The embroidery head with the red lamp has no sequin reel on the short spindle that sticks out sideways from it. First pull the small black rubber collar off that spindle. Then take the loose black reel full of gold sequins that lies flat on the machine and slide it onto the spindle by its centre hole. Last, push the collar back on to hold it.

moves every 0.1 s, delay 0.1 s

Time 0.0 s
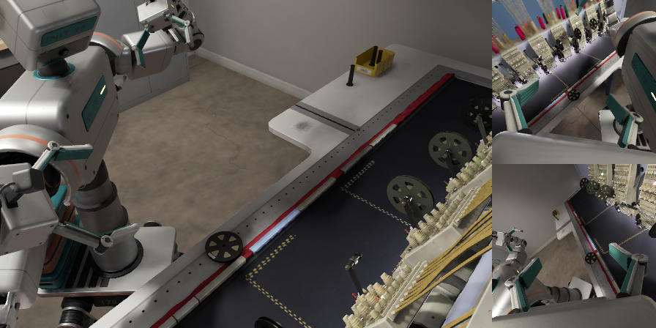C540 R446606362554546570556542429144e390658318 L443613502522550416408539500144e442642613

hold
R500497500 L500497500e496494504
R499490500e498490500 L499490500e490482510
R499480500e497480500 L499480500e485469515
R499472500e497471499 L499472500e483460515
R500467500e497466499 L500467500e486458513
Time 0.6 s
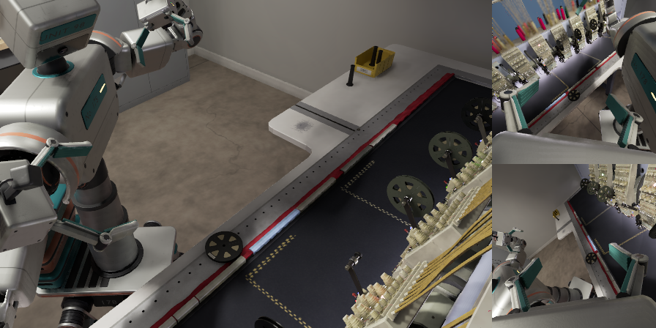C540 R446602362554546571556542429144e389653318 L443609502522550416408539500144e439634616

R502468500e498467499 L501467500e488459511
R502472500e499471500 L502472500e490464510
R501480500e500480501 L501480500e490472509
L500489500e492483508
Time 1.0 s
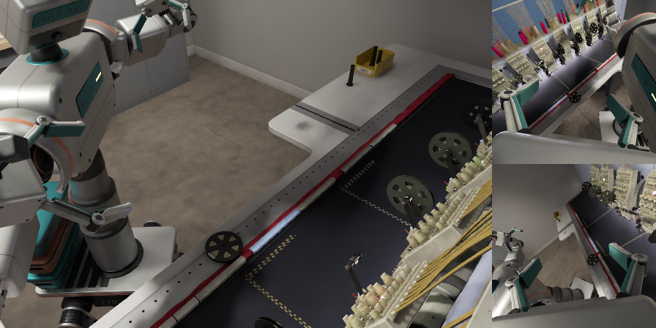C540 R446592362554546570556542429144e389643318 L443599502522550416408539500144e435622619

Le495492505
hold
R500499500
hold
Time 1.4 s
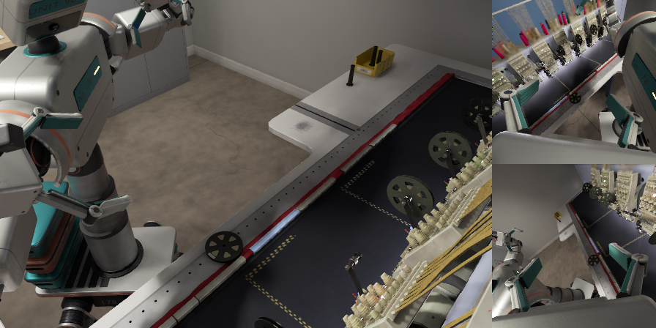C540 R446591362554546570556542429144e389642318 L443598502522550416408539500144e434620620

hold
R498503504503495500460
R497507509507489499460
R495512515512481498460
R493514520516474497460
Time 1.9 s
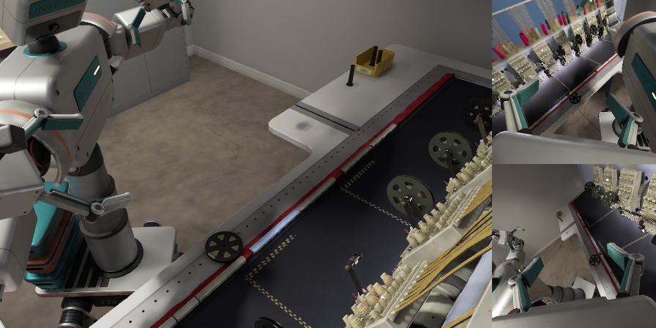C540 R445592364550543575560545434116e390646319 L443597502522550416408539500144e434620620

R490513523520469496460
R487511524524465495460
R486507522526464494483
R485504518528463493500
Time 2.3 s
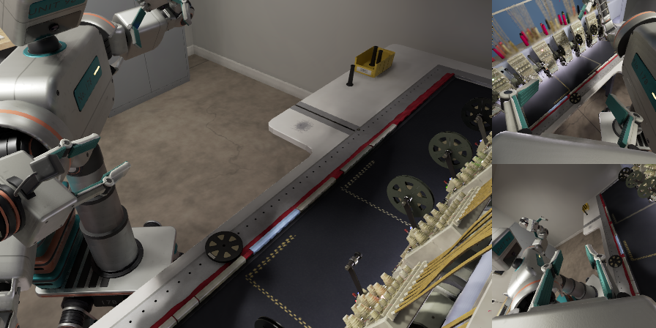C540 R442596371523523594579552468050e396659324 L443597502522550416408539500144e434620620

R485501514529464492500e536546534
R485498509531464492500
R487496503531465492500
R489495498532465492500
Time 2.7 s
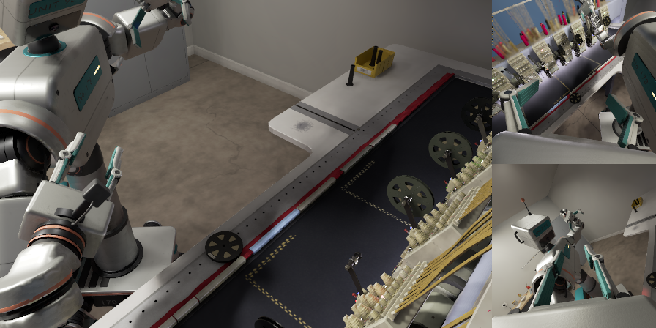C540 R437596375486492599586548516049e407673335 L443597502522550416408539500144e434620620

R492495492533466492500
R495495487533467493500
R499496482534467494500
R504497479534468495500
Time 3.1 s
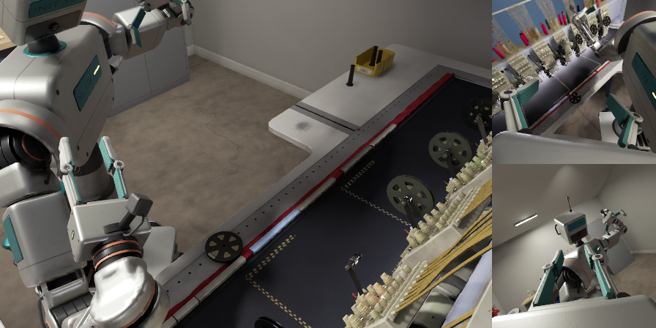C540 R435595373451463579575528560049e420683351 L443597502522550416408539500144e434620620

R510500475534468495500
R516502473534469496500
R522505471534470497500
R528507471533470499500
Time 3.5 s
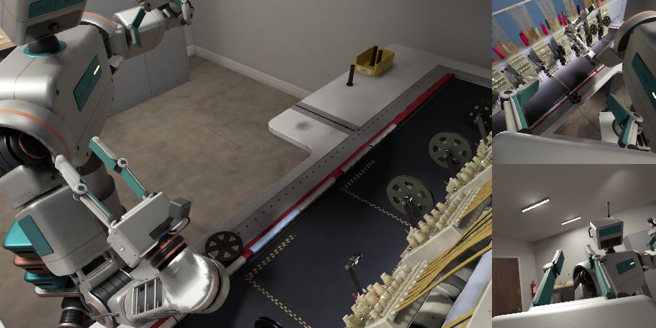C540 R438594365428444540550498586049e431689370 L443597502522550416408539500144e434620620

R534510472533471500500
R539513474532471501500
R545516476532471502500
R549518479531472503500
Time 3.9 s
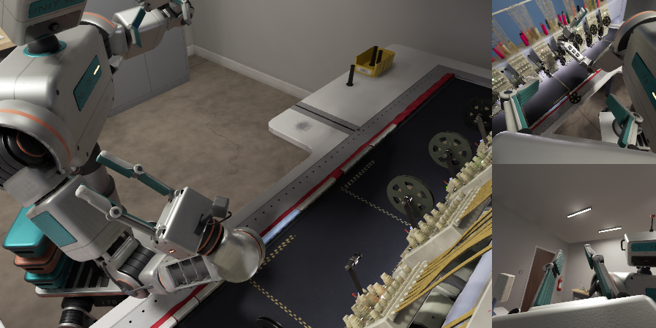C540 R448597356422437496522466591049e439690388 L443597502522550416408539500144e434620620

R554521482530472504500
R558522486529473505500
R562525491528473506500
R564526495528474507500
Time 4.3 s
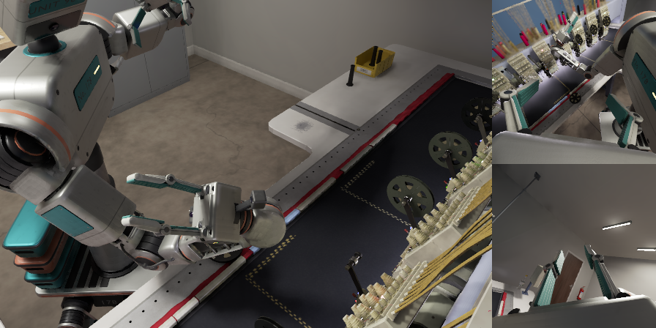C540 R464604351432443454499438579049e444688405 L443597502522550416408539500144e434620620

R566528500527474508500
R567529505526474509500e505491537
R569531510525474510500e504492529
R569532514524475510500e503491527
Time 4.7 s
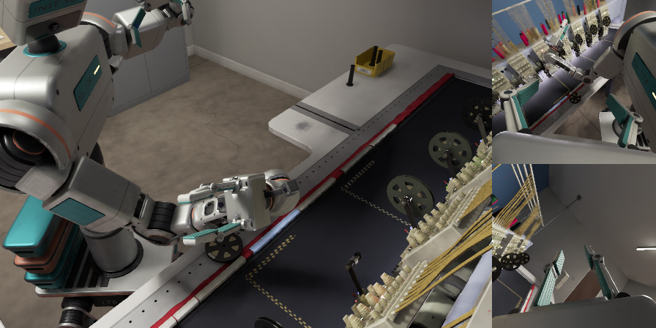C540 R485612351453456423486418556049e446685418 L443597502522550416408539500144e434620620

R569533518523475511500e504491524 L500500500
R569534523523476511500e504490522
R568536527522476512500e504490521
R567537530522476512500e505490516
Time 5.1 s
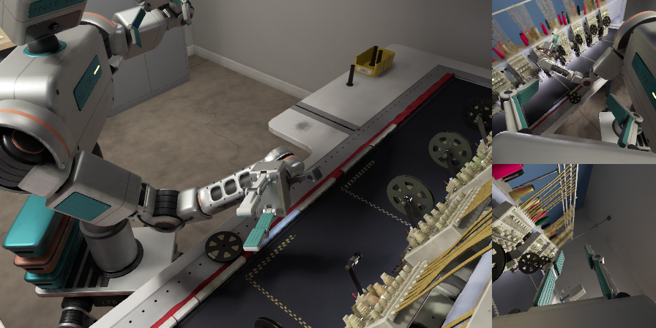C540 R506622357480473406485406530049e447682425 L443597502522550416408539500144e434620620

R565539534521476513500e505491508
R563540537521477514500e505491505
R560542539520477515500e507490502
R557543541520478515500e507489505
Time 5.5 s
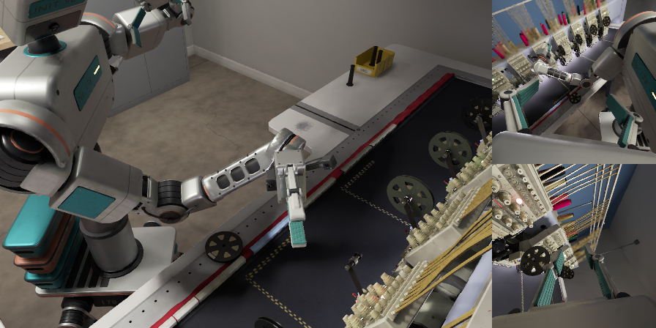C540 R527634368506494400495400505049e449678428 L443597502522550416408539500144e434620620

R553544543520479515500e508488502
R548543543519480515500e508488504
R541542540518481514500e509489499
R535539537516483513500e507490500
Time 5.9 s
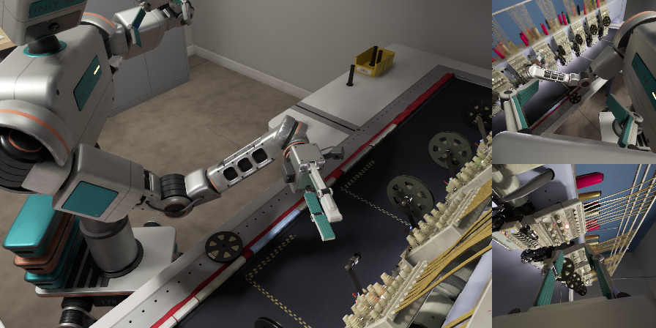C540 R543647381527517405512402486049e452674429 L443597502522550416408539500144e434620620

R528534531514486511500e505492501
R522530526512489510500e504492504
R515523519510491508500e503495502
R510516513507494505500e503496499
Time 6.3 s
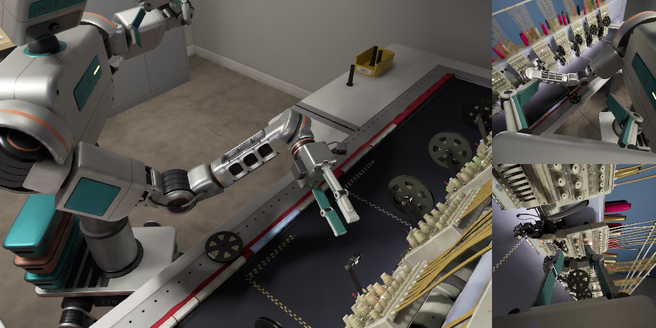C540 R552658391537534414526407475049e453672430 L443597502522550416408539500144e434620620

R506510507505496503500e501499497
R503505503
hold
hold
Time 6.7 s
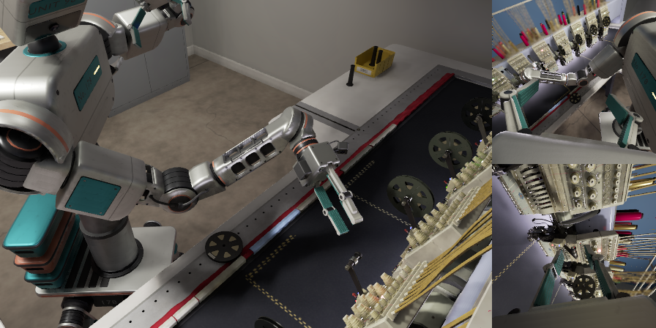C540 R554661394539540417531409471049e454671430 L443597502522550416408539500144e434620620

hold
R502503492500500500482
R505507484
R507512476
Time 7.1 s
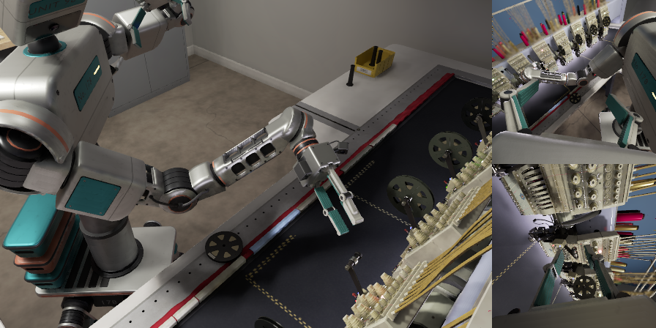C540 R554662393540540417531409471034e454671429 L443597502522550416408539500144e434620620

R509514472
R509514474
R509511478
R508509482
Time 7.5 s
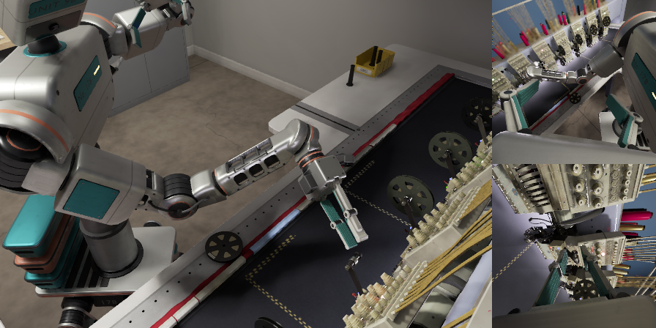C540 R557666385539540417531409471031e455672424 L443597502522550416408539500144e434620620

R507507485
hold
hold
hold
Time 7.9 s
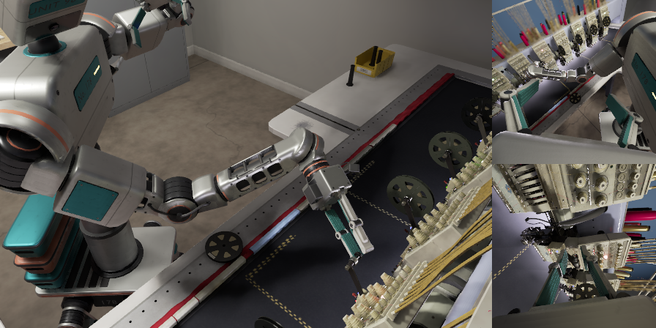C540 R559668381539540417531409471031e455672421 L443597502522550416408539500144e434620620

R500500500
R500500500500500500468
hold
hold
hold
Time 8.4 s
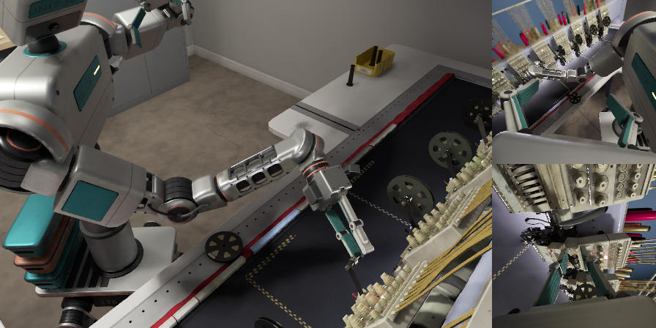C540 R559668381540540417531409471022e455672421 L443597502522550416408539500144e434620620

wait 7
R500498500
hold
hold
hold
Re502499489
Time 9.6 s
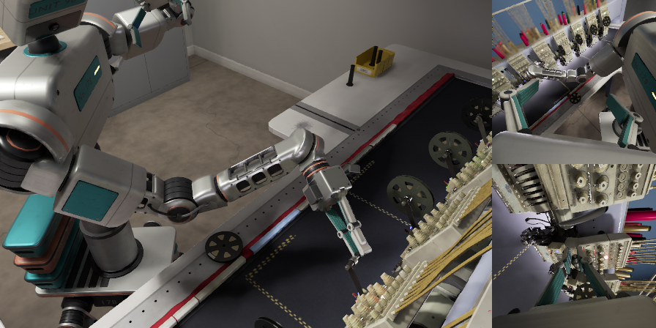C540 R559668381539540417531410471014e455672421 L443597502522550416408539500144e434620620

Re504498481
Re505497475
Re505496473
R501498501e506494474
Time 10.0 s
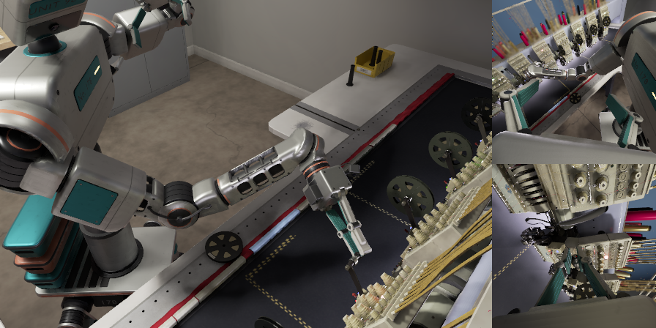C540 R559668381539540417531410471014e457671415 L443597502522550416408539500144e434620620

R505498505e507490484
R509498510
R511499516
R508499520
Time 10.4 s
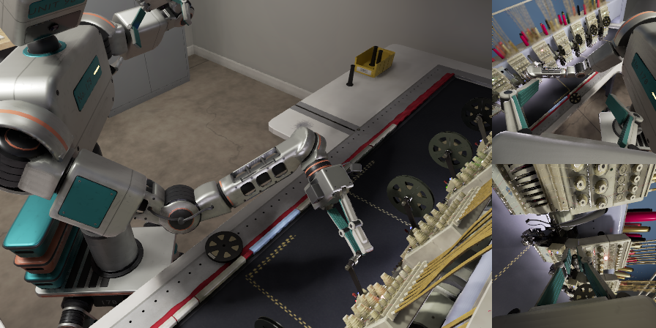C540 R561668382539540417531409471014e459668412 L443597502522550416408539500144e434620620

R498499528
R484502533
R471505542502500497500
R462510548505501494500
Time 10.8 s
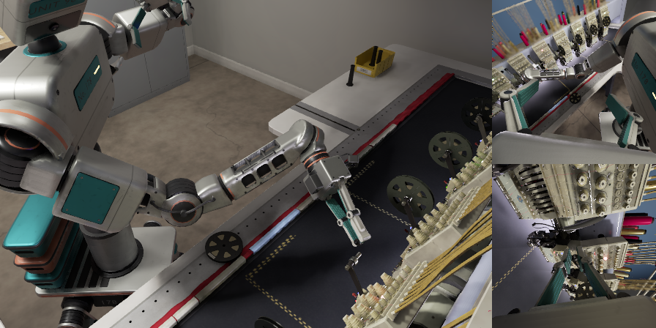C540 R558668392540540418530409471014e457670417 L443597502522550416408539500144e434620620

R461517548510502489500e475533518
R463523544514503486500e474533514
R467527537516504483500e474532508
R469529535517503482500
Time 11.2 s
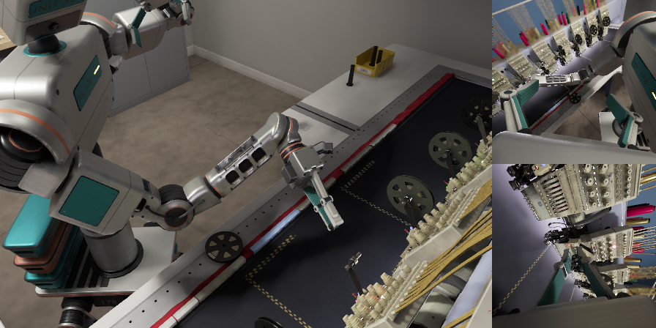C540 R546673406545544422518410460014e449680422 L443597502521550416408539500144e434620620

R470529534517503481500
R470528534518503481500
R471528534518503481500
R471528533518503481500e471526497
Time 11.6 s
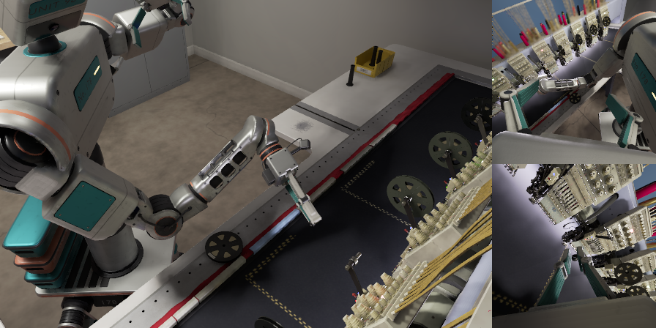C540 R537682417553548430498418443014e440690423 L443597502521550416408539500144e434620620

R471528534518503481500e474523489
R471528533518503481500e475522486
R471528533518503481500
R472529534518503481500e469522494
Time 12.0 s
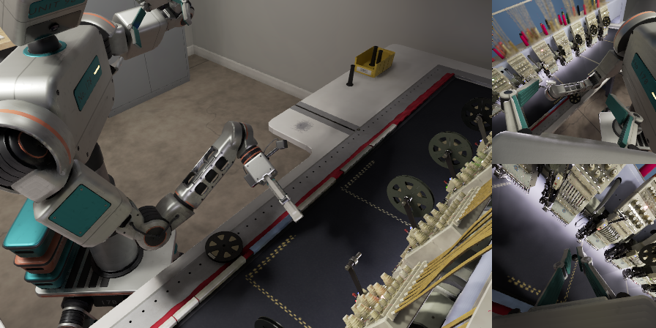C540 R528690427561549438481433429014e432698419 L443597502521550416408539500144e434620620

R472528534518502481500e467521496
R472528534517502481500e468519494
R471527534517502481500e471517490
R471527533517502481500
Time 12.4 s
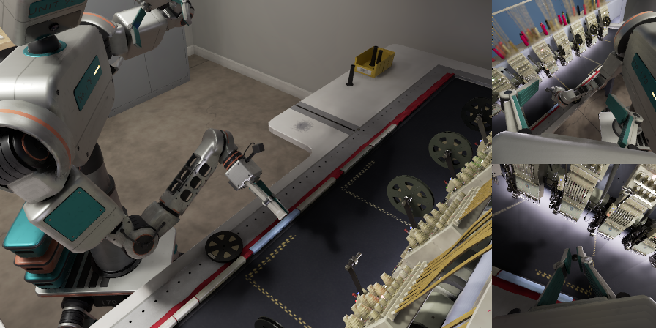C540 R519699437570546445467453418014e422704417 L443597502522550416408539500144e434620620

R471527534518503481500
R471527534518503481500
R471527534518503480500
R472529533517502481500
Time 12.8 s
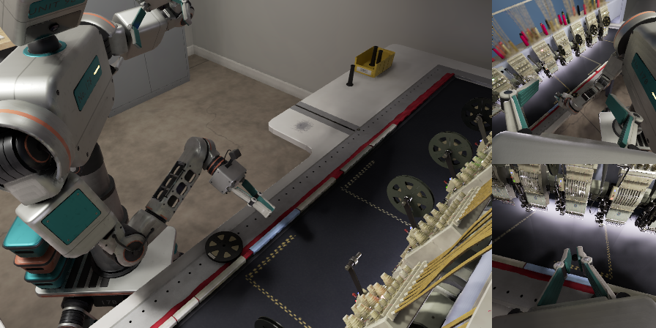C540 R510707448577541451457477413014e414708414 L443597502522550416408539500144e434620620

R475535529516501483500
R480541523513501486500
R487541515509501491500e494502491
R493535508e499501493
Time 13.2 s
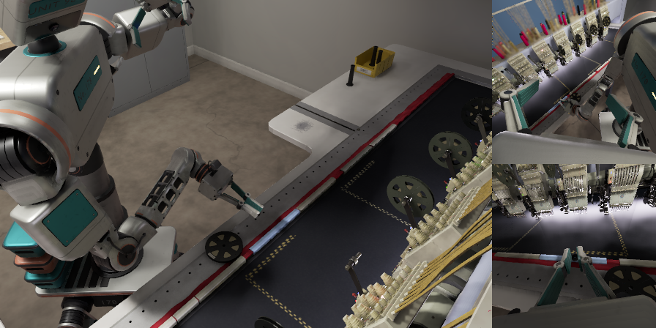C540 R503719456583534456454497411014e409710411 L443597502522550416408539500144e434620620

R497523504
hold
hold
hold
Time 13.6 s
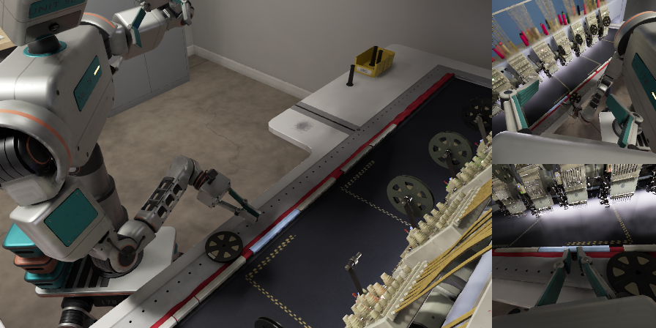C540 R502724457583534456454500411014e410710411 L443597502522550416408539500144e434620620

R500501499
hold
R500501500
R500507500
R499513501500500499500
R499518501
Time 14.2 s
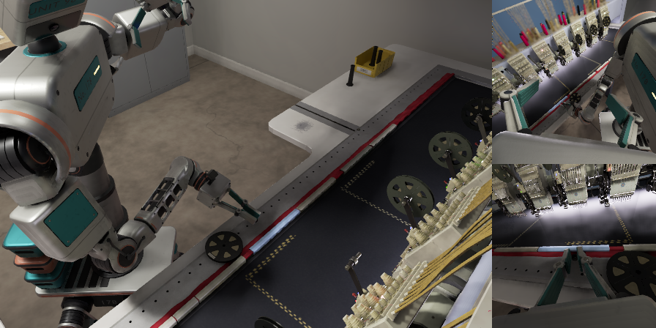C540 R502725457583535456453500412014e410710410 L443597502522550416408539500144e434620620

R499519501
R499516501
R499511500
R500506500
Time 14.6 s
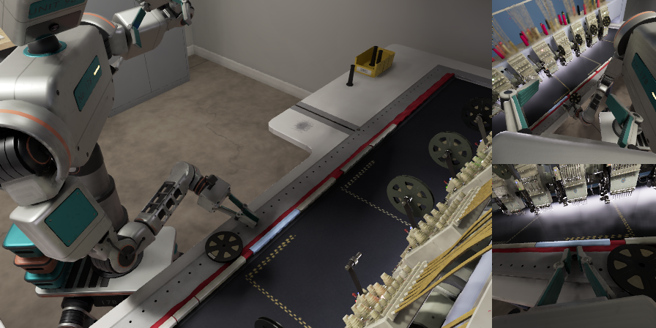C540 R502731457583534456453500412014e409710410 L443597502522550416408539500144e434620620

R500503500500500500512
hold
hold
hold
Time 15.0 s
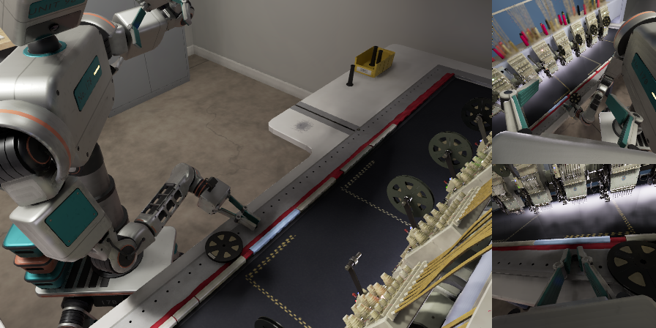C540 R502732457583534456453500412027e409710410 L443597502522550416408539500144e434620620

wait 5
R500501500
hold
hold
R500500500
hold
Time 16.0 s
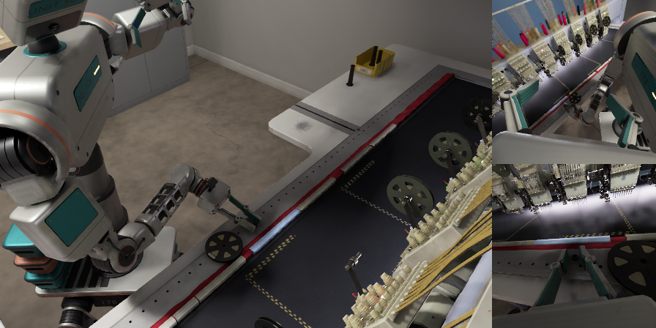C540 R502732457583534456453500412027e409710410 L443597502522550416408539500144e434620620

hold
R498490498500500500540
R495481495500500500540
R487472486500500500540e489503487
R477470477500500500540e481505478
R465479466499500500540e471507467
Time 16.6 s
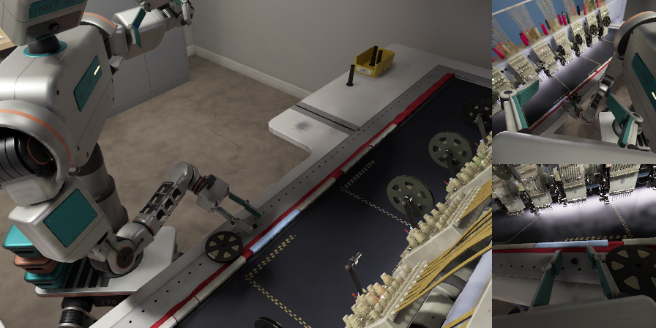C540 R500727455583534456454500411067e407711407 L443597502522550416408539500144e434620620

R458490459499500499540
R456503457498501499540
R459510459498501499540
R468514467498501499540
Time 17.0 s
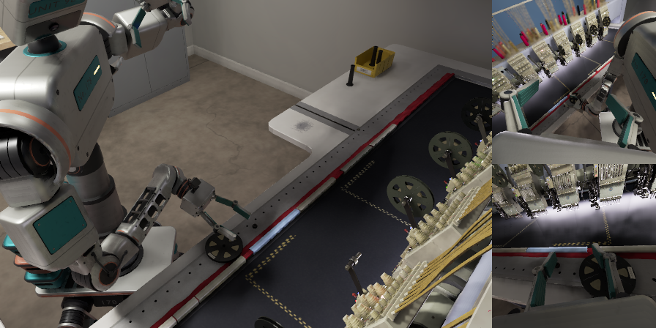C540 R488723443584533457454500411108e396713394 L443597502522550416408539500144e434620620

R477515476499501500531
R487511487
hold
R497503498
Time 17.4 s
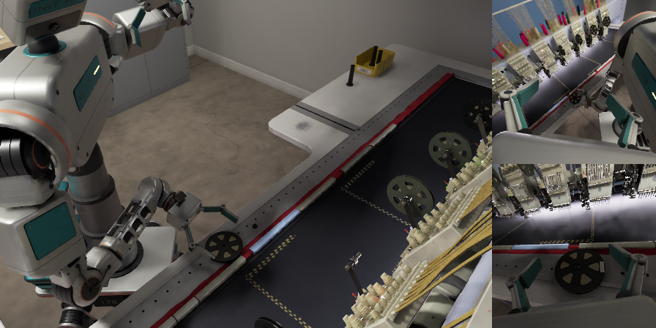C540 R480727436584533456454499411143e391712387 L443597502522550416408539500144e434620620

hold
hold
hold
R500508500500500500489
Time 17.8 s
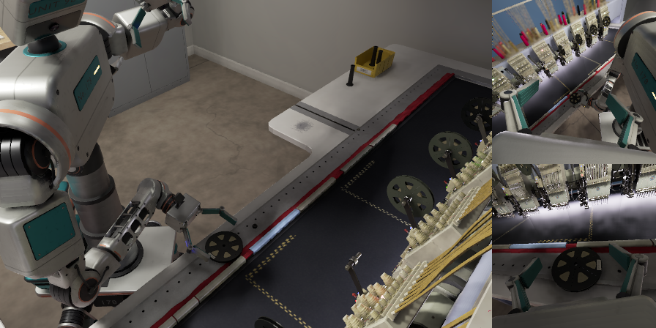C540 R480728435583533456453499411143e391712388 L443597502522550416408539500144e434620620

R500514500
R500517500
R500513500
R500508500
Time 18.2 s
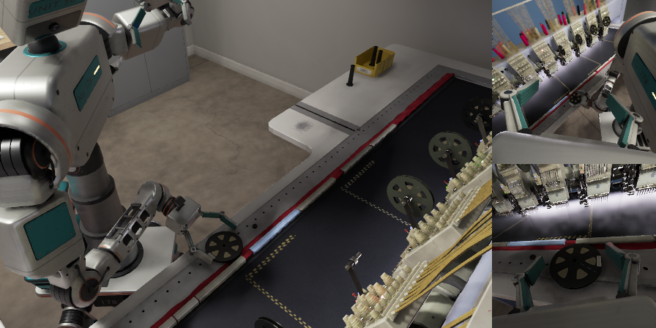C540 R480732435583533456453499412132e391712387 L443597502522550416408539500144e434620620

hold
hold
hold
R500500500499500500467
hold
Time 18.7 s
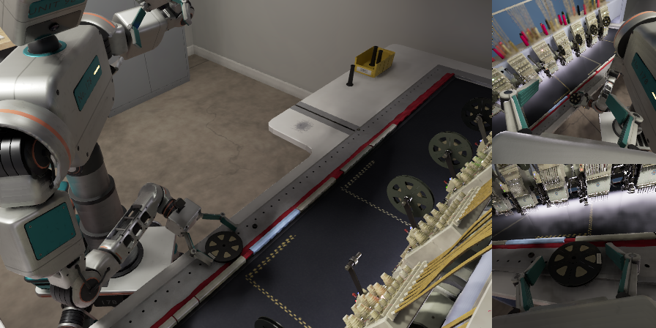C540 R480733435584533456453499411132e391712387 L443597502522550416408539500144e434620620

hold
hold
hold
hold
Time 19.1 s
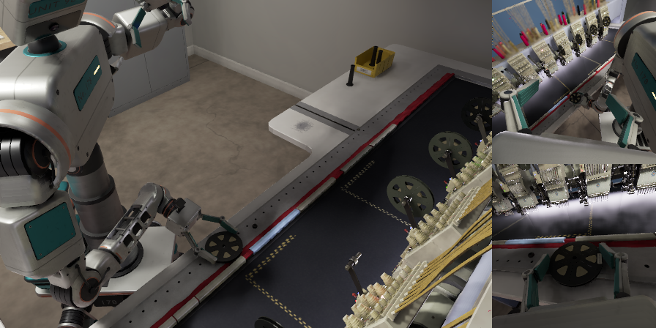C540 R480733435584532456453499412110e391712387 L443597502522550416408539500144e434620620

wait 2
R500489500
R502477499
R508461497497499503500e503501505
R516452492494499507500e507501510
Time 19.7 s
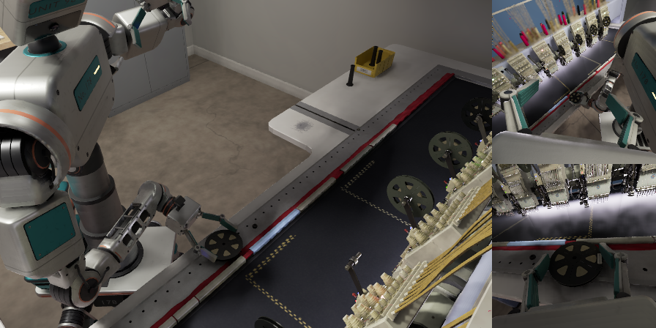C540 R480728435583533456454498411110e391712388 L443597502522550416408539500144e434620620

R526452487489499512500e514501515
R533458482486499516500
R537465480484498518500
R539468479483498519500
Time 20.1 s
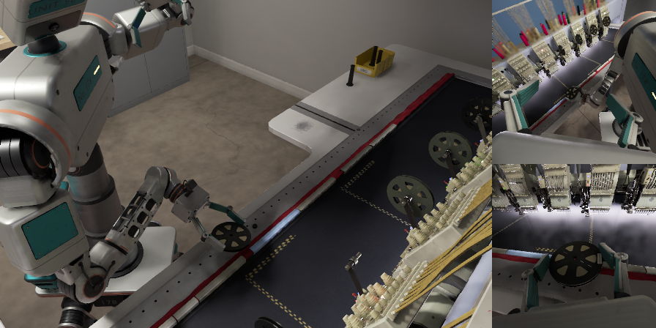C540 R489714430579539452457479412110e396712393 L443597502522550416408539500144e434620620

R540469478483498519500
R540470478483498519500
R540470478483498520500
R539470479483497520500
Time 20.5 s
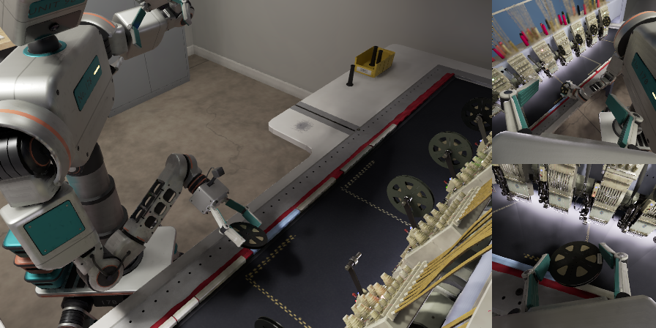C540 R502705424571545446465455418110e405711402 L443597502522550416408539500144e434620620

R540470479483497520500e540486527
R539470479483497519500
R540470478483498519500
R540470478483498519500
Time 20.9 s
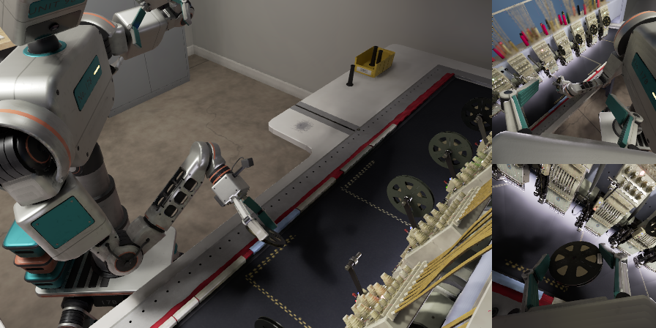C540 R515695417562548438479435427110e418706411 L443597502522550416408539500144e434620620

R540469478483498519500
R540469479482497519500
R540469479482497519500
R540469478482497520500
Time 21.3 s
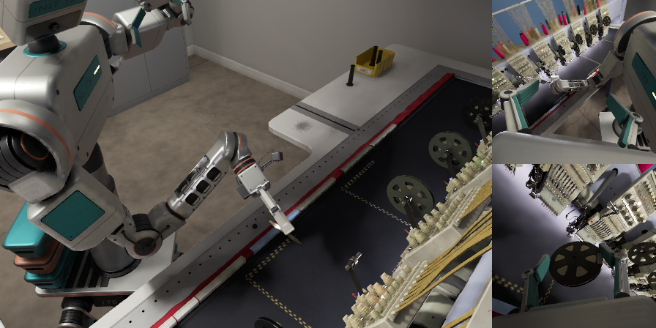C540 R527686410553548430495419441110e431698418 L443597502522550416408539500144e434620620

R540469478483497520500e542465506
R540469478483497519500e542463503
R540469477483497519500e540461499
R542469475483497518500
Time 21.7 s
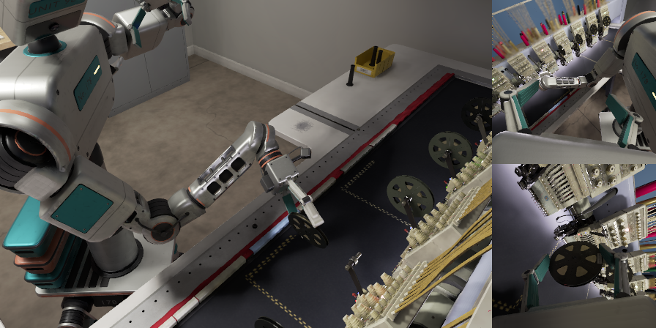C540 R538678404546545424513412455110e441690420 L443597502522550416408539500144e434620620

R546473469486498516500
R550478461489498513500
R549486457493498508500
R544493456
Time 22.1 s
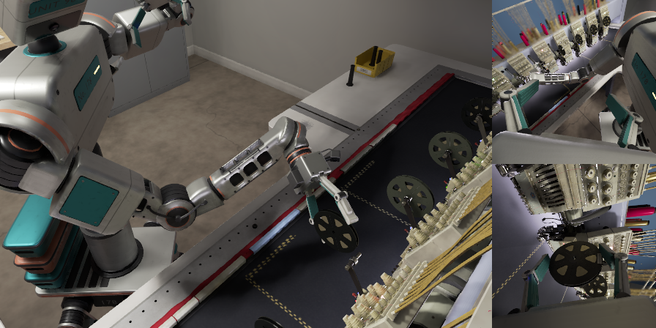C540 R555669393539540417530409470110e456672418 L443597502522550416408539500144e434620620

R531497463
R518499471
R508500482
hold
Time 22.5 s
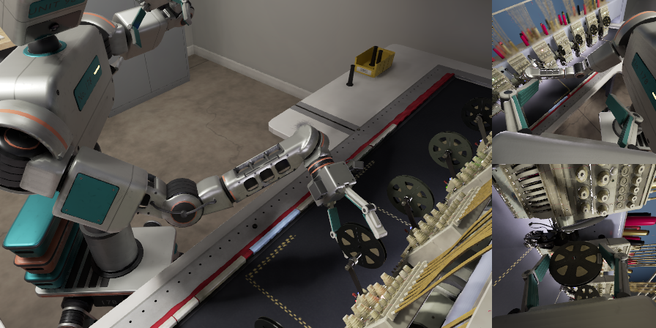C540 R562669383540540417532410471110e459667414 L443597502522550416408539500144e434620620

hold
hold
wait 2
R499500499
R498500498
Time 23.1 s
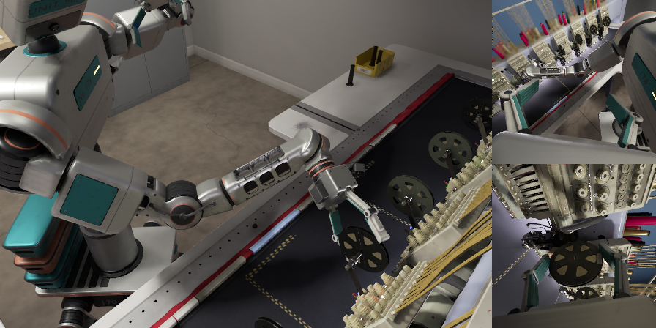C540 R563669382540540417531409472110e459667413 L443597502522550416408539500144e434620620

R497500497
R497500497
R497500497
hold
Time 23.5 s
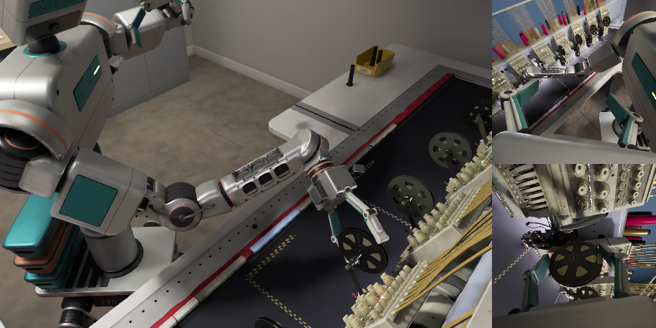C540 R562669381540540417531409472110e459668412 L443597502522550416408539500144e434620620

R498500497
R498500497
R497500496
R496500496
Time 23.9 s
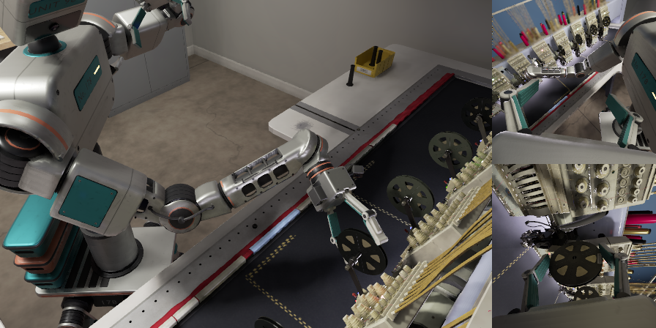C540 R561669381540540417531409472110e458669412 L443597502522550416408539500144e434620620

R495500495
R499500500500500500500
R500500500500501500500
hold
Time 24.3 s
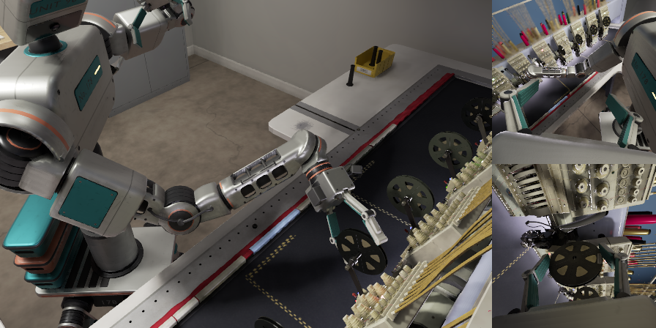C540 R561669381541540418531409472110e458670411 L443597502522550416408539500144e434620620

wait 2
R500500499
hold
R499500499
hold
R499500498
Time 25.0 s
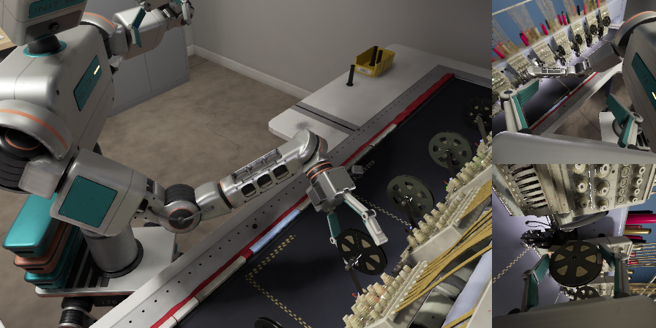C540 R561669381540540417531409471110e458669412 L443597502522550416408539500144e434620620

hold
R498500498
hold
hold
R499500498
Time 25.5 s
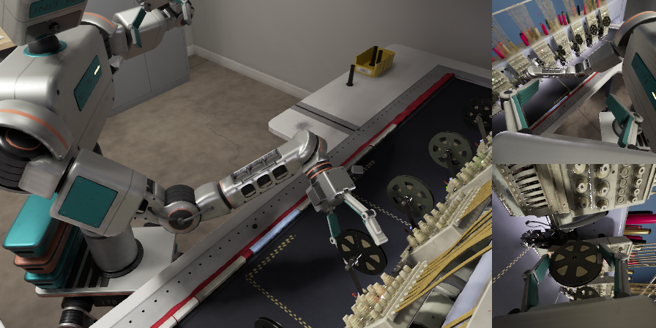C540 R561669381540540418531409472110e458670412 L443597502522550416408539500144e434620620

hold
R499500497
hold
R498499498
hold
R498499499
R498500499
R498501498
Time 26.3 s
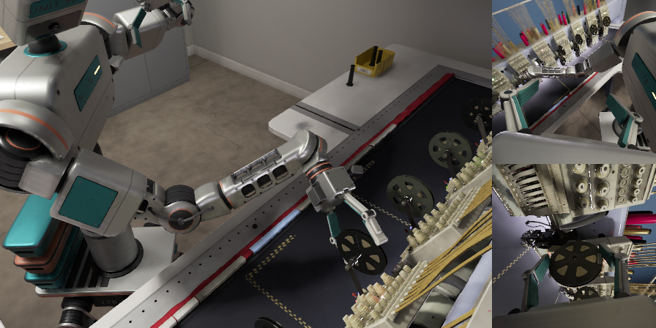C540 R561669381541540418531409472110e458670412 L443597502522550416408539500144e434620620

hold
R498501499
R498501498
R499502498
R500502497
hold
R500501497
hold
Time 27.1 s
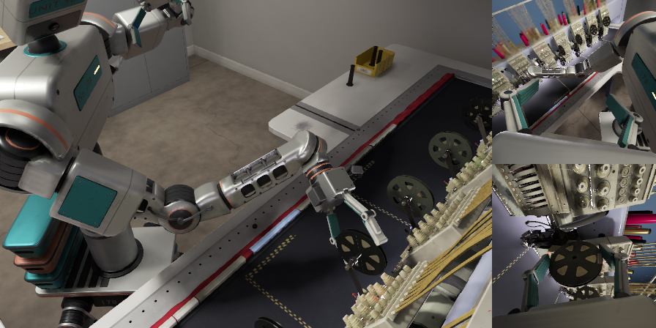C540 R561669380540539417531409472110e458669412 L443597502522550416408539500144e434620620

R500500499
R499500499
R498500498
R498500497
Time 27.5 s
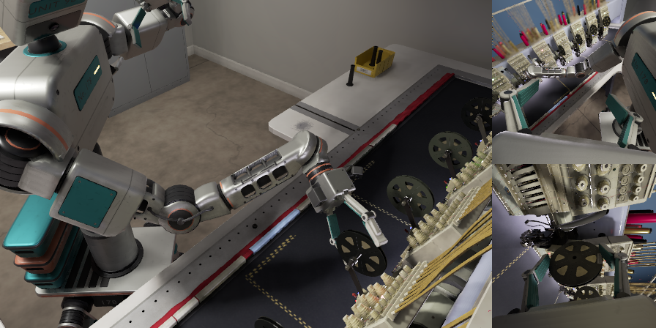C540 R561669380540540417531409471110e458670411 L443597502522550416408539500144e434620620

R498500497
R498500498
R498500498
R498500498
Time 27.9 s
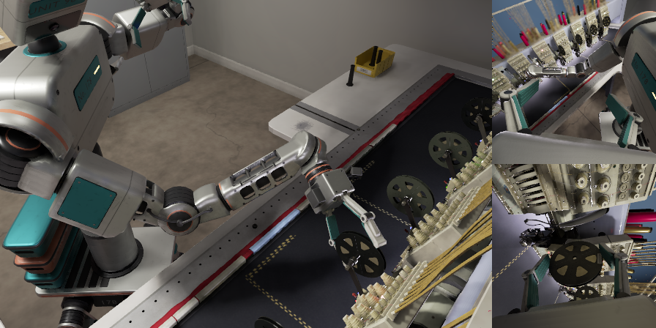C540 R560669379540540417531409471110e457671411 L443597502522550416408539500144e434620620

R498500497
R498500497
R498500497
R498500497
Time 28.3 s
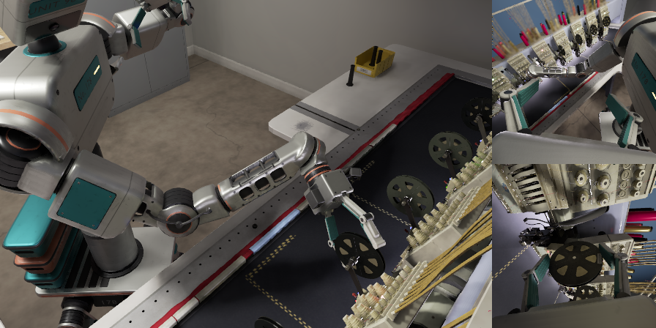C540 R560669379540540417531409471110e457671410 L443597502522550416408539500144e434620620

R498500498
R498500498
R498500498
R498500497
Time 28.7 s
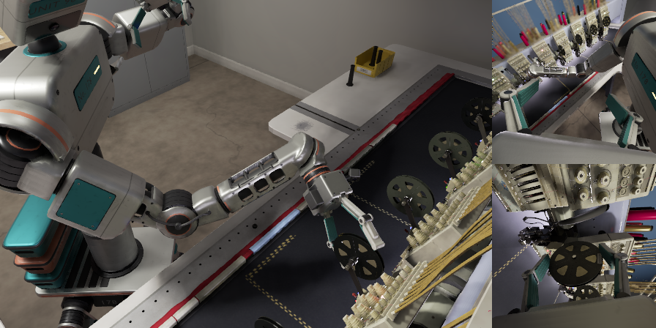C540 R559669378540540417531409472110e457672410 L443597502522550416408539500144e434620620

R498500497
R498500498
R498500498
R498500498
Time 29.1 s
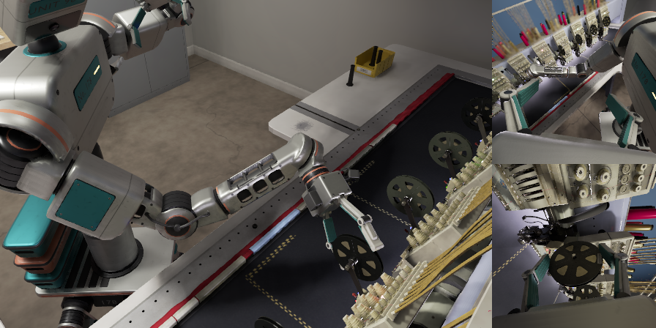C540 R558669377540540417531409471110e456673409 L443597502522550416408539500144e434620620

R498500498
R498500498
R498500498
R497500497
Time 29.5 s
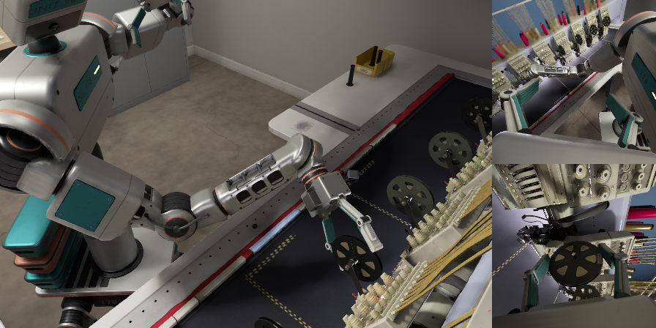C540 R558669377540540417531409472110e456673409 L443597502522550416408539500144e434620620

hold
R497500496
hold
R498500497
hold
R499500497
R499500499500500500500
hold
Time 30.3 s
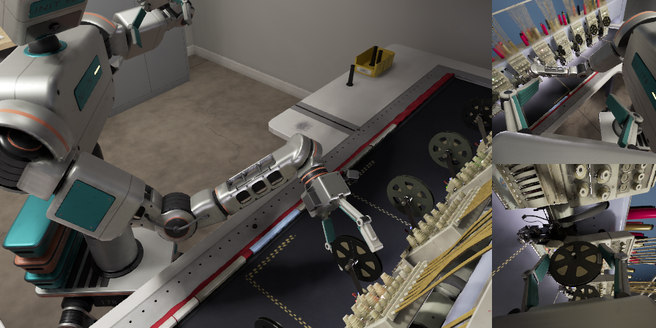C540 R558669377540540418531409472110e456673409 L443597502522550416408539500144e434620620

hold
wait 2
R499500499500500500526
hold
hold
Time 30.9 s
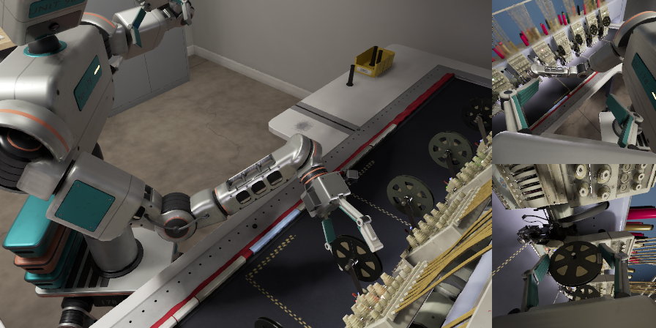C540 R558669377541540418531409472128e456674409 L443597502522550416408539500144e434620620

hold
R500500501
R498500509
R494500519
R487500533
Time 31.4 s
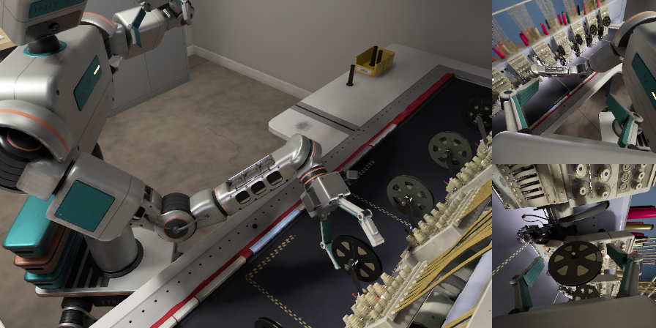C540 R557669377541540418531409472136e455674410 L443597502522550416408539500144e434620620

R480500542500500500460
R472503550502501498460
R465507555504501495460e481521530
R464514553508502491460e477524526
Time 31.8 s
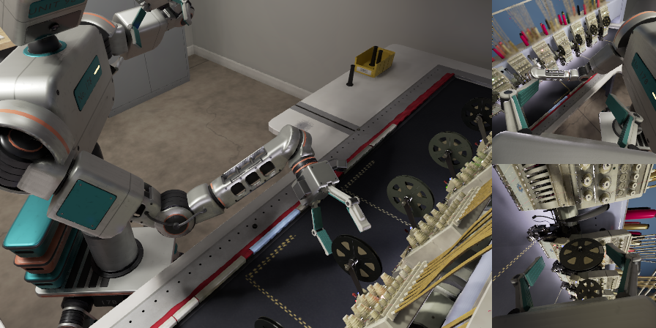C540 R551669390541540418531409471113e451679418 L443597502522550416408539500144e434620620

R466521548512503487460
R470526541516503483460
R473529537517503481460
R474529535518503481500
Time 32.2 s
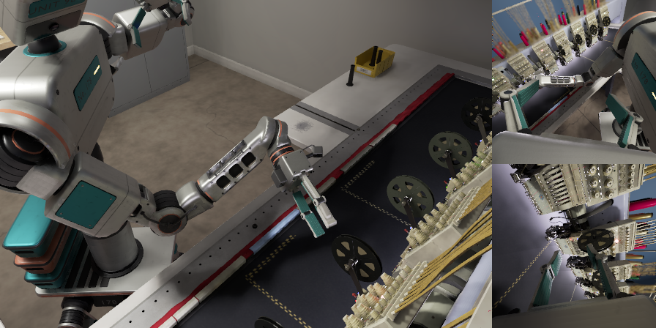C540 R540675405546544423517410459037e443687423 L443597502521550416408539500144e434620620

R474529535518503481500
R474529535518503481500e472524499
R474529535518503481500e475522491
R474529535518503481500e476520487
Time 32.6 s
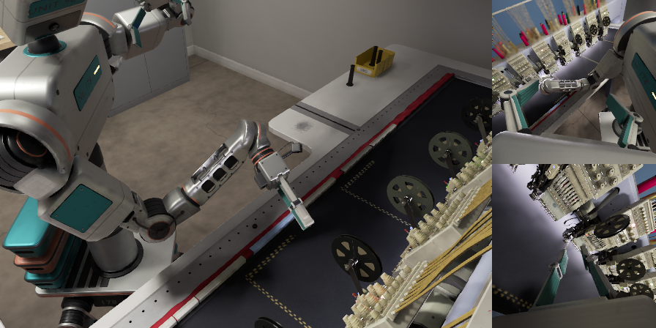C540 R532684416554548431498419442032e434695423 L443597502521550416408539500144e434620620

R475529535518503481500e476519486
R474530535518503481500e475519488
R474529535518503481500
R474529534518503481500
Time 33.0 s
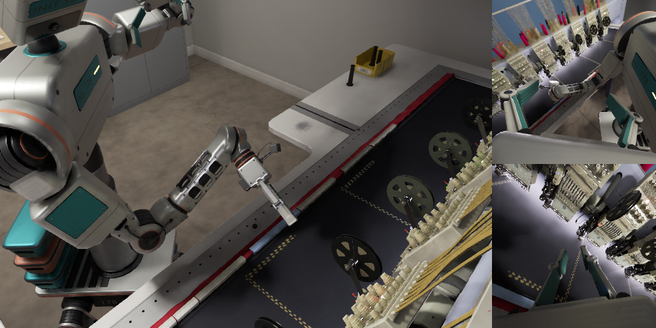C540 R524693427562548438480434428032e426701418 L443597502522550416408539500144e434620620

R475528535518503481500
R475528534518503481500
R475529535518502481500
R474529535518502481500
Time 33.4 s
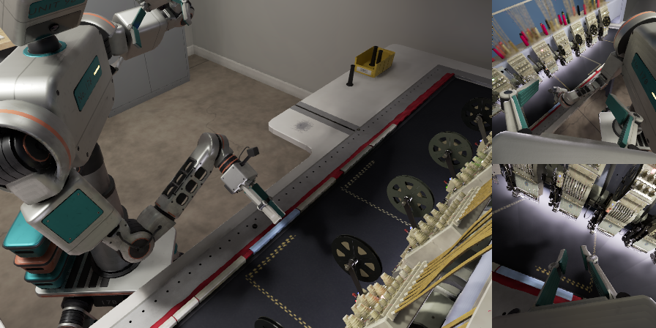C540 R516702438570546445466454418032e418706415 L443597502522550416408539500144e434620620

R474529535518502481500
R474528535518503480500e483507490
R475529534518503481500
R477534531516502482500
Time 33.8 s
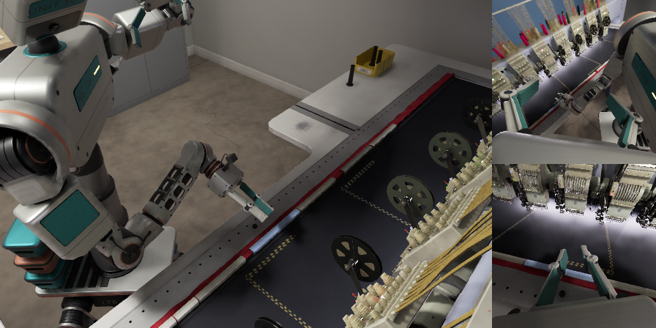C540 R508711448578540452457479412032e412709412 L443597502522550416408539500144e434620620

R481541526514502485500
R486542518509501490500
R492537510
R497526504503500498500
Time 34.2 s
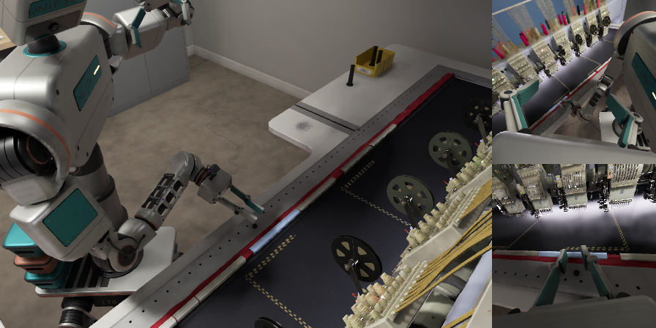C540 R502721456582535455453497412032e410710411 L443597502522550416408539500144e434620620

hold
hold
hold
hold
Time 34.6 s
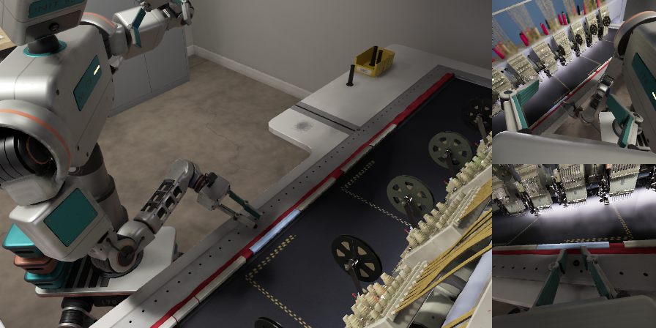C540 R502727457583534456453500412032e409710411 L443597502522550416408539500144e434620620

hold
R500506500500500500494
R500512500
R500514500
R500511500
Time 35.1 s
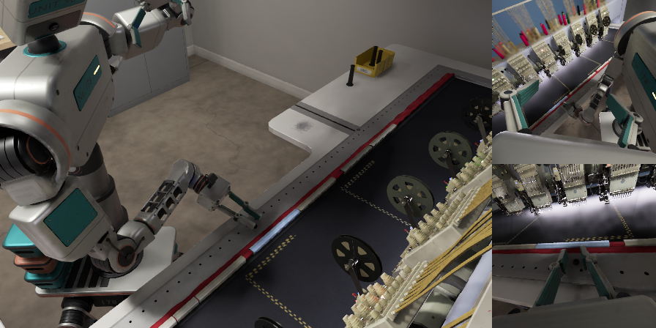C540 R502730457583534456453500412026e409710410 L443597502522550416408539500144e434620620

R500507500
hold
hold
hold
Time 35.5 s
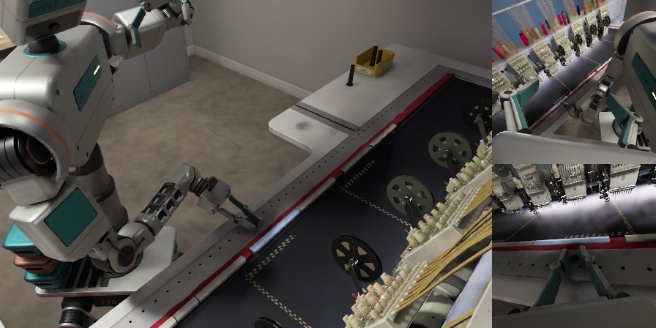C540 R502732457583534456453500412026e409710410 L443597502522550416408539500144e434620620

R500500500500500500474
hold
hold
hold
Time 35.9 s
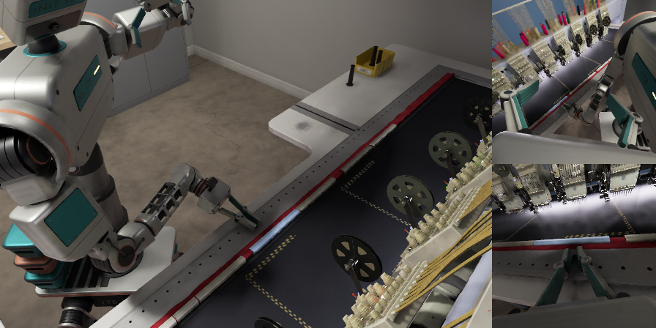C540 R502732457583534456453500412014e409710410 L443597502522550416408539500144e434620620

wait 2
R501489500e503499498
R502477498499500501500e503499499
R506461493496499504500e505498500
R511452487493499508500e506498503
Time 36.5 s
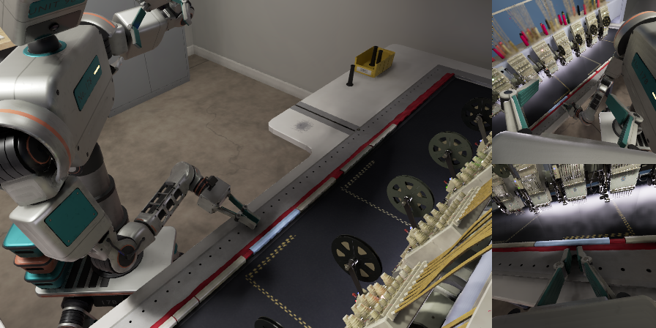C540 R502730457583534456453500411014e410710410 L443597502522550416408539500144e434620620

R517452480489499512500e510496505
R522458473486499515500
R525465469484498518500
R527469468483498519500
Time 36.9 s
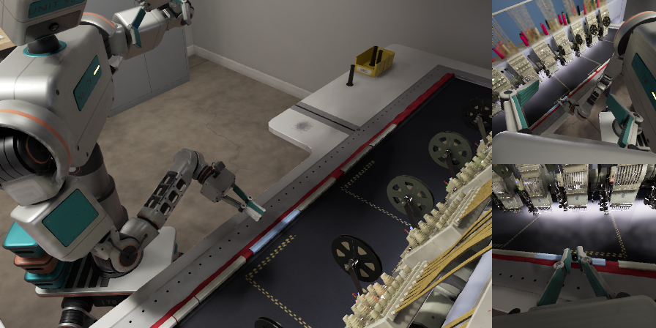C540 R507714450579540453456484412014e413708411 L443597502522550416408539500144e434620620

R527470467483498519500
R527471468482498519500
R527471467482497519500
R527471467482497520500
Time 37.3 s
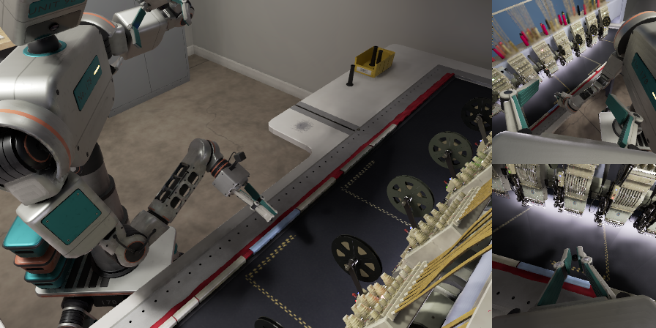C540 R516705440571546447464459416014e420705415 L443597502522550416408539500144e434620620

R527470467483497520500
R527470467483498520500e529481511
R527470467483498519500
R527470467482498519500
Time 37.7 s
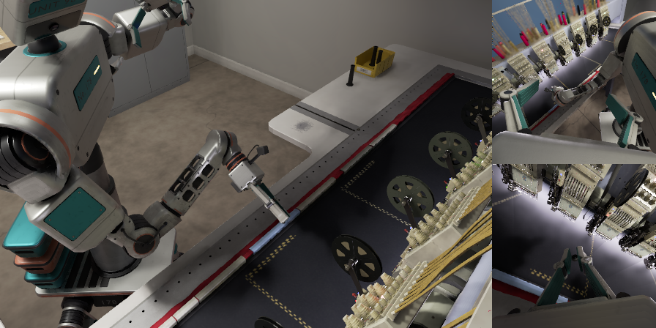C540 R524696430563549440477438425014e429699419 L443597502522550416408539500144e434620620

R527470467482497519500
R527470467482497520500
R527470467483497520500
R527470467483497519500
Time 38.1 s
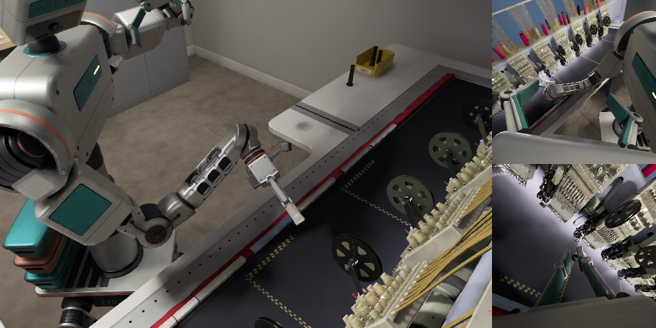C540 R532688421555549432491423437014e435694422 L443597502522550416408539500144e434620620

R527469467483497519500
R527469467483497519500
R528469466483497519500e530468494
R530470465483497519500e530467491
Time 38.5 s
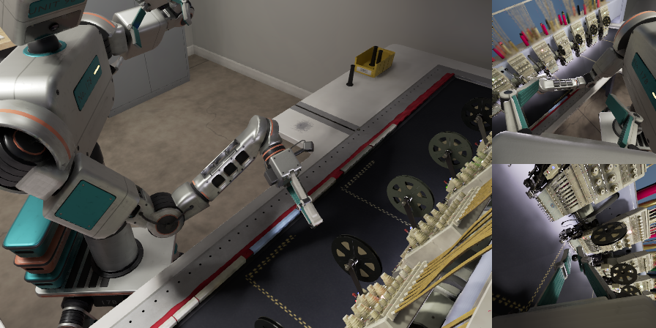C540 R542677409545546424512412454014e447683423 L443597502522550416408539500144e434620620

R535474459485498516500e530465484
R541480454488498513500
R543487453
R541493455
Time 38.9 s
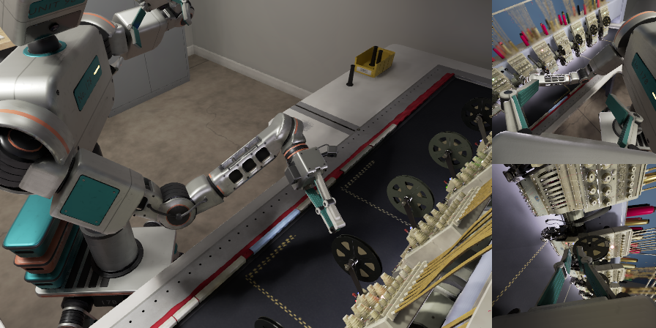C540 R553669397539540417529409469014e457671418 L443597502522550416408539500144e434620620

R530497463
R517499472
R507500483
hold
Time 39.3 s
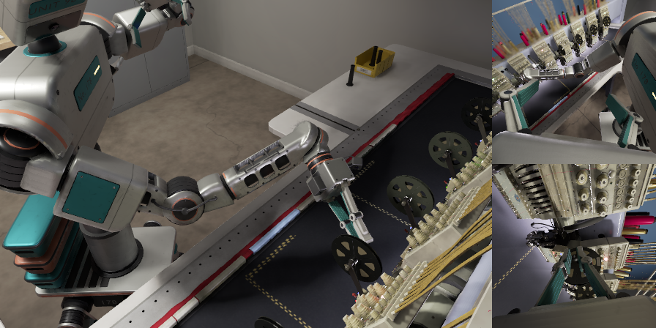C540 R562668386539540417531410471014e460666414 L443597502522550416408539500144e434620620

R501501496
hold
hold
R500500500
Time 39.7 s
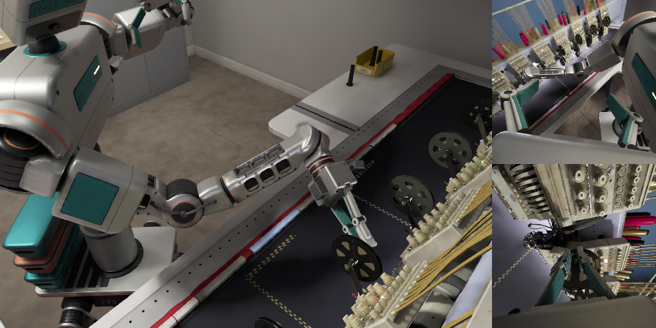C540 R562668384539540417531409471014e460666413 L443597502522550416408539500144e434620620

hold
R498500499
R497500498
R496501496
R496500495
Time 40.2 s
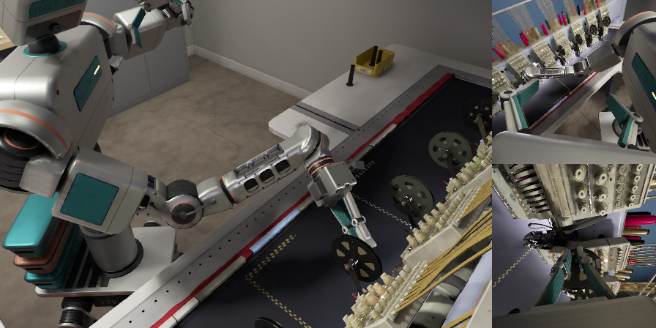C540 R562668384539540417531409471014e460667413 L443597502522550416408539500144e434620620

R496500496
R497500497
R497500498
R498500497
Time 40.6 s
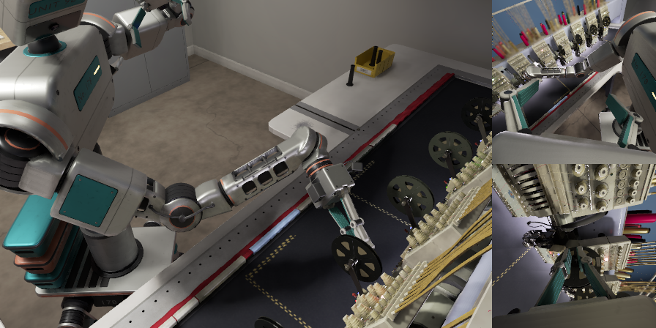C540 R561668383539540417531409471014e459668412 L443597502522550416408539500144e434620620

R497500497
R496500496
R495500495
R495500494
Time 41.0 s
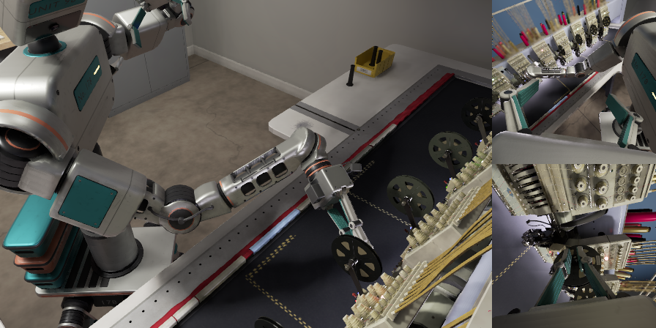C540 R560668381540540417531409471014e458670411 L443597502522550416408539500144e434620620

R495500494
R495500494
R494500493
R493500492
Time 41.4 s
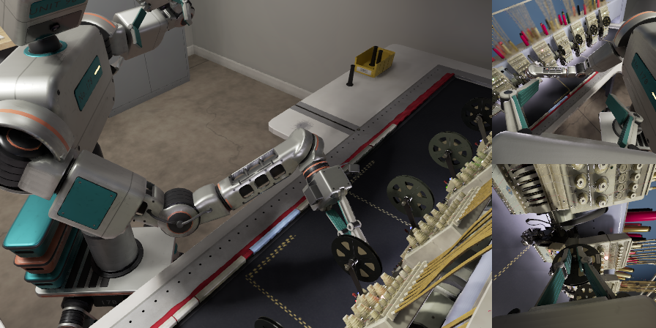C540 R559668381541540418531409471014e457671410 L443598502521550416408539500144e434620620

R491500490e498504492
R499500499500501500500e502497502
hold
hold
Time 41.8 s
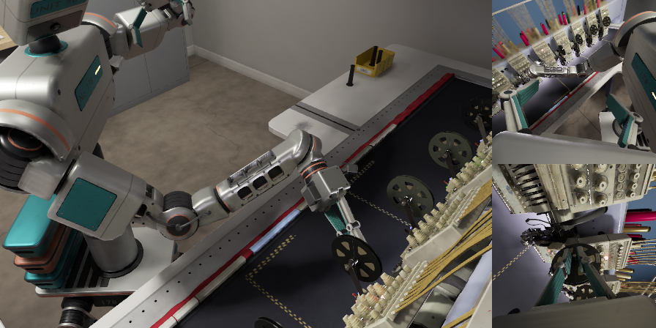C540 R559668381541540418531409471015e457672410 L443597502521550416408539500144e434620620

hold
hold
R500500500
R500500499500501501515
hold
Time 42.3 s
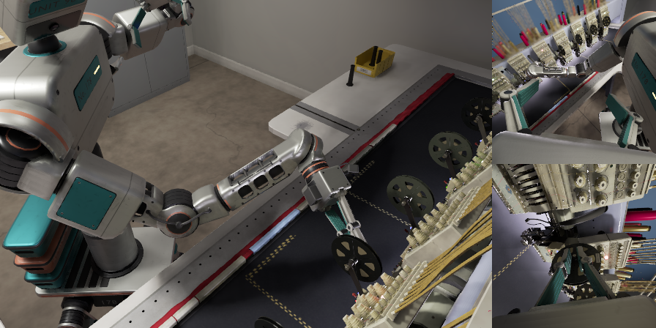C540 R559668381541540418531409471014e457671410 L443597502522550416408539500144e434620620

hold
hold
hold
hold
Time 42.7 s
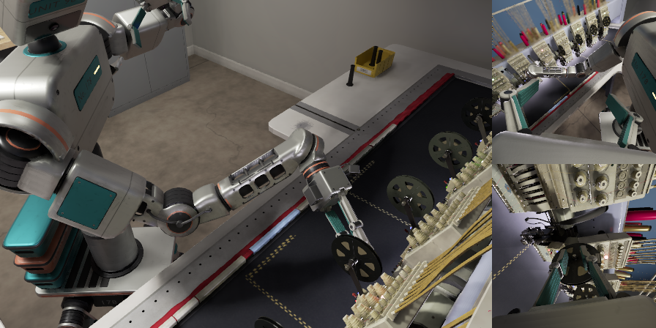C540 R559668380539540417531410471030e457671410 L443597502522550416408539500144e434620620

R499499504
R496496511
R491492520500500500540
R485488528500500500540
R480485536500500500540
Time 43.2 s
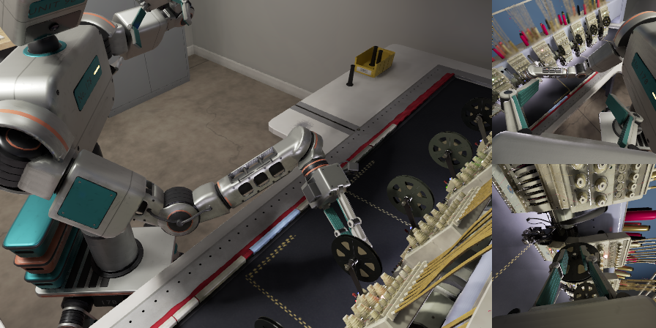C540 R557667384539540417531410471031e457671413 L443597502522550416408539500144e434620620

R475483543500500500540
R473482546499501500516
R473483545e491505531
R476486539e493503528
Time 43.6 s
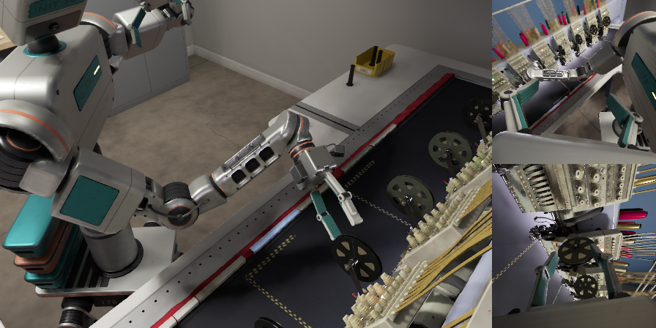C540 R550662397540540418531409471079e454674422 L443597502521550416408539500144e434620620

R481489531500501500500
R487492521
R492495512
hold
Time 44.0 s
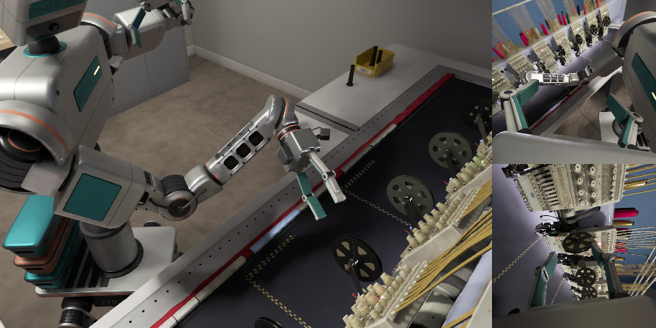C540 R544658405540540417531409471079e453674427 L443597502522550416408539500144e434620620

hold
hold
hold
hold
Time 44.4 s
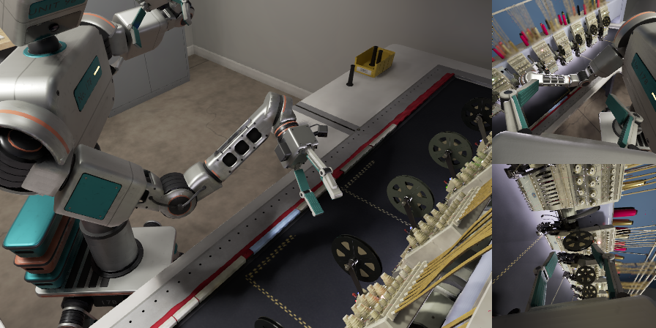C540 R543658407539540417531409471079e452674428 L443597502522550416408539500144e434620620

hold
hold
hold
hold
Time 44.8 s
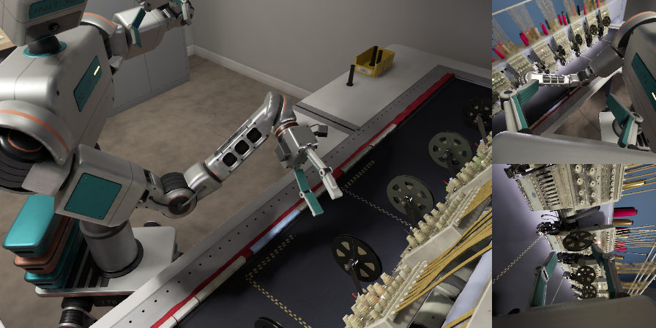C540 R543658407539540417531409471079e452674429 L443597502522550416408539500144e434620620

hold
hold
hold
hold
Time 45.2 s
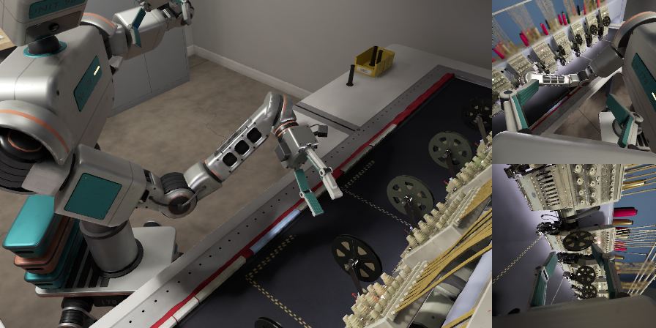C540 R543658407539540417531409471079e452674429 L443597502522550416408539500144e434620620

done
